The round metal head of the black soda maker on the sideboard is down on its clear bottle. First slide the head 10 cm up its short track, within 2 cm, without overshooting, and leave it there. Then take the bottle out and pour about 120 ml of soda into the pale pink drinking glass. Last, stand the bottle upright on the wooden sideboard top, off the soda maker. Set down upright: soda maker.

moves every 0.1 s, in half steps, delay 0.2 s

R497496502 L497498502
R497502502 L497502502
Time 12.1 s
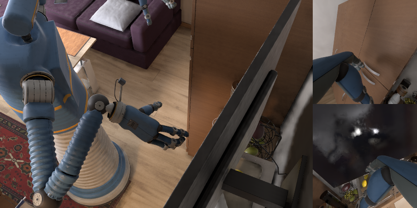C555 R495780423565561546554506416154t526483696i537667699m507668700r478668694e372792345 L487786607555564446425511435153t526517696i537333699m507332700r478331694e348678652

R497514502e506504499 L497514502e512522500
R497532502e506522499 L497532502e510540501
R497548502e506540499 L497552502e513558502
R497560502e502550499 L497564502e517568506
R497560502e500552500 L497562502e517566506
R494556501e502546499 L495556503e514562504
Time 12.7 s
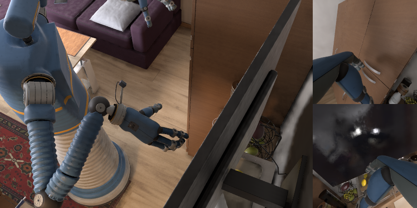C555 R495787423564561546554506416154t526483696i537667699m507668700r478668694e372799345 L487793607555564447425511435153t526517696i537333699m507332700r478331694e349685652

R494550501e503544498 L495550503e510558501
R494548501e506540499 L495548503e509556500
R496548500e508538498 L496546500e509556500
R497546502e510538497 L497546502e508554498
R497538502e512532498 L498538501e503550494
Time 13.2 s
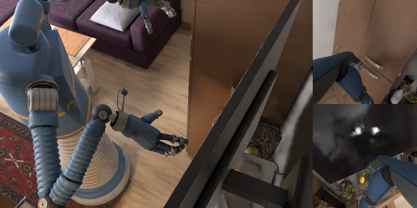C555 R494799423565561546555506416154t526483696i537667699m507668700r478668694e372812345 L487805607555564446425511435153t526517696i537333699m507332700r478331694e350697653

R497522502e512518498 L497524502e503536494
hold
hold
hold
hold
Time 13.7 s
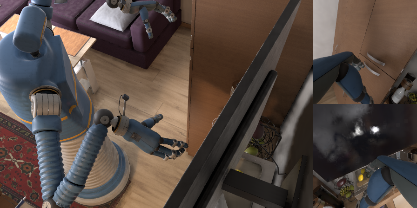C555 R495805423565561546554506416154t526483696i537667699m507668700r478668694e372817345 L487811607555564446425511435153t526517696i537333699m507332700r478331694e348703652

hold
hold
R508502514500502500500t500506502i500494501m500493500r500493500e518458495
R521506529499504498500t500511502i500489501m500488500r500488500e528422489
R541514553499506498500t500511501i500487500m500488500r500488500
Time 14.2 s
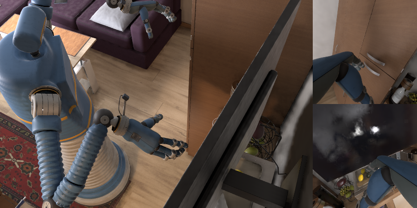C555 R495805423565561546554506416154t526483696i537667699m507667700r478668694e373816345 L487811607555564446425511435153t526517696i537333699m507332700r478331694e348703652

R556520567499508498500t500512500i500488500m500488500r500488500
R564522577499508498500t500510499i500488500m500488500r500488500
R565524578499510498500t500511500i500494500m500488500r500488500
R564524577499510498500t500505500i500495500m500495500r500495500
R561522576499510498500t500501500i500499500m500501500r500497500
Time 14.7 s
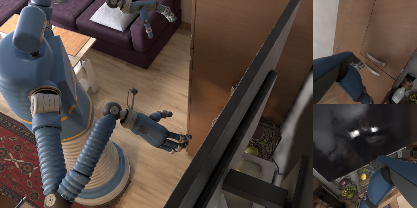C555 R506810434567560543550505414117t527502698i537645700m507646700r478647694e388788346 L487811607556564447425511435153t526517696i537333699m507332700r478331694e349703652

R563522575499510498500t500506500i500496500m500499500
R565522578499510498500t499500500i500499500m500499500
R570524584499510498500t500507500i500495500m500496500
R576526590499510498500t500501500i500499500m500498500e629412632
R580528597499510498500t501500500e629432643
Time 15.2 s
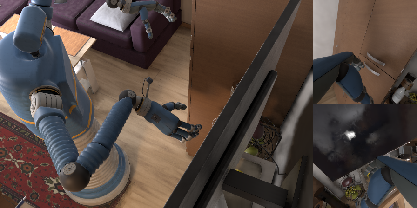C555 R521815449572559537543504410108t526508698i537641700m507643700r478642694e412758363 L487811607555564447425511435153t526517696i537333699m507332700r478331694e348703652

R582532601499510498500t500498500i500502500e624456648
R583530603498512497500
R583532600498512497500
R583530598498512497500
R583530598500512496500
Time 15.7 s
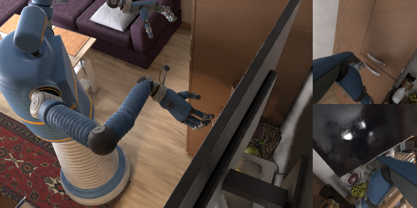C555 R539822469575559529535502406106t527509698i537641700m507641700r478642694e436748393 L487811607556564447425511435153t526517696i537333699m507332700r478331694e348702652

R583530598500510496500
R584530597500510496500
R584530597500510496500e562548648
R581530592500512496500e551544653
R576530583500510496500e541546647
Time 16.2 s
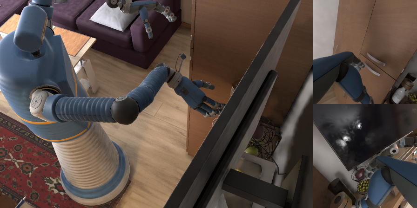C555 R558830490579558522526501403106t527509698i537641700m507641700r478642694e452751424 L487811607556564447425511435153t526517696i537333699m507332700r478331694e348702652

R570526571500508496500e530548628
R559524556500506496500
R548518537
R538516522
R524510510501500497500
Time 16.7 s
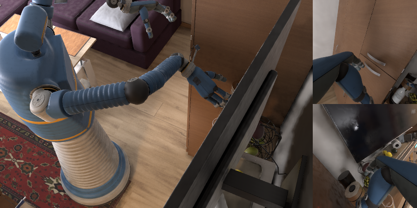C555 R575837506581557515518500402106t527509698i537641700m507641700r478642694e458759449 L487811607556564446425511435153t526517696i537333699m507332700r478331694e348702652

hold
hold
hold
hold
hold
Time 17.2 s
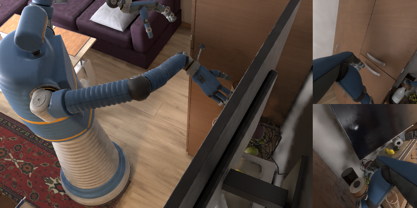C555 R579839509582556514518500402106t527509698i537641700m507641700r478642694e459762452 L486811607555564446425511435153t526517696i537333699m507332700r478331694e347702652

hold
hold
R499496494
R498496492 L498496497
hold
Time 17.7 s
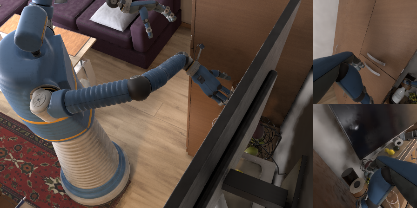C555 R579839509582556515518500402106t527509698i537641700m507641700r478642694e459762452 L487811607555564446425511435153t526517696i537333699m507332700r478331694e348702652

hold
hold
R508504498
R518510499
R528518500
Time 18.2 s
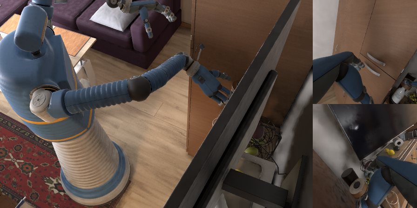C555 R579838508582556515518500402106t527509698i537641700m507641700r478642694e459762452 L487811607555564446425511435153t526517696i537333699m507332700r478331694e348702652

R531520501
R533520502
R531520501502498499500
R526516501
R519512501
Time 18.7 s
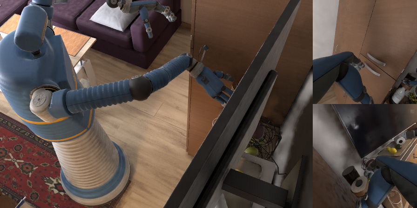C555 R586843509581556515518500402106t527509698i537641700m507641700r478642694e460767456 L487811607555564446425511435153t526517696i537333699m507332700r478331694e348702652

R511506499
R503500498500500500500
hold
hold
hold
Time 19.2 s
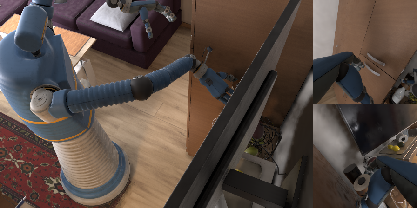C555 R589845510581556515519500402106t527509698i537641700m507641700r478642694e460769458 L487811607555564446425511435153t526517696i537333699m507332700r478331694e347702652

hold
Rt500505500i500495500m500495500r500495500
hold
Ri500495500m500495500r500495500
Rt500504500i500495500m500495500r500495500
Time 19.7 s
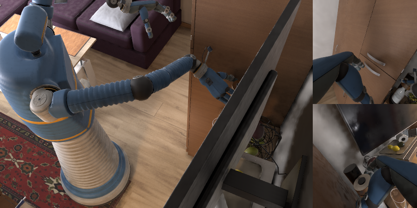C555 R589845510581556515519500402100t527512698i537638700m507638700r478639694e460769458 L487811607555564446425511435153t526517696i537333699m507332700r478331694e347702652

Rt500504500i500495500m500495500r500495500
Rt500504500i500495500m500495500r500495500
Rt500504500i500495500m500495500r500495500
Rt499504500i500495500m500495500r500495500
Rt499504500i500495500m500495500r500495500
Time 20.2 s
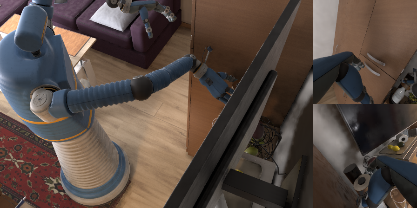C555 R589845510581556515519500402086t527518698i537630700m507630700r478631694e460769458 L487811607555564446425511435153t526517696i537333699m507332700r478331694e347702652

Rt500504500i500495500m500499500r500495500
Ri500498500m500499500r500495500
Rt501515499i500493499m500496499
R498498497t502526496i500487498m500492498
Rt502528496i500485498m500491498
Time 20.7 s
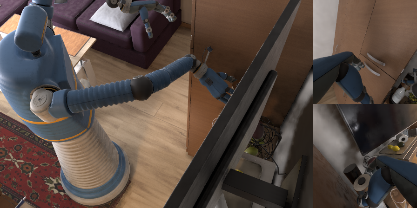C555 R589845510581556515519500402079t526521698i537626700m507627700r478623694e460769458 L487811607555564446425511435153t526517696i537333699m507332700r478331694e347702652

R497488495t502529496i500482498m500489498r500498500
R497472495m500488498r500497500
R497452495
R497430495
R497420495
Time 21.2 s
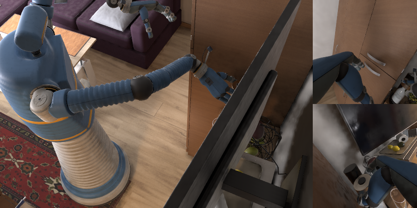C555 R589844510581556515518500402076t526523698i537625700m507626700r478620694e460768458 L487811607555564446425511435153t526517696i537333699m507332700r478331694e347702652

R497414495
R495416496
R495422496
R495434496
R495446496
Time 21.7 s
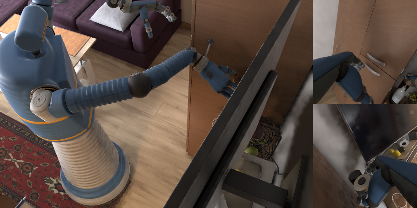C555 R589829510581556515518500402076t526523698i537625700m507626700r478620694e458759456 L487811607555564446425511435153t526517696i537333699m507332700r478331694e347702652

R495460496
R495476496
hold
hold
hold
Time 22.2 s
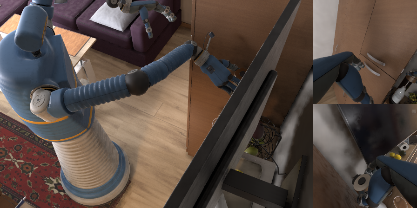C555 R589820510581557515518500402076t526523698i537625700m507626700r478620694e457756455 L487811607555564446425511435153t526517696i537333699m507332700r478331694e347702652

R497496495t501515498i500491499m500495499
Rt499500500i500499500m500499500
Rt500499500i500502500m500501500r500502500
Rt500498500i500503500m500503500r500504500
Rt501498500i500504500m500504500r500505500
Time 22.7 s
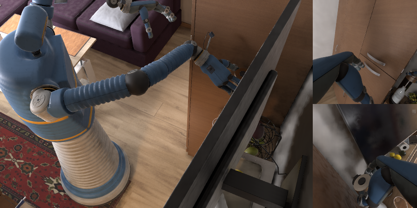C555 R589820510581556515518500402079t526521698i537625700m507626700r478620694e457756455 L487811607555564446425511435153t526517696i537333699m507332700r478331694e347702652

Rt501494500i500507500m500508500r500512500
Rt501489500i500511500m500510500r500516500
Rt500492500
Rt500497500
hold
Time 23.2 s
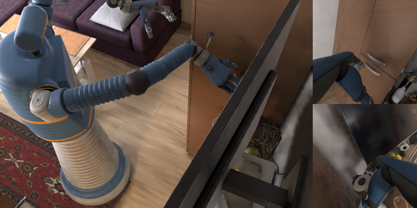C555 R589820510581556515518500402099t527512698i537636700m507637700r478636694e457756455 L487811607555564446425511435153t526517696i537333699m507332700r478331694e348702652

R496508497
R496526497
R495548498502500499500
R495564498501500497500
R495576498501500497500e514562522
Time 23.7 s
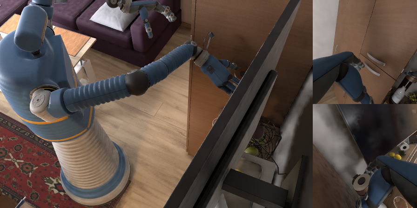C555 R589822510581556515519500402102t526511698i537639700m507639700r478639694e458758456 L486811607555564446425511435153t526517696i537333699m507332700r478331694e347702652

R495580498501500497500
R494588497501500497500
R494592497
R493600495501500497500
R494604494501500497500
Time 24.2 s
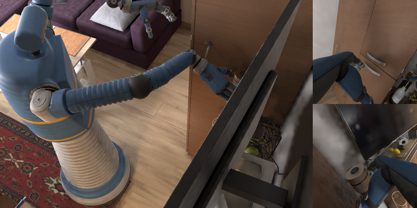C555 R589839510582555516518500402102t526511698i537639700m507639700r478639694e460767457 L487811607555564446425511435153t526517696i537333699m507332700r478331694e347702652

R494606494501500497500
R497608495501500497500
R496606497501500497500
R499598498501500497500
R499590498501500497500
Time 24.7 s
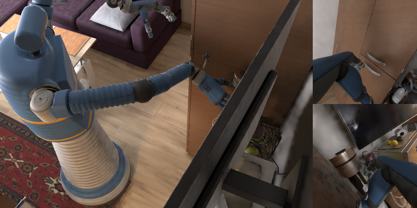C555 R589862510583553516518500402102t526511698i537639700m507639700r478639694e462781462 L487811607555564446425511435153t526517696i537333699m507332700r478331694e347702652

R501582497
R501568497
R500554496
R498534497499500498500
hold
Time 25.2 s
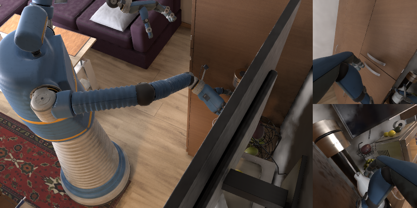C555 R590881510584551516518500402102t526511698i537639700m507639700r478639694e461794467 L487811607555564446425511435153t526517696i537333699m507332700r478331694e347702651

hold
hold
hold
hold
R498498497t500505500i500495500m500495500r500495500
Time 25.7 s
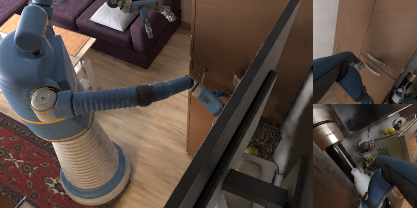C555 R590884510585551516518499402102t526511698i537639700m507639700r478639694e461796468 L486811607555564446425511435153t526517696i537333699m507332700r478331694e347702652

hold
Rt500505500i500495500m500495500r500495500
Rt500504500i500495500m500495500r500495500
Rt500504500i500495500m500495500r500495500
Rt500504500i500495500m500495500r500495500
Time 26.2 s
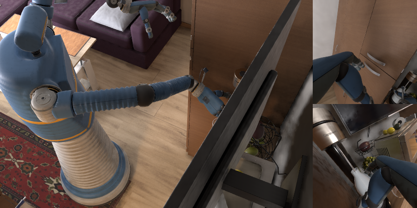C555 R590884510585551515518499402091t527516698i537633700m507633700r478634694e461797468 L487811607555564446425511435153t526517696i537333699m507332700r478331694e347702652

Rt500504500i500495500m500495500r500495500
Rt500504500i500495500m500494500r500495500
Rt500504500i500495500m500499500r500495500
Rt500504500i500495500r500495500
Rt500504500i500495500r500495500
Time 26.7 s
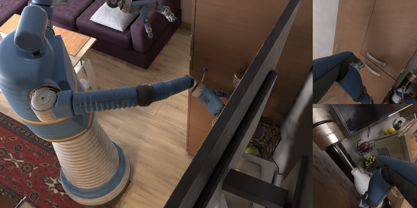C555 R590884510585551515518499402077t527522698i537625700m507626700r478625694e461797468 L487811607555564446425511435153t526517696i537333699m507332700r478331694e347702652

Rt500504499i500498499m500497499
Rt501515498i500492499m500493499
Rt501525496i500486498m501491498
R494494497504500503500t502528496i500484498m501490498
R490486499507500508500t502529496i500482498m500488498r500498500
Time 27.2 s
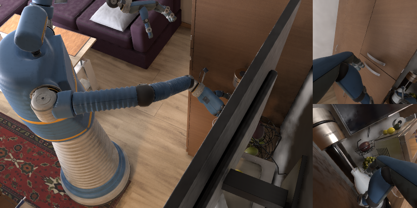C555 R590884510585551515518499402072t527525698i537622699m507625700r478620694e461797469 L487811607555564446425511435153t526517696i537333699m507332700r478331694e347702652

R488480502512500514500r500497500
R485478506515500519500i499482497
R483478510519500526500t503529495r500496499
R480478509521500529500
R478482510524498530500
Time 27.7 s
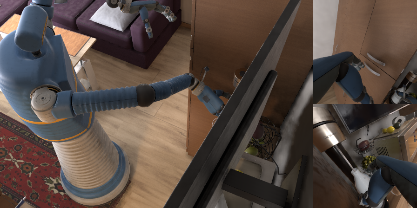C555 R588883512580556519518508402071t526526698i537621700m506625700r478618694e462791464 L487811607555564446425511435153t526517696i537333699m507332700r478331694e347702652

R478486510524498530500
R480490509523498528500
R482496508520498528500
R484502509519498526500
R483508507518500524500
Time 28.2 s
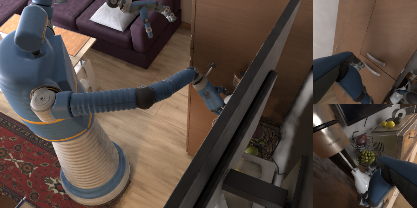C555 R583882515567569529514527405071t526526698i536621700m506625700r478617693e462786456 L487811607555564446425511435153t526517696i537333699m507332700r478331694e347702652

R481512506516500521500
R478512510513500515500
R471504509511498512500
R458492507509498509500e500510484
R443478497514496508500
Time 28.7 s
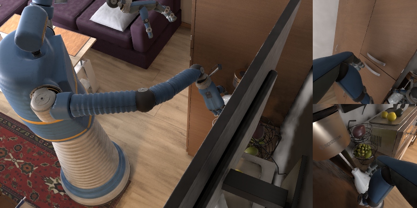C555 R580885518556574538509540409071t526526698i536621700m506625700r478617693e462787453 L487811607555564446425511435153t526517696i537333699m507332700r478331694e347702652

R427466484521494513500
R420464472529494516500
R420468467535494517500
R427484468539496517500
R435500474543498515500
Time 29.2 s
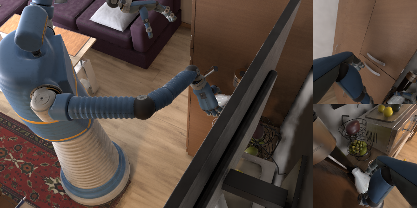C555 R566881517550572549508552415071t526526698i537621700m506625700r478617693e460782433 L486811607555564446425511435153t526517696i537333699m507332700r478331694e347702652

R446512477546500513500
R454522482548500512500
R461528480547500510500
R469532478546500509500
R479534475543500508500
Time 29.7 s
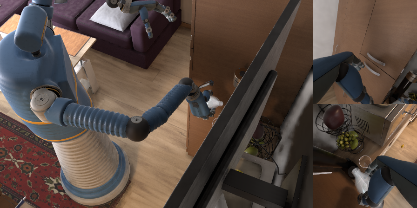C555 R554882514544557569503576435071t526526698i537621700m506625700r478617693e454787409 L487811607555564446425511435153t526517696i537333699m507332700r478331694e347703652

R485534474542500506500
R492532473537500505500
R495528475533500502500
R497522479526502501500
R498516485522502502500
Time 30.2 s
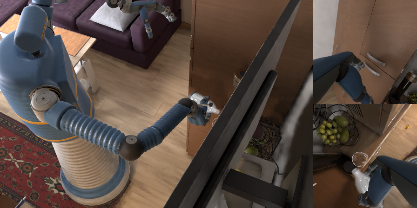C555 R551889510543536583500592460071t526526698i537621700m506625700r478617693e447798395 L487811607555564446425511435153t526517696i537333699m507332700r478331694e348703652

R499510489
R499504494508500502500
hold
Rt504529495m501488497
hold
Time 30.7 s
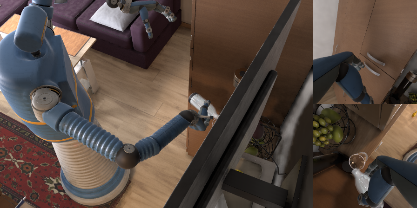C555 R551892508543527586499596471071t526526698i537621700m506625700r478617693e444803392 L487811607555564446425511435153t526517696i537333699m507332700r478331694e348703652

hold
R496494500
hold
R494494501
R493494504
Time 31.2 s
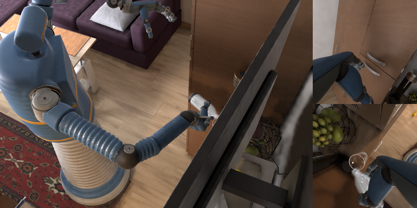C555 R551892508543527586499596471071t526526698i537621700m507625700r478617693e444803392 L487811607555564446425511435153t526517696i537333699m507332700r478331694e348703652

hold
hold
R496494500504500503500
hold
hold
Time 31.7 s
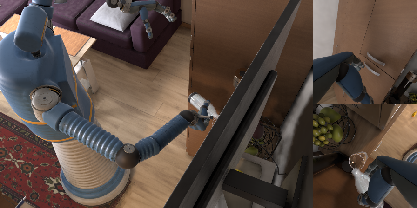C555 R551892509543527586499596471071t526526698i537621700m507625700r478617693e445803392 L487811607555564446425511435153t526517696i537333699m507332700r478331694e348703652

hold
R499496498508498507500
R500494496517496514500
R502492495523496517500
R502488495525496516500t502531495i500482497r500497500
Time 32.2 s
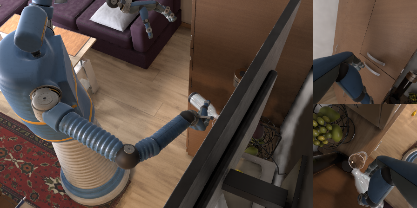C555 R551892509542526587497596473071t526526698i537621700m507625700r478617693e444804392 L487811607555564446425511435153t526517696i537333699m507332700r478331694e348703652

R500488496523498512500
R498488497519500510500
R496486497516502507500
R497486499513500507500
hold
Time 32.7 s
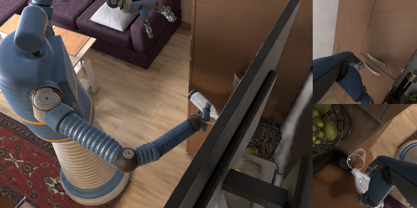C555 R551890508538516591487598488071t526526698i537621700m507625700r478617694e442811391 L487811607555564446425511435153t526517696i537333699m507332700r478331694e348703652

hold
hold
hold
hold
hold
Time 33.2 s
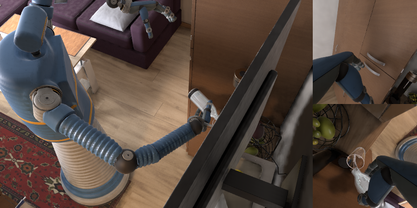C555 R551889508537513592485599492071t526526698i537621700m507625700r478617694e442812391 L487811607555564446425511435153t526517696i537333699m507332700r478331694e348703652

hold
hold
R499496498
hold
hold
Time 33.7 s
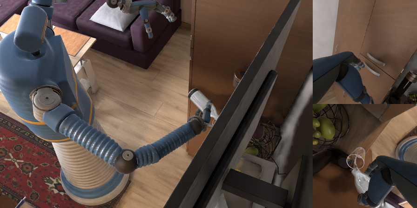C555 R551889508537513592485599492071t526526698i537621700m507625700r478617694e442812391 L487811607555564446425511435153t526517696i537333699m507332700r478331694e348703652

R496496500
R496496500500502500500
hold
hold
hold
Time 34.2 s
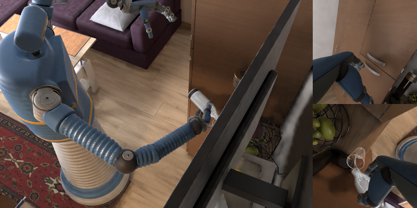C555 R551889508538514592485599492071t526526698i537621700m507625700r478617694e442812391 L487811607555564446425511435153t526517696i537333699m507332700r478331694e348703652

hold
hold
hold
hold
hold
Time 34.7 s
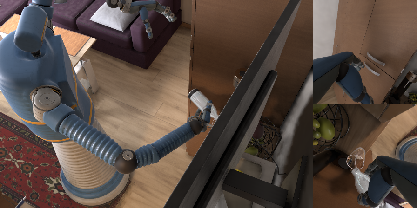C555 R551889508538514592485599491071t526526698i537621700m507625700r478617694e442812391 L487811607555564446425511435153t526517696i537333699m507332700r478331694e348703652

hold
hold
hold
hold
hold
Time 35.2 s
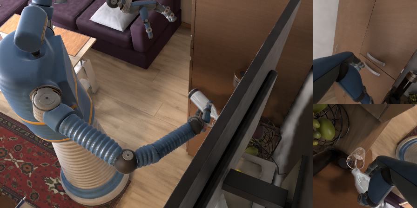C555 R551889508538514592485599491071t526526698i537621700m507625700r478617694e442812391 L487811607555564446425511435153t526517696i537333699m507332700r478331694e348703652

hold
hold
hold
hold
hold
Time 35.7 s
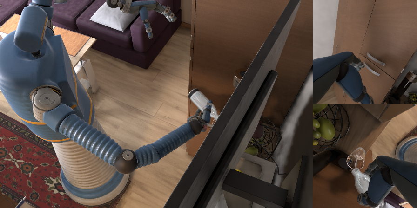C555 R551889508538514592485599491071t526526698i537621700m507625700r478617694e442812391 L487811607555564446425511435153t526517696i537333699m507332700r478331694e348703652

hold
hold
hold
hold
hold
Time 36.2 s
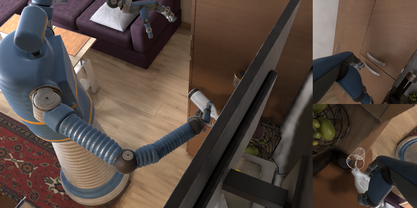C555 R551889508538514592485599491071t526526698i537621700m507625700r478617694e442812391 L487811607555564446425511435153t526517696i537333699m507332700r478331694e348703652

hold
hold
hold
hold
hold
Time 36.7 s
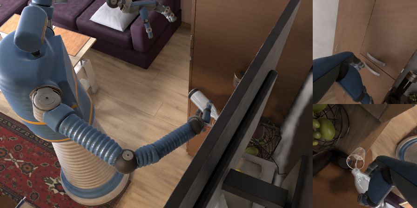C555 R551889508538514592485599491071t526526698i537621700m507625700r478617694e442812391 L487811607555564446425511435153t526517696i537333699m507332700r478331694e348703652

hold
R497492499504498503500
R497490499505498504500
hold
hold
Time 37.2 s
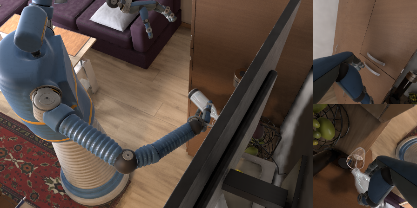C555 R552889508537513592485598492071t526526698i537621700m507625700r478617694e442813391 L487811607555564446425511435153t526517696i537333699m507332700r478331694e348703652

hold
hold
hold
hold
hold
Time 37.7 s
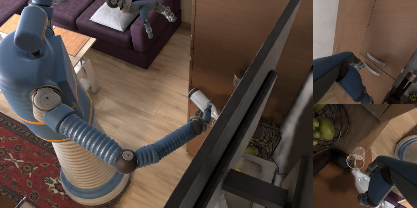C555 R551888508537513592484598493071t526526698i537621700m507625700r478617694e442813391 L487811607555564446425511435153t526517696i537333699m507332700r478331694e348703652

hold
hold
hold
hold
hold
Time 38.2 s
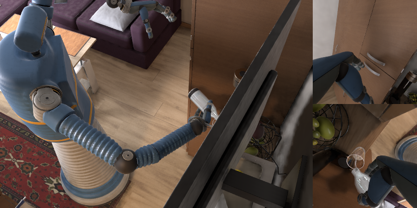C555 R551888508537513592484598493071t526526698i537621700m507625700r478617694e442813391 L487811607555564446425511435153t526517696i537333699m507332700r478331694e348703652

hold
hold
hold
hold
hold
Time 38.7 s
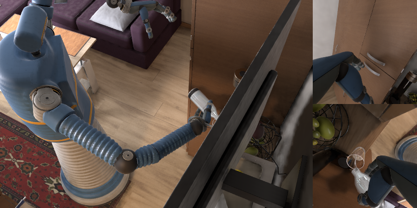C555 R551888508537513592484598493071t526526698i537621700m507625700r478617694e442813391 L487811607555564446425511435153t526517696i537333699m507332700r478331694e348703652

hold
hold
hold
hold
hold
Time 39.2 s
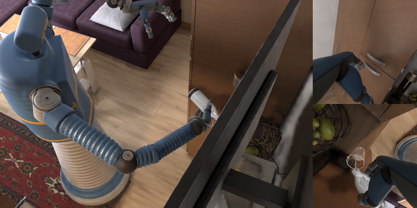C555 R551888508537513592484598493071t526526698i537621700m507625700r478617694e442813391 L487811607555564446425511435153t526517696i537333699m507332700r478331694e348703652

R496496500500500500500
R494504501492500493500
R493510504482502487500
R491512505473500481500
R493506504470502480500
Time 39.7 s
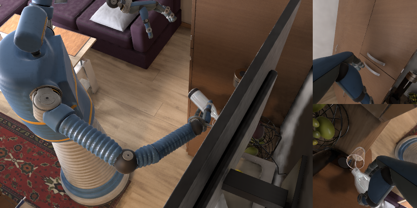C555 R551889508537514592486598490071t527526698i537621700m507625700r478617694e442811391 L487811607555564446425511435153t526517696i537333699m507332700r478331694e348703652

R491498496473502485500
R486490487478506494500
R481484474477510499500
R474480466473512501500
R470478459469514501500e508454507
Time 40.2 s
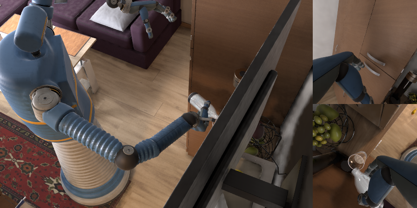C555 R550891507542527587497596471071t526526698i537621700m507625700r478617694e444801391 L487811607555564446425511435153t526517696i537333699m507332700r478331694e348703652

R468478456466516501500e511460512
R469478453465518499500 Le519508501
R468478451463520500500e514462522
R467476450462520498500e518468529
R467480450461520499500
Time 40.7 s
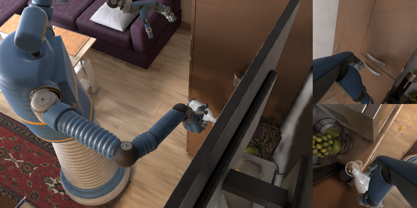C555 R545889497552546572493586449071t526526698i537621700m507625700r478617694e444789390 L487811607555564446425511435153t526517696i537333699m507332700r478331694e347703652

R467482450461520499500
R472482449461522499500
R473484448459522500500
R472486449459522500500
R474488450459522500500
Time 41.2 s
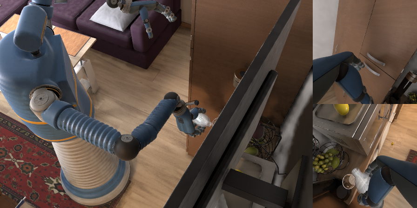C555 R539886484562563546486568428071t526526698i537621700m507625700r478617694e448783397 L487811607555564446425511435153t526517696i537333699m507332700r478331694e348702652

R477490451461524499500
R480490452461524499500
R484492454460524497500
R486494455458524498500
R490494462458526498500
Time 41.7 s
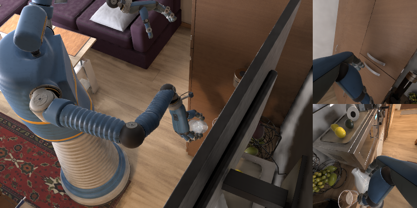C555 R535884472569571516474544414071t526526698i537621700m507625700r478617694e454779409 L487811607555564446425511435153t526517696i537333699m507332700r478331694e348702652

R499496469460526497500e535526611
R504496479461528496500e532538615
R517498490462528494500e531546634
R531498506464528493500e527544655
R546500520468526493500e520546670 Le515510503
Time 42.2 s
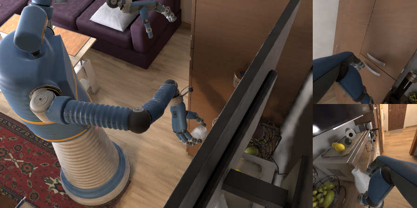C555 R536883464570569482459519411071t526526698i537621700m507625700r478617694e460782430 L487812607555564446425511435153t526517696i537333699m507332700r478331694e348703652

R559502527473524492500e510562669 Le517510502
R567502522480520493500
R574504514484516493500
R573510500490510494500
R572514489493504495500
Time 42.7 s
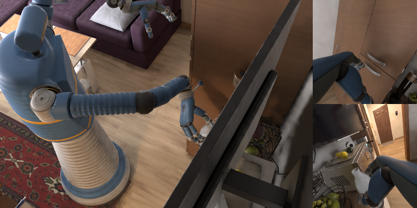C555 R548883466567559455443502418071t526526698i537621700m507625700r478617694e462793461 L487811608556564447425511435153t526517696i537333699m507332700r478331694e348702652

R564520483495500496500
R548528480
R530532483
R512532489
R500524491
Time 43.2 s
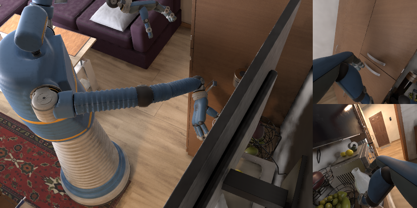C555 R563887464565556448438499422071t527526698i537621700m507625700r478617694e458809476 L487811607556564447425511435153t526517696i537333699m507332700r478331694e347702651

R492514493
hold
R490500494500500500500
hold
hold
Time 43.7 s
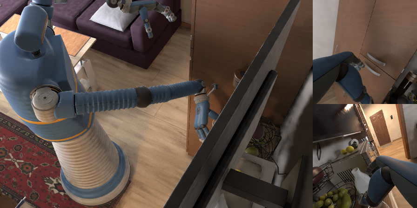C555 R565892463567555449439500420071t527526698i537621700m507625700r478617694e457812477 L486811607555564446425511435153t526517696i537333699m507332700r478331694e347702652

hold
hold
hold
R493480495500498500500 Lt500494502i500506501m500507500r500507500
R491464496496498500500t501531495r500496499 Lt500489502i500512501m500512500r500512500
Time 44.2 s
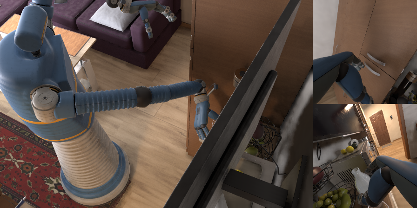C555 R565892463566554449439500421071t527526698i537621700m507625700r478617694e457812478 L487811607555564446425511435153t526517696i537333699m507332700r478331694e347702652

R490448499489496501500 Lt500489501i500513500m500512500r500512500
R487444501484494504500 Lt500488500i500511500m500512500r500512500
R482448505478490506500 Lt500490499i500512500m500512500r500512500
R477452508473484506500 Lt500489500i500512500m500512500r500512500
R468456513473478506500 Lt500495500i500505500m500505500r500505500
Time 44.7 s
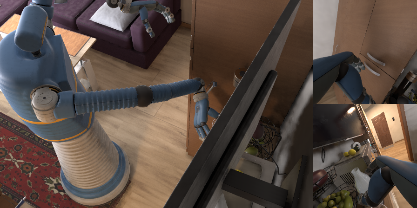C555 R564884464568552448442494419071t527526698i537621700m507625700r478616693e459805475 L487811607555564446425511435125t527501698i537351700m507349699r478349694e347702652

R459458516477474504500 Lt500495500i500503500m500505500r500505500
R451460516484470504500 L498500485t500496500r500503500
R448462513491470505500e507426471 L497502470500500500500t500499500m500501500e528506496
R444464511498470505500e503414473 L496508452497500499500t500494500i500505500m500502500e544506480
R440466508503468505500e499410466 L498514430496500500500t500498500i500501500m500501500e556504469
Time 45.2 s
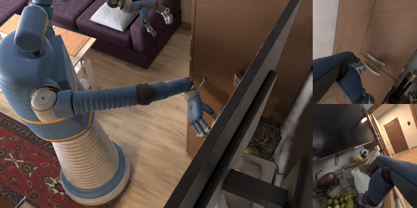C555 R557875468576546454460478411071t527526698i537621700m507625700r478616693e461790466 L487812607555564446425511435105t527491698i537360700m507360700r478360694e348702651

R437466506506466506500 L499520411494500501500i500499500
R435466502508464507500 L500526390494500501500
R434464500511462508500 L502528377493502499500
R432466497513462507500 L503532370493502499500
R431466495513462507500 L506532371491502500500
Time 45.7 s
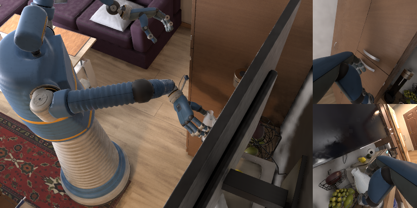C555 R545869472585549479487480403071t527526698i537621700m507625700r478616693e460768452 L487815590555562444425508435102t527489698i537361700m507361700r478360694e360702641

R431468495513462507500 L510532371491502500500
R434468496513460507500 L515534372490504499500
R435470495513460507500 L521534374490504499500
R435470495512460505500t500531495i500482497r500497500 L527536377490504499500
R439472493510464506500 L536534379489504497500
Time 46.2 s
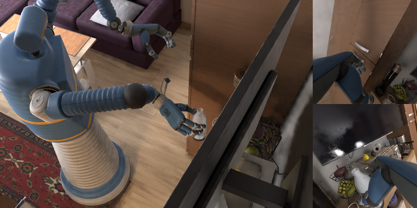C555 R531863473584553510518490402071t527526698i537621700m507625700r478616693e454752432 L489823563555558440424504435102t527489698i537361700m507361700r478360694e378706625

R442474496509468504500 L543536384491506496500
R451476495509472504500 L553538390491506496500e588570439
R461480499506476503500 L561536397490506494500e582574442
R469482499505482502500 L570536404490506494500
R478488501504488503500 L579536412490506494500
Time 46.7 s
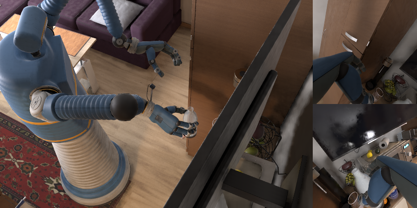C555 R519858473577554536543498410071t526526698i537621700m507625700r478617694e445744413 L499831537554554435422501437102t527489698i537361700m507361700r478360694e395717611

R485492502 L589536421490506494500
L595536428492508493500
L603534438492508493500
L607534445492508493500
R497494502499500498500 L611532452492506493500
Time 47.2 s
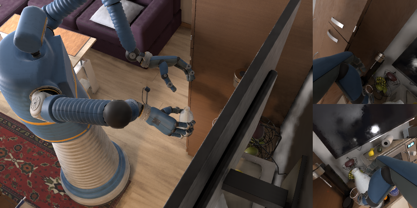C555 R516857473573554542550501413071t526526698i537621700m507625700r478617694e443743409 L517839517551547428419499442102t527489698i537361700m507361700r478360694e409735603

L609530457493506492500
L606528464493506492500
L596524471494504494500
L582520479495502496500
L568514487497500495500
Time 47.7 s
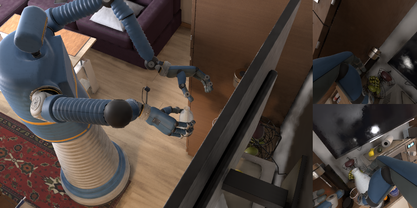C555 R516857473573554542550500413071t526526698i537621700m507625700r478617694e443743409 L541847504546541421414499449102t527489698i537361700m507361700r478360694e419758599

L551510492499500494500
L535506497
L519502501
hold
hold
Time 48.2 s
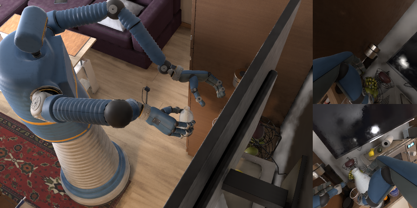C555 R516857473573554542550500413071t526526698i537621700m507625700r478617694e443743409 L554850500545538419412499452102t527489698i537361700m507361700r478360694e422770595

hold
hold
hold
hold
hold
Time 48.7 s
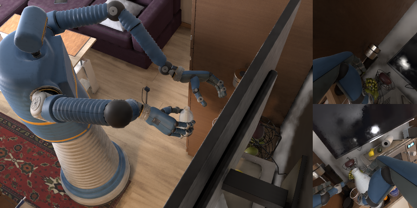C555 R516857473573554542550500413071t526526698i537621700m507625700r478617694e443743409 L555850501546538420413500450102t527489698i537361700m507361700r478360694e422770595

R495496503 L494492506
hold
hold
L495496503
hold
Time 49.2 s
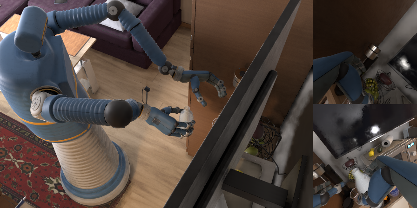C555 R516857473573554542550500413071t526526698i537621700m507625700r478617694e443743409 L555850501546538420413500450102t527489698i537361700m507361700r478360694e422769595

hold
hold
R497502502e503512501 L497504502e503530494
R497514502e503524501 L497516502e503540494
R497530502e503538501 L497530502e503554494
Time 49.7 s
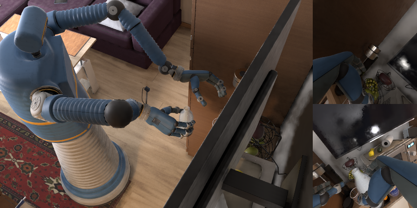C555 R516857473573554542550500413071t526526698i537621700m507625700r478617694e443743409 L555850501546538420413500450102t527489698i537361700m507361700r478360694e422769595

R497542502e504550503 L496542500e503566494
R496554500e506560503 L496554500497500499500e503578494
R496562500e511568508 L496564500e506586494
R496556500e508564507 L495558503e506580494
R497550502e505558504 L495552503e504574495
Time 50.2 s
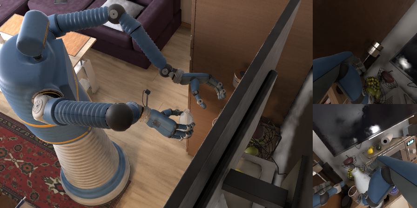C555 R516866473573554542550500413071t526526698i537621700m507625700r478617694e443753409 L554859501546538420413500450102t527489698i537361700m507361700r478360694e422779595

R497546502e501556502 L495546503e503570494
R495552503e504560503 L494552501e503576494
R497550502e504558503 L497550502e503574494
R497550502e505558504 L498552501e503574494
R497546502e502554503 L498548501e503570494
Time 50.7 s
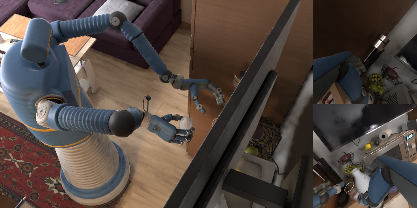C555 R516878473573554542550500413071t526526698i537621700m507625700r478617694e444765410 L554871501546537419413500450102t527489698i537361700m507361700r478360694e422791595

R497548502e501554502 L497548502e503570494
R496550500e501558502 L495550503e503574494
R496554500e504562503 L495554503e503576494
R496550500e504560503 L497552502e503574494
R497550502e504558503 L498550501e503572494
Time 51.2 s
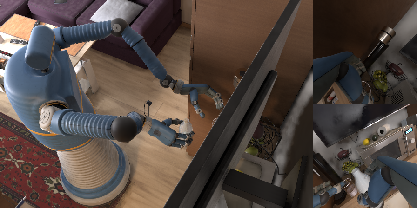C555 R516889473573554542550500413071t526526698i537621700m507625700r478617694e444776410 L554882501546537419413500450102t527489698i537361700m507361700r478360694e422803595

R497548502e504556503 L496550500e503572494
R497548502e502556503 L496550500e503570494
R497546502e501554502 L496548500e503570494
R497540502e497550499 L497540502e502564495
R496530500e496542497 L497530502e502554495
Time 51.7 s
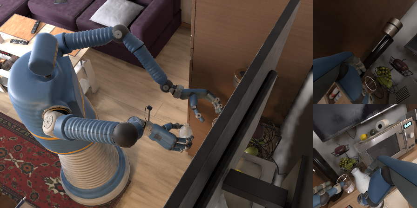C555 R516901473573553542550500413071t526526698i537621700m507625700r478617694e444788410 L554894501546537419413500450102t527489698i537361700m507361700r478360694e422814595

R496516500e497528499 L497518502e502540495
Le503530494
L497498502
R498498501
hold
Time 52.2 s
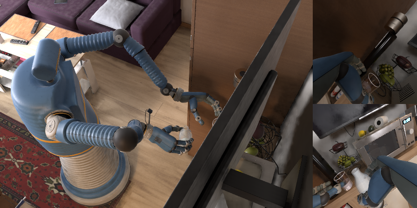C555 R516906473573553542550500413071t526526698i537621700m507625700r478617694e443793409 L554900501546537419413500450102t527489698i537361700m507361700r478360694e422819595

hold
hold
L508502493
L518506483
L527512475
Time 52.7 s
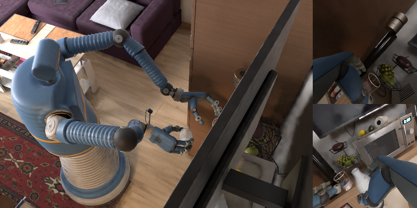C555 R516907473573554542550500413071t526526698i537621700m507625700r478617694e443793409 L554900501546537419413500450102t527489698i537361700m507361700r478360694e422820595

L529514470
Rt502532494i499482497 L527514471
L526514469
L524516468502496499500
L523518467
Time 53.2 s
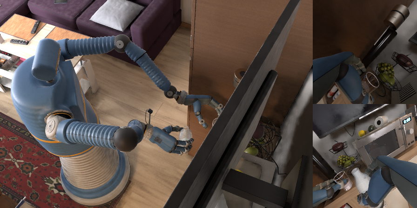C555 R516907473573554542550500413071t526526698i537621700m507625700r478617694e443793409 L561903495545537419413499451102t527489698i537361700m507361700r478360694e423828587

L518516471
L514514476
R497496502
L500502496
hold
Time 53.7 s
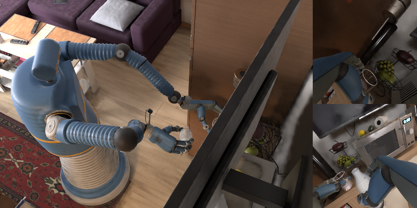C555 R516907473573554542550500413071t526526698i537621700m507625700r478616694e443793409 L566907488545538419413500451102t527489698i537361700m507361700r478360694e423836578

hold
L496498500500500500500
hold
hold
L495496503
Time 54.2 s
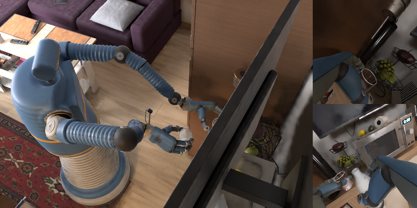C555 R516907473573554542550500413071t526526698i537621700m507625700r478616694e443793409 L566907488546538420413500450102t527489698i537361700m507361700r478360694e423836577

Lt500495500i500505500m500505500r500505500
hold
Li500505500m500505500r500505500
Lt499496500i500505500m500505500r500505500
Lt499496500i500505500m500505500r500505500
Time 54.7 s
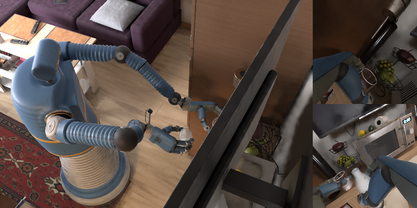C555 R516907473573554542550500413071t526526698i537621700m507625700r478616694e443793409 L566907488546538420413500450093t527485698i537365700m507365700r478364694e423836577

Lt500496500i500505500m500505500r500505500
Lt500496500i500505500m500505500r500505500
Lt500496500i500505500m500505500r500505500
Lt500496500i500505500m500505500r500505500
Lt500496500i500505500m500505500r500505500
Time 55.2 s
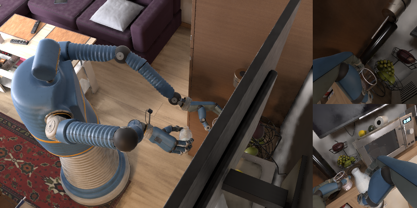C555 R516907473573554542550500413071t526526698i537621700m507625700r478616694e443793409 L566907488546538420413500450080t526479698i537373700m507373700r478372694e423836577

Lt500496500i500505500m500505500r500505500
Lt500496500i500505500m500501500r500505500
Lt500496500i500499500r500505500
Lt500499500i500501500m500501500r500505500
Lt500493499i500505499m500504499
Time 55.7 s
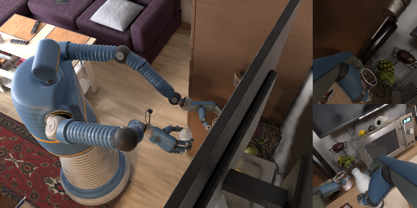C555 R516907473573554542550500413071t526526698i537621700m507625700r478616694e443793409 L567907488546538420413500450069t527474698i537380700m507378700r478380694e423836577

Lt501485498i500511499m500507499
Lt501479497i500513498m500507498r500503499
hold
L494488501t501479497i500514498m500509498
L492474502502500499500i500513498
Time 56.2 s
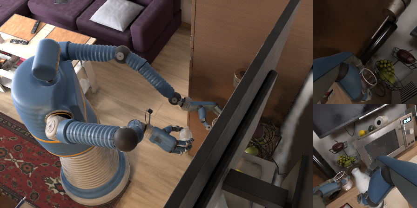C555 R516907473573554542550500413071t526526698i537621700m507625700r478616694e443793409 L566907488546538420413500450065t527471698i537381700m507380699r478384693e423836577

L489458501504502495500
L485446502507504492500
L477444499509508488500
L471448498512510484500
Rt501531494 L467452498514512481500
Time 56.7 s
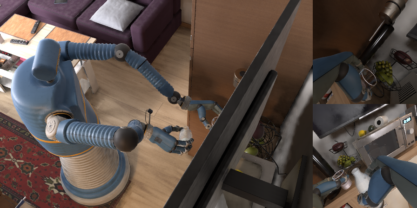C555 R516907473573553542550500413071t526526698i537621700m507625700r478616694e443793409 L565902488547538420413504451064t526472698i537382699m507380699r478385693e423829579

L463458495515514478500
L462460494517516477500
L459462493517516477500
L459460493517516477500
L459462493517516477500
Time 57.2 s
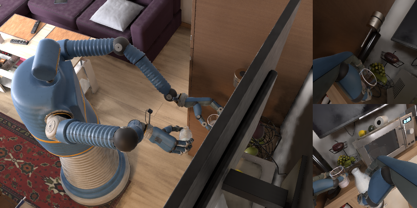C555 R516907473573553542550500413071t526526698i537621700m507625700r478616694e443793409 L558894487546541421411522459064t526472698i537382699m507381699r478385693e422821584

L459462493516516475500
L462462494516516475500
L459464493517516477500
L459462493517516477500
L459462493517516477500
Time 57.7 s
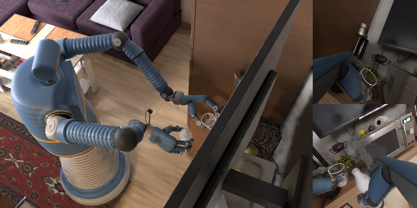C555 R516907473573553542550500413071t526526698i537621700m507625700r478616694e443793409 L550887486546543423414543472064t527472698i537382699m507381699r478385693e421815588

L460464495517516477500
L460464495517516477500
L460464495517516477500
L460464495517516477500
L459466493515516478500
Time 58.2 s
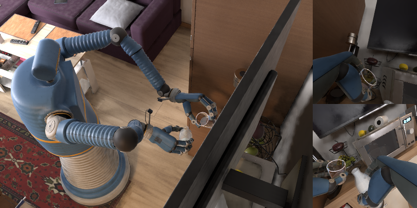C555 R516907473573553542550500413071t526526698i537621700m507625700r478616694e443793409 L543881484546546424420559487064t527472698i537382699m507381699r478385693e419809590

L461470492514514481500
L462474494513512482500
L464482493512510484500
L464488493508510486500
L468494493506508490500
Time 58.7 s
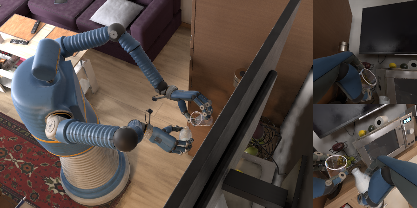C555 R516907473573553542550500413071t526526698i537621700m507625700r478616694e443793409 L535876483546548425430571502064t527472698i537382699m507381699r478385693e418803591

L473500492503506494500t501477496i500513498
L481502495503502496500
hold
hold
hold
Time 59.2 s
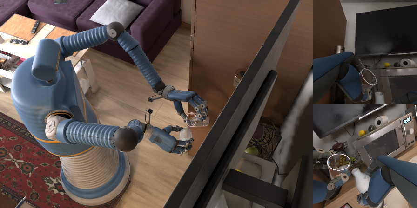C555 R516907473573554542550500413071t526526698i537621700m507625700r478616694e443793409 L530876481547548426434575507064t527472698i537383699m507381699r478385693e417802590

hold
hold
hold
hold
hold
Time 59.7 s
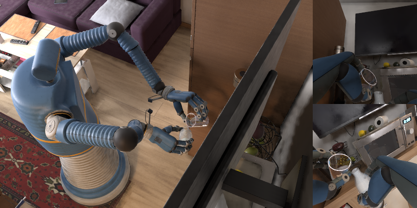C555 R516907473573554542550500413071t526526698i537621700m507625700r478616694e443793409 L530876481546548426434575507064t527472698i537383699m507381699r478385693e417802590

hold
hold
hold
L496496500503500496500
L495498498503500494500
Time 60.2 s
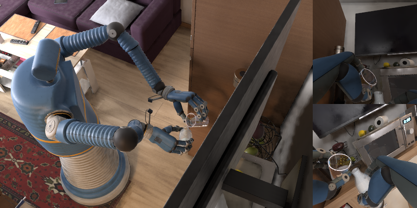C555 R516907473573554542550500413071t526526698i537621700m507625700r478616694e443793409 L530876481546548425434575507064t527472698i537383699m507381699r478385693e417802590

L494498497503500489500e509526495
L492498498505500488500e512532505
L492500498506500485500
L494500497506500485500e512538509
L493498495504502486500
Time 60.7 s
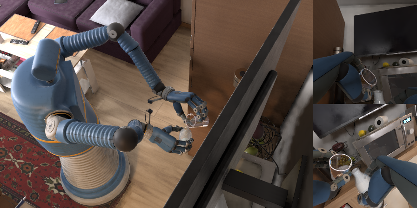C555 R516907473573554542550500413071t526526698i537621700m507625700r478616694e443793409 L529876481549547427438578509064t527472698i537383699m507381699r478385693e418804591

L494498497503502489500
L495498498504500491500
L495498498502500492500
L495496498502500492500
hold
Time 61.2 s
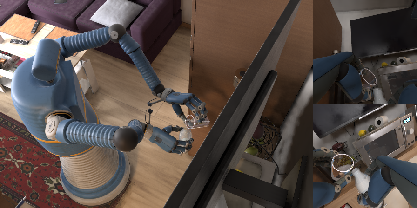C555 R516907473573554542550500413071t526526698i537621700m507625700r478616694e443793409 L529877480553545428445583512064t527472698i537383699m507381699r478385693e419807591

L496496500
hold
hold
hold
L497496502501500497500
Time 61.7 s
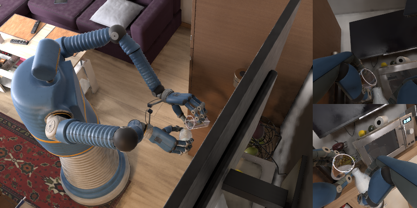C555 R516907473573554542550500413071t526526698i537621700m507625700r478616694e443793409 L529877479554544428447584513064t527472698i537383699m507381699r478385693e419807590

hold
hold
hold
hold
hold
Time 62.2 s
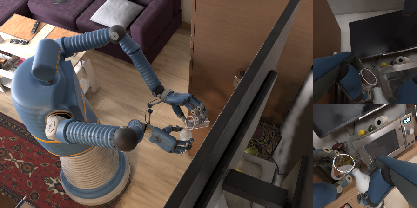C555 R516907473573554542550500413071t526526698i537621700m507625700r478616694e443793409 L529877479554544429448584513064t527472698i537383699m507381699r478385693e419807590

hold
hold
hold
hold
L495492503501500497500
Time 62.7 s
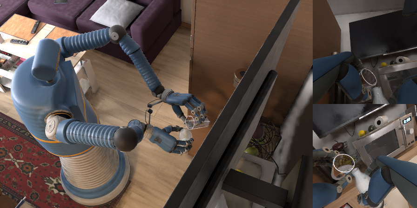C555 R516907473573554542550500413071t526526698i537621700m507625700r478616694e443793409 L529877479554544429448584513064t527472698i537383699m507381699r478385693e419807590

L495492503503500496500
L494492501502500495500
L496492500502500495500
L496494500
hold
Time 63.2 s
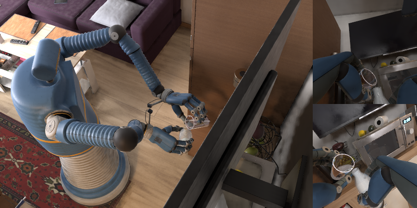C555 R516907473573554542550500413071t526526698i537621700m507625700r478616694e443793409 L529877479555544429450585514064t527472698i537383699m507381699r478385693e419807590

hold
hold
hold
Rt500531494i500482497m500488498
hold
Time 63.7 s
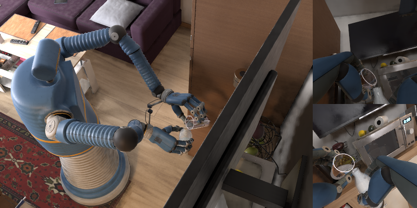C555 R516907473573554542550500413071t526526698i537621700m507625700r478616694e443793409 L529877479555543429450586514064t527472698i537383699m507381699r478386693e419807590

hold
hold
hold
hold
hold
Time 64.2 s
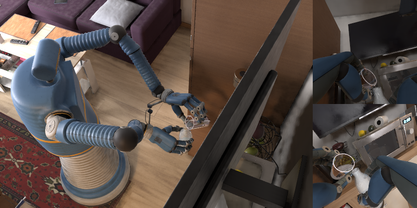C555 R516907473573554542550500413071t525526698i537621700m506625700r478617694e443793409 L529877479555543429450586514064t527472698i537383699m507381699r478386693e419807590

hold
hold
hold
hold
hold
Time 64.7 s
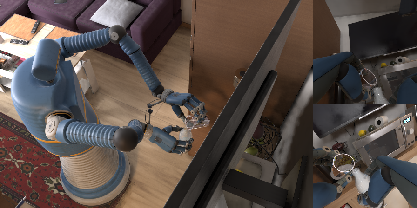C555 R516907473573554542550500413071t525526698i537621700m506625700r478617694e443793409 L529877479555543429450586514064t527472698i537383699m507381699r478386693e419807590

hold
hold
hold
hold
hold
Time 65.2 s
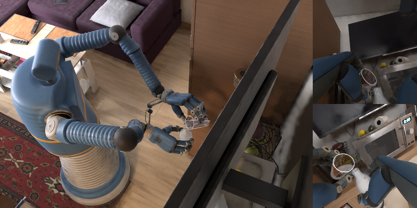C555 R516907473573554542550500413071t525526698i537621700m506625700r478617694e443793409 L529877479555543429450586514064t527472698i537383699m507381699r478386693e419807590

hold
hold
hold
hold
L491494500
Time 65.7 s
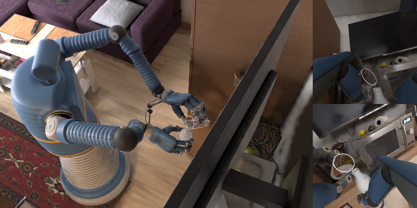C555 R516907473573554542550500413071t525526698i537621700m506625700r478617694e443793409 L529877479555543429450586514064t527472698i537383699m507381699r478386693e419807590

L486496499
L486494499501498497500e504514503
L490494499503500496500e507522508
L494494501503500496500e507522508
hold
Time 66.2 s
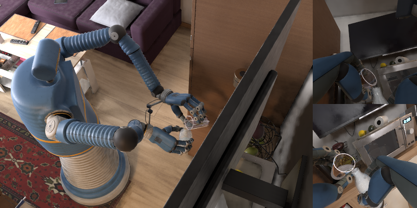C555 R516907473573554542550500413071t525526698i537621700m506625700r478617694e443793409 L528877479556543429451586514064t527472698i537383699m507381699r478386693e419807591

hold
hold
hold
hold
hold
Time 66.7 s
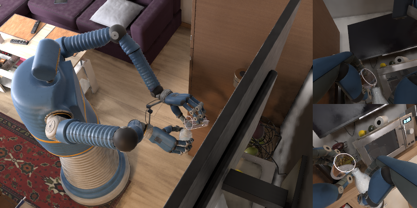C555 R516907473573554542550500413071t525526698i537621700m506625700r478617694e443793409 L527877479556543430452586514064t527472698i537383699m507381699r478386693e419808592

hold
hold
hold
hold
hold
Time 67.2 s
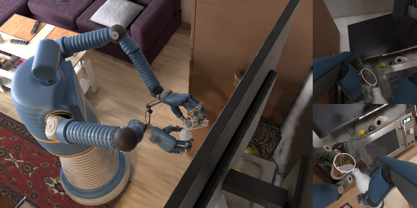C555 R516907473573554542550500413071t525526698i537621700m506625700r478617694e443793409 L527877479556543430452586514064t527472698i537383699m507381699r478386693e419808592

hold
hold
hold
hold
hold
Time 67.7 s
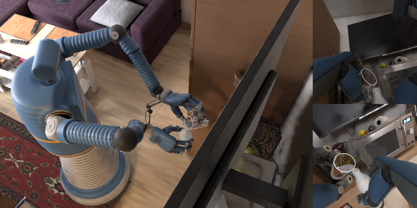C555 R516907473573554542550500413071t525526698i537621700m506625700r478617694e443793409 L527877479556543430452586514064t527472698i537383699m507381699r478386693e419808592

hold
hold
hold
hold
hold
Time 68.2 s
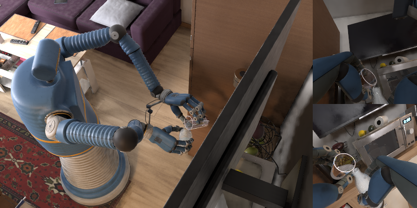C555 R516907473573554542550500413071t525526698i537621700m506625700r478617694e443793409 L527877479556543430452586514064t527472698i537383699m507381699r478386693e419808592

hold
hold
hold
hold
hold
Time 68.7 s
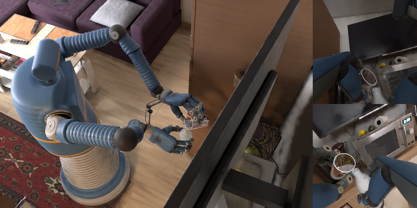C555 R516907473573554542550500413071t525526698i537621700m506625700r478617694e443793409 L527877479556543430452586514064t527472698i537383699m507381699r478386693e419808592

hold
hold
hold
hold
hold
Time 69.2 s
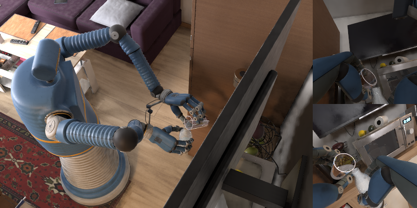C555 R516907473573554542550500413071t525526698i537621700m506625700r478617694e443793409 L527877479556543430452586514064t527472698i537383699m507381699r478386693e419808592

hold
hold
hold
hold
hold
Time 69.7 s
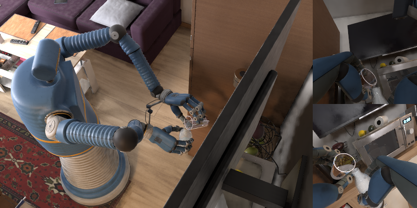C555 R516907473573554542550500413071t525526698i537621700m506625700r478617694e443793409 L527877479556543430452586514064t527472698i537383699m507381699r478386693e419808592

hold
hold
hold
hold
hold
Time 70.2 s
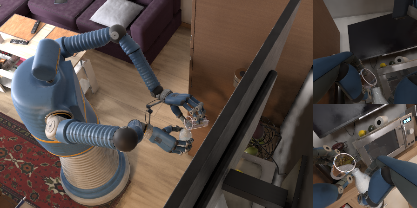C555 R516907473573554542550500413071t525526698i537621700m506625700r478617694e443793409 L527877479556543430452586514064t527472698i537383699m507381699r478386693e419808592

hold
hold
Rt502531494m501488497
hold
hold
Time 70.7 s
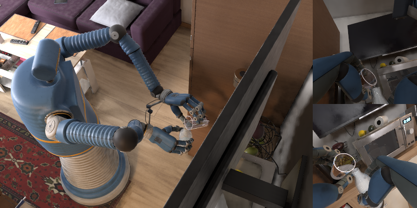C555 R516907473573554542550500413071t526526698i537621700m506625700r478617694e443793409 L527877479556543430452586514064t527472698i537383699m507381699r478386693e419808592

hold
hold
hold
hold
hold
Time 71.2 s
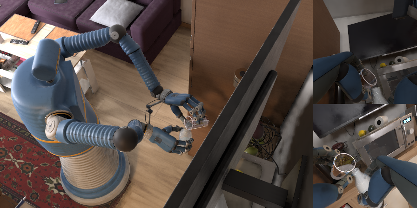C555 R516907473573554542550500413071t526526698i537621700m507625700r478617694e443793409 L527877479556543430452586514064t527472698i537383699m507381699r478386693e419808592

hold
hold
hold
L498494501500502504500
L500494500502504512500
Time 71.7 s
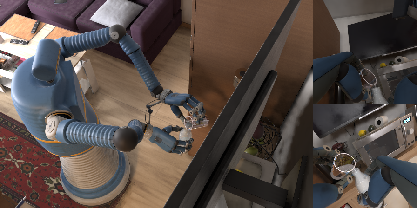C555 R516907473573554542550500413071t526526698i537621700m507625700r478617694e443793409 L527877479556543430452586514064t527472698i537383699m507381699r478386693e419808592

L500492500506506515500
L499490503512508516500
L497488502514508513500
L494488501516508507500
L493490499512506505500
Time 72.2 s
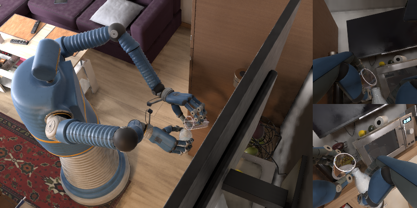C555 R516907473573554542550500413071t526526698i537621700m507625700r478617694e443793409 L528877478549551429444581520064t527472698i537383699m507381699r478386693e418803592

L494492501508504502500
hold
hold
hold
hold
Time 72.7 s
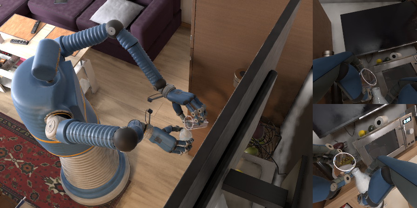C555 R516907473573554542550500413071t526526698i537621700m507625700r478617694e443793409 L527876478544558431442577528064t527472698i537383699m507381699r478386693e416799592

hold
hold
L495496498
hold
hold
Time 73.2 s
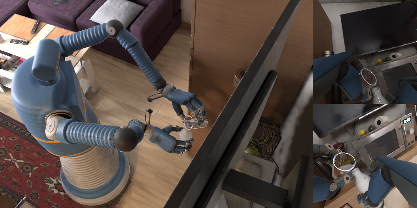C555 R516907473573554542550500413071t526526698i537621700m507625700r478617694e443793409 L527876478544558431442577527064t527472698i537383699m507381699r478386693e416799592

hold
hold
hold
hold
hold
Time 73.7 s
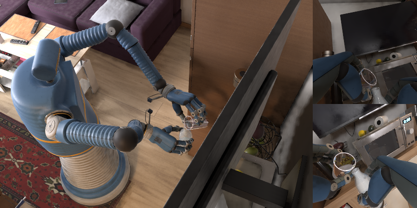C555 R516907473573554542550500413071t526526698i537621700m507625700r478617694e443793409 L527877478544558431442577527064t527472698i537383699m507381699r478386693e416799592

hold
hold
L495494503503500494500
L495494503504500491500
L492494502506500490500
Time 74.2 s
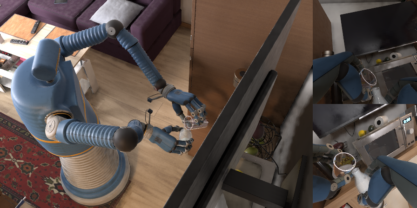C555 R516907473573554542550500413071t526526698i537621700m507625700r478617694e443793409 L527876478544558431442577527064t527472698i537383699m507381699r478386693e416799592

L494494501506500490500
L494494501504500491500
L494494501502500492500
L494496501503500494500
L494496501
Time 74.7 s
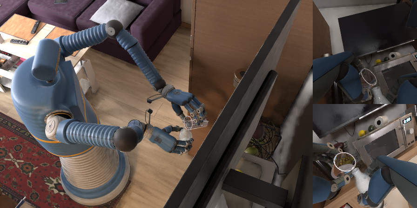C555 R516907473573554542550500413071t526526698i537621700m507625700r478617694e443793409 L527876478548557433448580530064t527472698i537383699m507381699r478386693e416798590

hold
L494494501501502497500
hold
L497494502501500497500
hold
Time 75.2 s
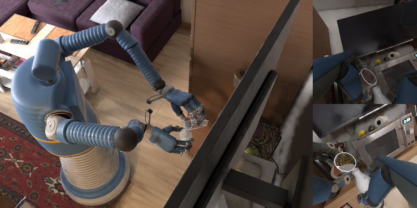C555 R516907473573554542550500413071t526526698i537621700m507625700r478617694e443793409 L526876478550556434450581531064t527472698i537383699m507381699r478386693e416798590

L496494500501500497500
hold
L494496501501500497500
L495496503
hold
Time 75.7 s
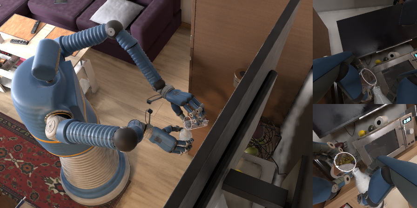C555 R516907473573554542550500413071t526526698i537621700m507625700r478617694e443793409 L526876478550556434451581532064t527472698i537383699m507381699r478386693e416798590

hold
L497494502501500497500
hold
hold
L496496500
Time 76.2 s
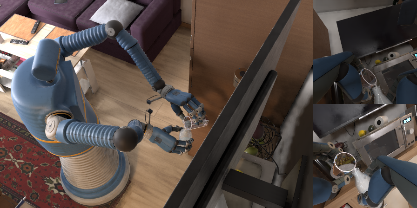C555 R516907473573554542550500413071t526526698i537621700m507625700r478617694e443793409 L526876478551556434452582532064t527472698i537383699m507381699r478386693e416798590

hold
hold
hold
hold
hold
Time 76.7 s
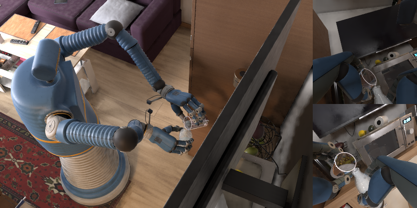C555 R516907473573554542550500413071t526526698i537621700m507625700r478617694e443793409 L526876478551556434452582532064t527472698i537383699m507381699r478386693e416798590

hold
hold
hold
hold
hold
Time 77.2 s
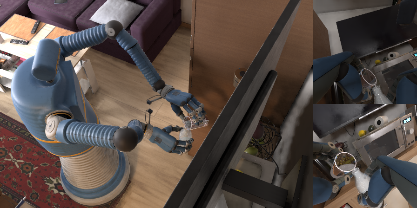C555 R516907473573554542550500413071t526526698i537621700m507625700r478617694e443793409 L526876478551556434452582532064t527472698i537383699m507381699r478386693e416798590

hold
hold
hold
hold
hold
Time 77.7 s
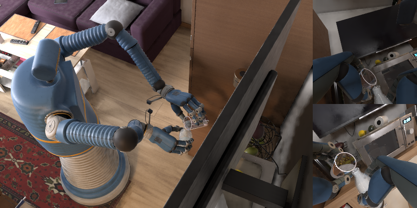C555 R516907473573554542550500413071t526526698i537621700m507625700r478617694e443793409 L526876478551556434452582532064t527472698i537383699m507381699r478386693e416798590

hold
hold
hold
hold
hold
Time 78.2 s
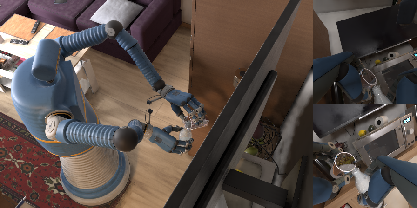C555 R516907473573554542550500413071t526526698i537621700m507625700r478617694e443793409 L526876478551556434452582532064t527472698i537383699m507381699r478386693e416798590

hold
hold
hold
hold
hold
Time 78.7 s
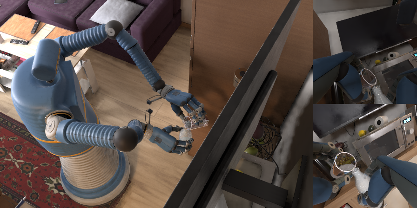C555 R516907473573554542550500413071t526526698i537621700m507625700r478617694e443793409 L526876478551556434452582532064t527472698i537383699m507381699r478386693e416798590

hold
hold
hold
hold
hold
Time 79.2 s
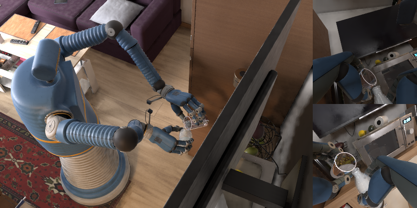C555 R516907473573554542550500413071t526526698i537621700m507625700r478617694e443793409 L526876478551556434452582532064t527472698i537383699m507381699r478386693e416798590

L497494504497500504500
L498496505494500510500
L500496504492500514500
L501496506493500516500
L503496505493500513500
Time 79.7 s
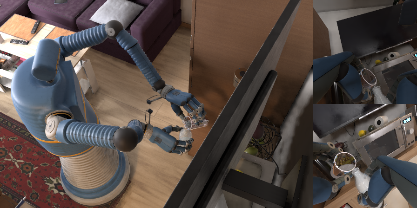C555 R516907473573554542550500413071t526526698i537621700m507625700r478617694e443793409 L526876478549556433449580530064t527472698i537383699m507381699r478386693e416799591

L503494505495500512500
hold
L500492504498500505500
hold
hold
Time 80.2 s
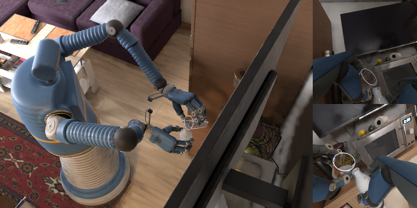C555 R516907473573554542550500413071t526526698i537621700m507625700r478617694e443793409 L527876478543558431441576527064t527472698i537383699m507381699r478386693e416799592

hold
hold
hold
hold
hold
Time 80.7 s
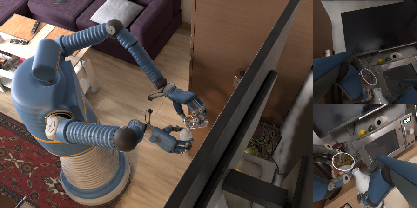C555 R516907473573554542550500413071t526526698i537621700m507625700r478617694e443793409 L528876479543558431440576527064t527472698i537383699m507381699r478386693e416799593

hold
hold
hold
L510494506498498501500
L525494511496496505500
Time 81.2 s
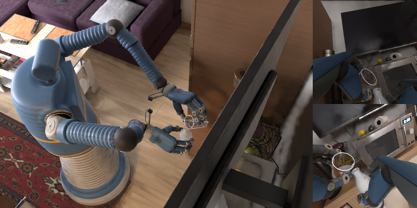C555 R516907473573554542550500413071t526526698i537621700m507625700r478617694e443793409 L528876479543558431440576527064t527472698i537383699m507381699r478386693e416799593

L536496514491494509500
L538502518488492511500
L538508518485488515500
L537514516482484517500
L536518514479482521500
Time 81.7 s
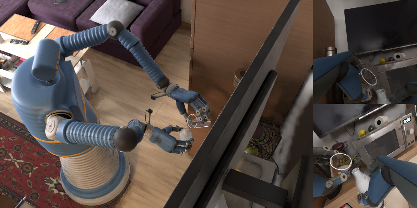C555 R516907473573554542550500413071t526526698i537621700m507625700r478617694e443793409 L534877480541557429435573522064t527472698i537383699m507381699r478386693e418804593

L532520512479480523500
L532522512479480523500
L531522510479480523500
L531522510479480523500
L532522512480482522500
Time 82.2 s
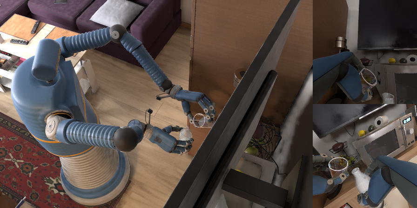C555 R516907473573554542550500413071t526526698i537621700m507625700r478617694e443793409 L542881483540554426422562503064t527472698i537383699m507381699r478386693e420811593

L532522512480482522500
L532522512479480521500
L532522512479480523500
L531522510479480523500
L531520510479480523500
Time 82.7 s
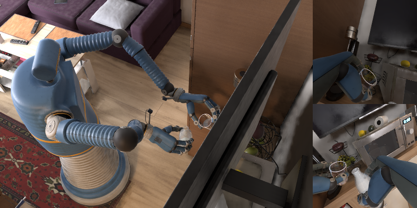C555 R516907473573554542550500413071t526526698i537621700m507625700r478617694e443793409 L550887484541549423413546484064t527472698i537383699m507381699r478386693e422818590

L529522511480480522500
L532522512480480522500
L532522512480482522500
L531524510480482522500
L529524511480482522500
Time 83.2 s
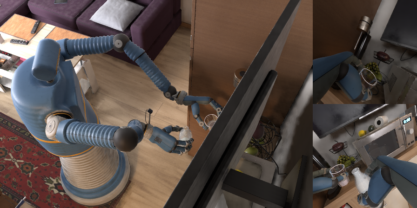C555 R516907473573554542550500413071t526526698i537621700m507625700r478617694e443793409 L557892486542544421409526466064t527472698i537383699m507381699r478386693e423824586

L525524511482482521500
L521528509485484518500
L518530508488486516500
L514534508491488512500
L507534505493490508500
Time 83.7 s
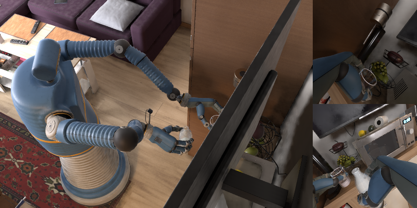C555 R516907473573554542550500413071t526526698i537621700m507625700r478617694e443793409 L564898487544540419411506455064t527472698i537383699m507381699r478386693e423829580

L501530506
L498524505
L496518505
hold
L496502505
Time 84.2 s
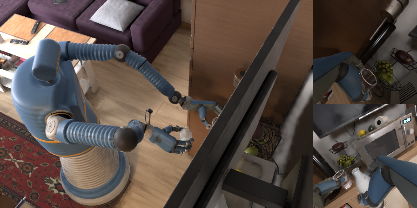C555 R516907473573554542550500413071t526526698i537621700m507625700r478617694e443793409 L566906488546539420413499450064t527472698i537383699m507381699r478386693e423835577

L496498505501498502500
L495498503
hold
L495496503500500500500
hold
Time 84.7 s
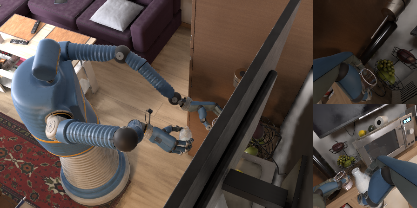C555 R516907473573554542550500413071t526526698i537621700m507625700r478617694e443793409 L566907488546539420414499450064t527472698i537383699m507381699r478386693e423835576

hold
hold
Lt500488498i500506499m500504499
Lt500501500i500501500m500501500r500501500
Lt500501500i500498500m500498500r500498500
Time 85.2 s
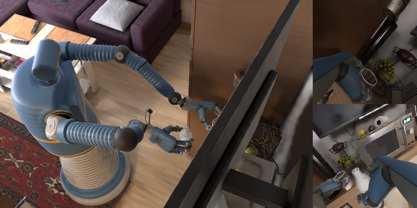C555 R516907473573554542550500413071t526526698i537621700m507625700r478617694e443793409 L566907488546539420414499450064t527472698i537383699m507381699r478386693e423835576

Lt500502500i500497500m500497500r500497500
Lt500502500i500496500m500496500r500495500
Lt500506500i500491500m500493500r500488500
Lt500515500i500484500m500485500r500481501
Lt500513500i500486500m500487500r500483500
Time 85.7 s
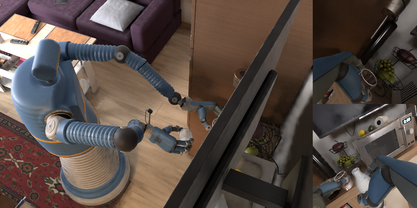C555 R516907473573554542550500413071t526526698i537621700m507625700r478617694e443793409 L566907488546539420414499450073t527476698i537378700m507377699r478381693e423835576

Lt500507500
Lr500497500
Lt500499500
hold
L491494509
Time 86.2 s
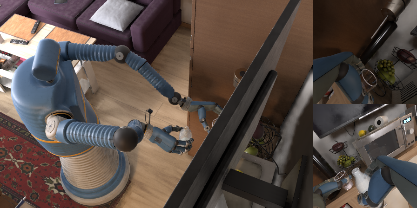C555 R516907473573554542550500413071t526526698i537621700m507625700r478617694e443793409 L566907488546539420414499450101t526489698i537363700m507363699r478362693e423835576

L484490525
L474482540
L465476552
L454472560500500500500
L441466567499498503500
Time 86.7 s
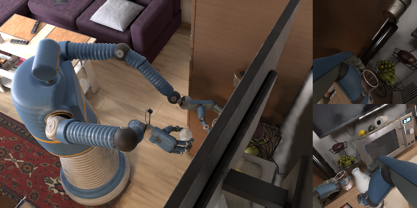C555 R516907473573553542550500413071t526526698i537621700m507625700r478617694e443793409 L564905492547539421414499449100t526488698i537363700m507362699r478362694e423829583

L425460567500492504500
L409454567501484506500
L396452563505476509500
L387454561506470510500
L386456559507468512500
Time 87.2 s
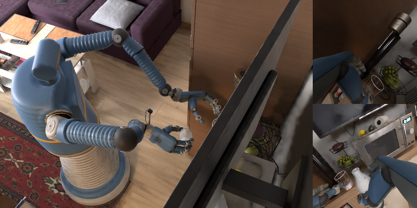C555 R516907473573554542550500413071t526526698i537621700m507625700r478617694e443793409 L550898507553540425419499441100t526488698i537363700m507362699r478362694e419807593

L387458561508468514500
R499492503498504501500 L391458568508466514500e456412499
R504484503497510499500 L393458571508468514500e458426512
R510474506495518498500 L398460576507468512500e460432515
R518466508495526498500 L402460578507470512500
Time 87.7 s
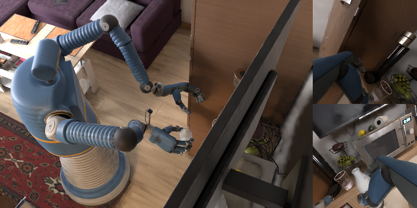C555 R516906473574554541549500413071t526526698i537621700m507625700r478617694e443792410 L527889521568548444438496422100t526488698i537363700m507362699r478362694e408782590

R525458509492534498500 L405460581507472512500
R530452508492540498500 L408460586507472512500
R534450511490542499500 L412458588506472510500
R536448512490544499500t502531495m501487497 L413458590506472510500
R540450510491544496500 L415460594507472512500
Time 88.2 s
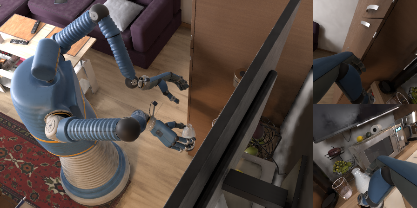C555 R522899473581555521528495404071t526526698i537621700m507625700r478617694e447790425 L508881540574556463457496410100t526488698i537363700m507362699r478362694e397766592

R541452507491544496500 L419460596507472512500
R544456505491544496500 L424462593507472512500
R546460504491542496500e515512600 L430462587506474510500
R551462501493542495500e508508612 L437468579505476509500
R556466498494542494500e505512619 L444472568504480507500
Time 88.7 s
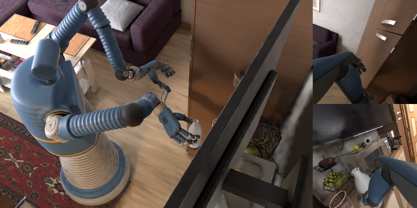C555 R531890472583555489494488401071t526526698i537621700m507624700r478616694e451791443 L491873560576563481477498403100t526488698i537363700m507362699r478362694e385754596

R563470494497544495500e509528605 L455478555504484507500
R573474487502544495500e512542603 L466482542503488505500
R584480483506540494500e516556590 L479488528
R591486479511536491500e521574571 L487494514502496503500
R590494477513530490500
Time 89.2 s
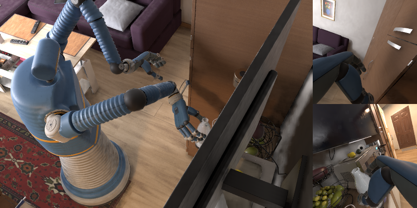C555 R544885469575553460461486409071t526526698i537621700m507624700r478616694e452795465 L481869574574566491489499401100t526488698i537363700m507362699r478362694e378749600

R582502475515524489500
R567514476513516490500 L497496499
R548526483511508491500
R528530489505502493500
R510528494502498495500
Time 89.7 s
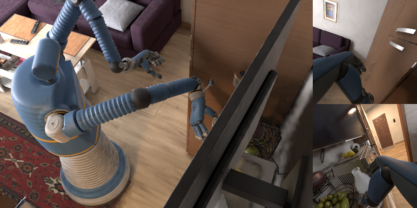C555 R562886464565555448440497420071t526526698i537621700m507624700r478616694e457812474 L480868575574567493491500400100t526488698i537363700m507362699r478362694e377749600

R503518496
hold
R496498497
hold
Rt500531494m500487496r501496499
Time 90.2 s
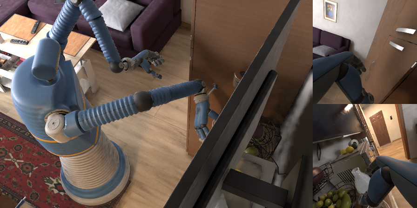C555 R565891463567554449439500421071t526526698i537621700m507624700r478616694e458816474 L480868575574567493491500400100t526488698i537363700m507362699r478362694e377749600

hold
hold
R496496500
L498498501
hold
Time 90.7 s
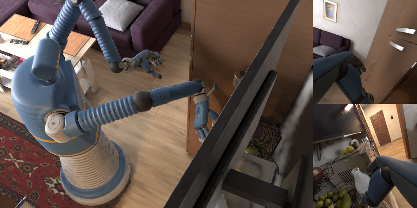C555 R565891463567554449440500420071t526525698i537620700m507624700r478616693e458816474 L480868575574567493491500400100t526488698i537363700m507362699r478362694e377749600

hold
R496498500
hold
R496498500
hold
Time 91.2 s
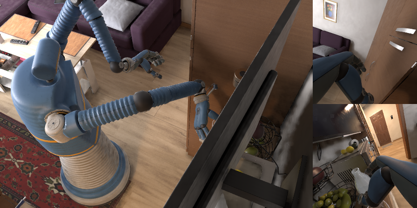C555 R565892463567554449440500420071t526525698i537620700m507624700r478616693e458816474 L480868575574567493491500400100t526488698i537363700m507362699r478362694e378749600

hold
R497500499t500516498i500491499m500494499r500499500
Rt499500500i500499500m500499500r500499500
Rt500499500i500502500m500501500r500502500
Rt500498500i500503500m500503500r500503500
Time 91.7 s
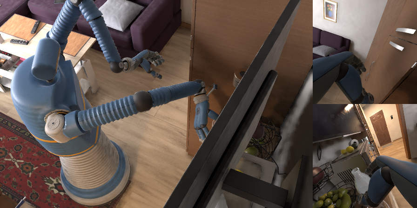C555 R565892463567554449439500420072t526524698i537620700m506624700r478616693e458816474 L480868575574567493491500400100t526488698i537363700m507362699r478362694e378749600

Rt500497500i500504500m500504500r500504500
Rt500493500i500509500m500508500r500512500
Rt500489500i500514500m500512500r500518500
Rt500492500m500508500r500516500
hold
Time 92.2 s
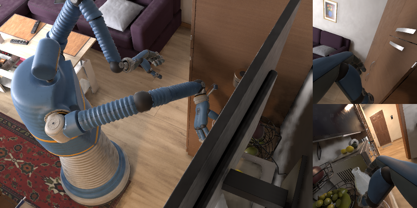C555 R565892463567554449440500420087t526518698i537629700m506632700r478626694e458816474 L481868575574567493491500400100t526488698i537363700m507362699r478362694e378749600

hold
R489490504m501500499
R477480513
R457470526503500501500
R436468538504502503500
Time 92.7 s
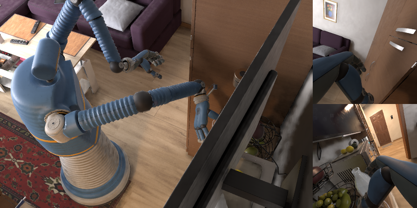C555 R564892464567554449440500420100t526511698i537637700m507637700r478638694e457815474 L481868575574567493491500400100t526488698i537363700m507362699r478362694e378749600

R420472545504502507500
R410478548506500510500e481452515
R410478536507496512500e475436509
R416470517508490514500e473424488
R424460495510484517500
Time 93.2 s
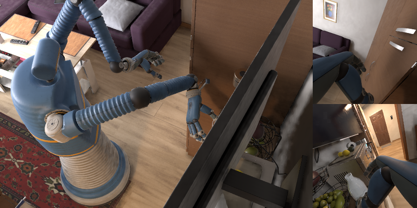C555 R550887472566557452441500419100t526511698i537637700m507638699r478638694e453800472 L480868575573567493491500400100t526488698i537363700m507362699r478362694e378749601

R429452476509480520500
R438448466509478520500
R445450464508478518500
R459458468507482517500
R469468474505486513500
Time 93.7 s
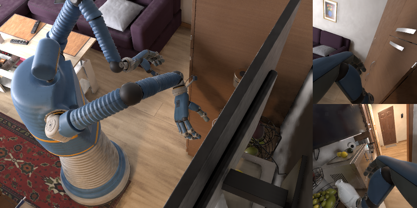C555 R535879471567566466454500411100t526511698i537637700m507638699r478638694e445779456 L480868575574567493490500400100t526488698i537363700m507362699r478362694e377749601

R480478484503492510500
hold
hold
hold
hold
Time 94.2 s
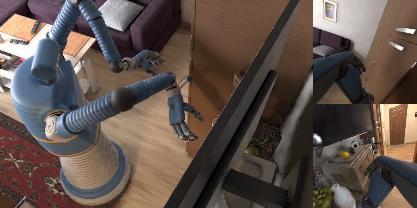C555 R530874467565572475463500407100t526511698i537637700m507638699r478638694e441773447 L480868575573567493491500400100t526488698i537363700m507362699r478362694e378749601

hold
R496496497
hold
R496496497
hold
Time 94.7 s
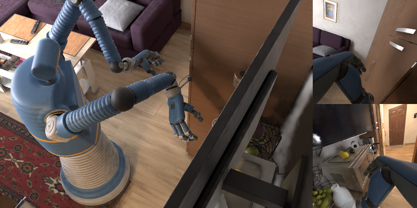C555 R530874467564572474462500407100t526511698i537637700m507638699r478638694e441774447 L480868575574567493491500400100t526488698i537363700m507362699r478362694e378749601

hold
hold
hold
hold
hold
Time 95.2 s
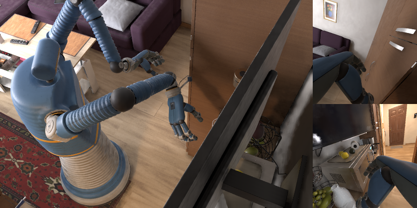C555 R530874467564572474462500407100t526511698i537637700m507638699r478638694e441774447 L480868575574567493491500400100t526488698i537363700m507362699r478362694e378749601

hold
hold
hold
hold
hold
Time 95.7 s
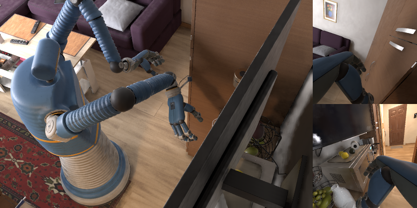C555 R530874467564572474462500407100t526511698i537637700m507638699r478638694e441774447 L480868575574567493491500400100t526488698i537363700m507362699r478362694e378749601

hold
hold
hold
hold
hold
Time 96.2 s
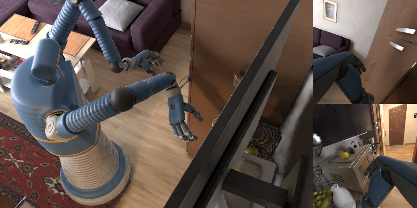C555 R530874467564572474462500407100t526511698i537637700m507638699r478638694e441774447 L480868575574567493491500400100t526488698i537363700m507362699r478362694e378749601

done
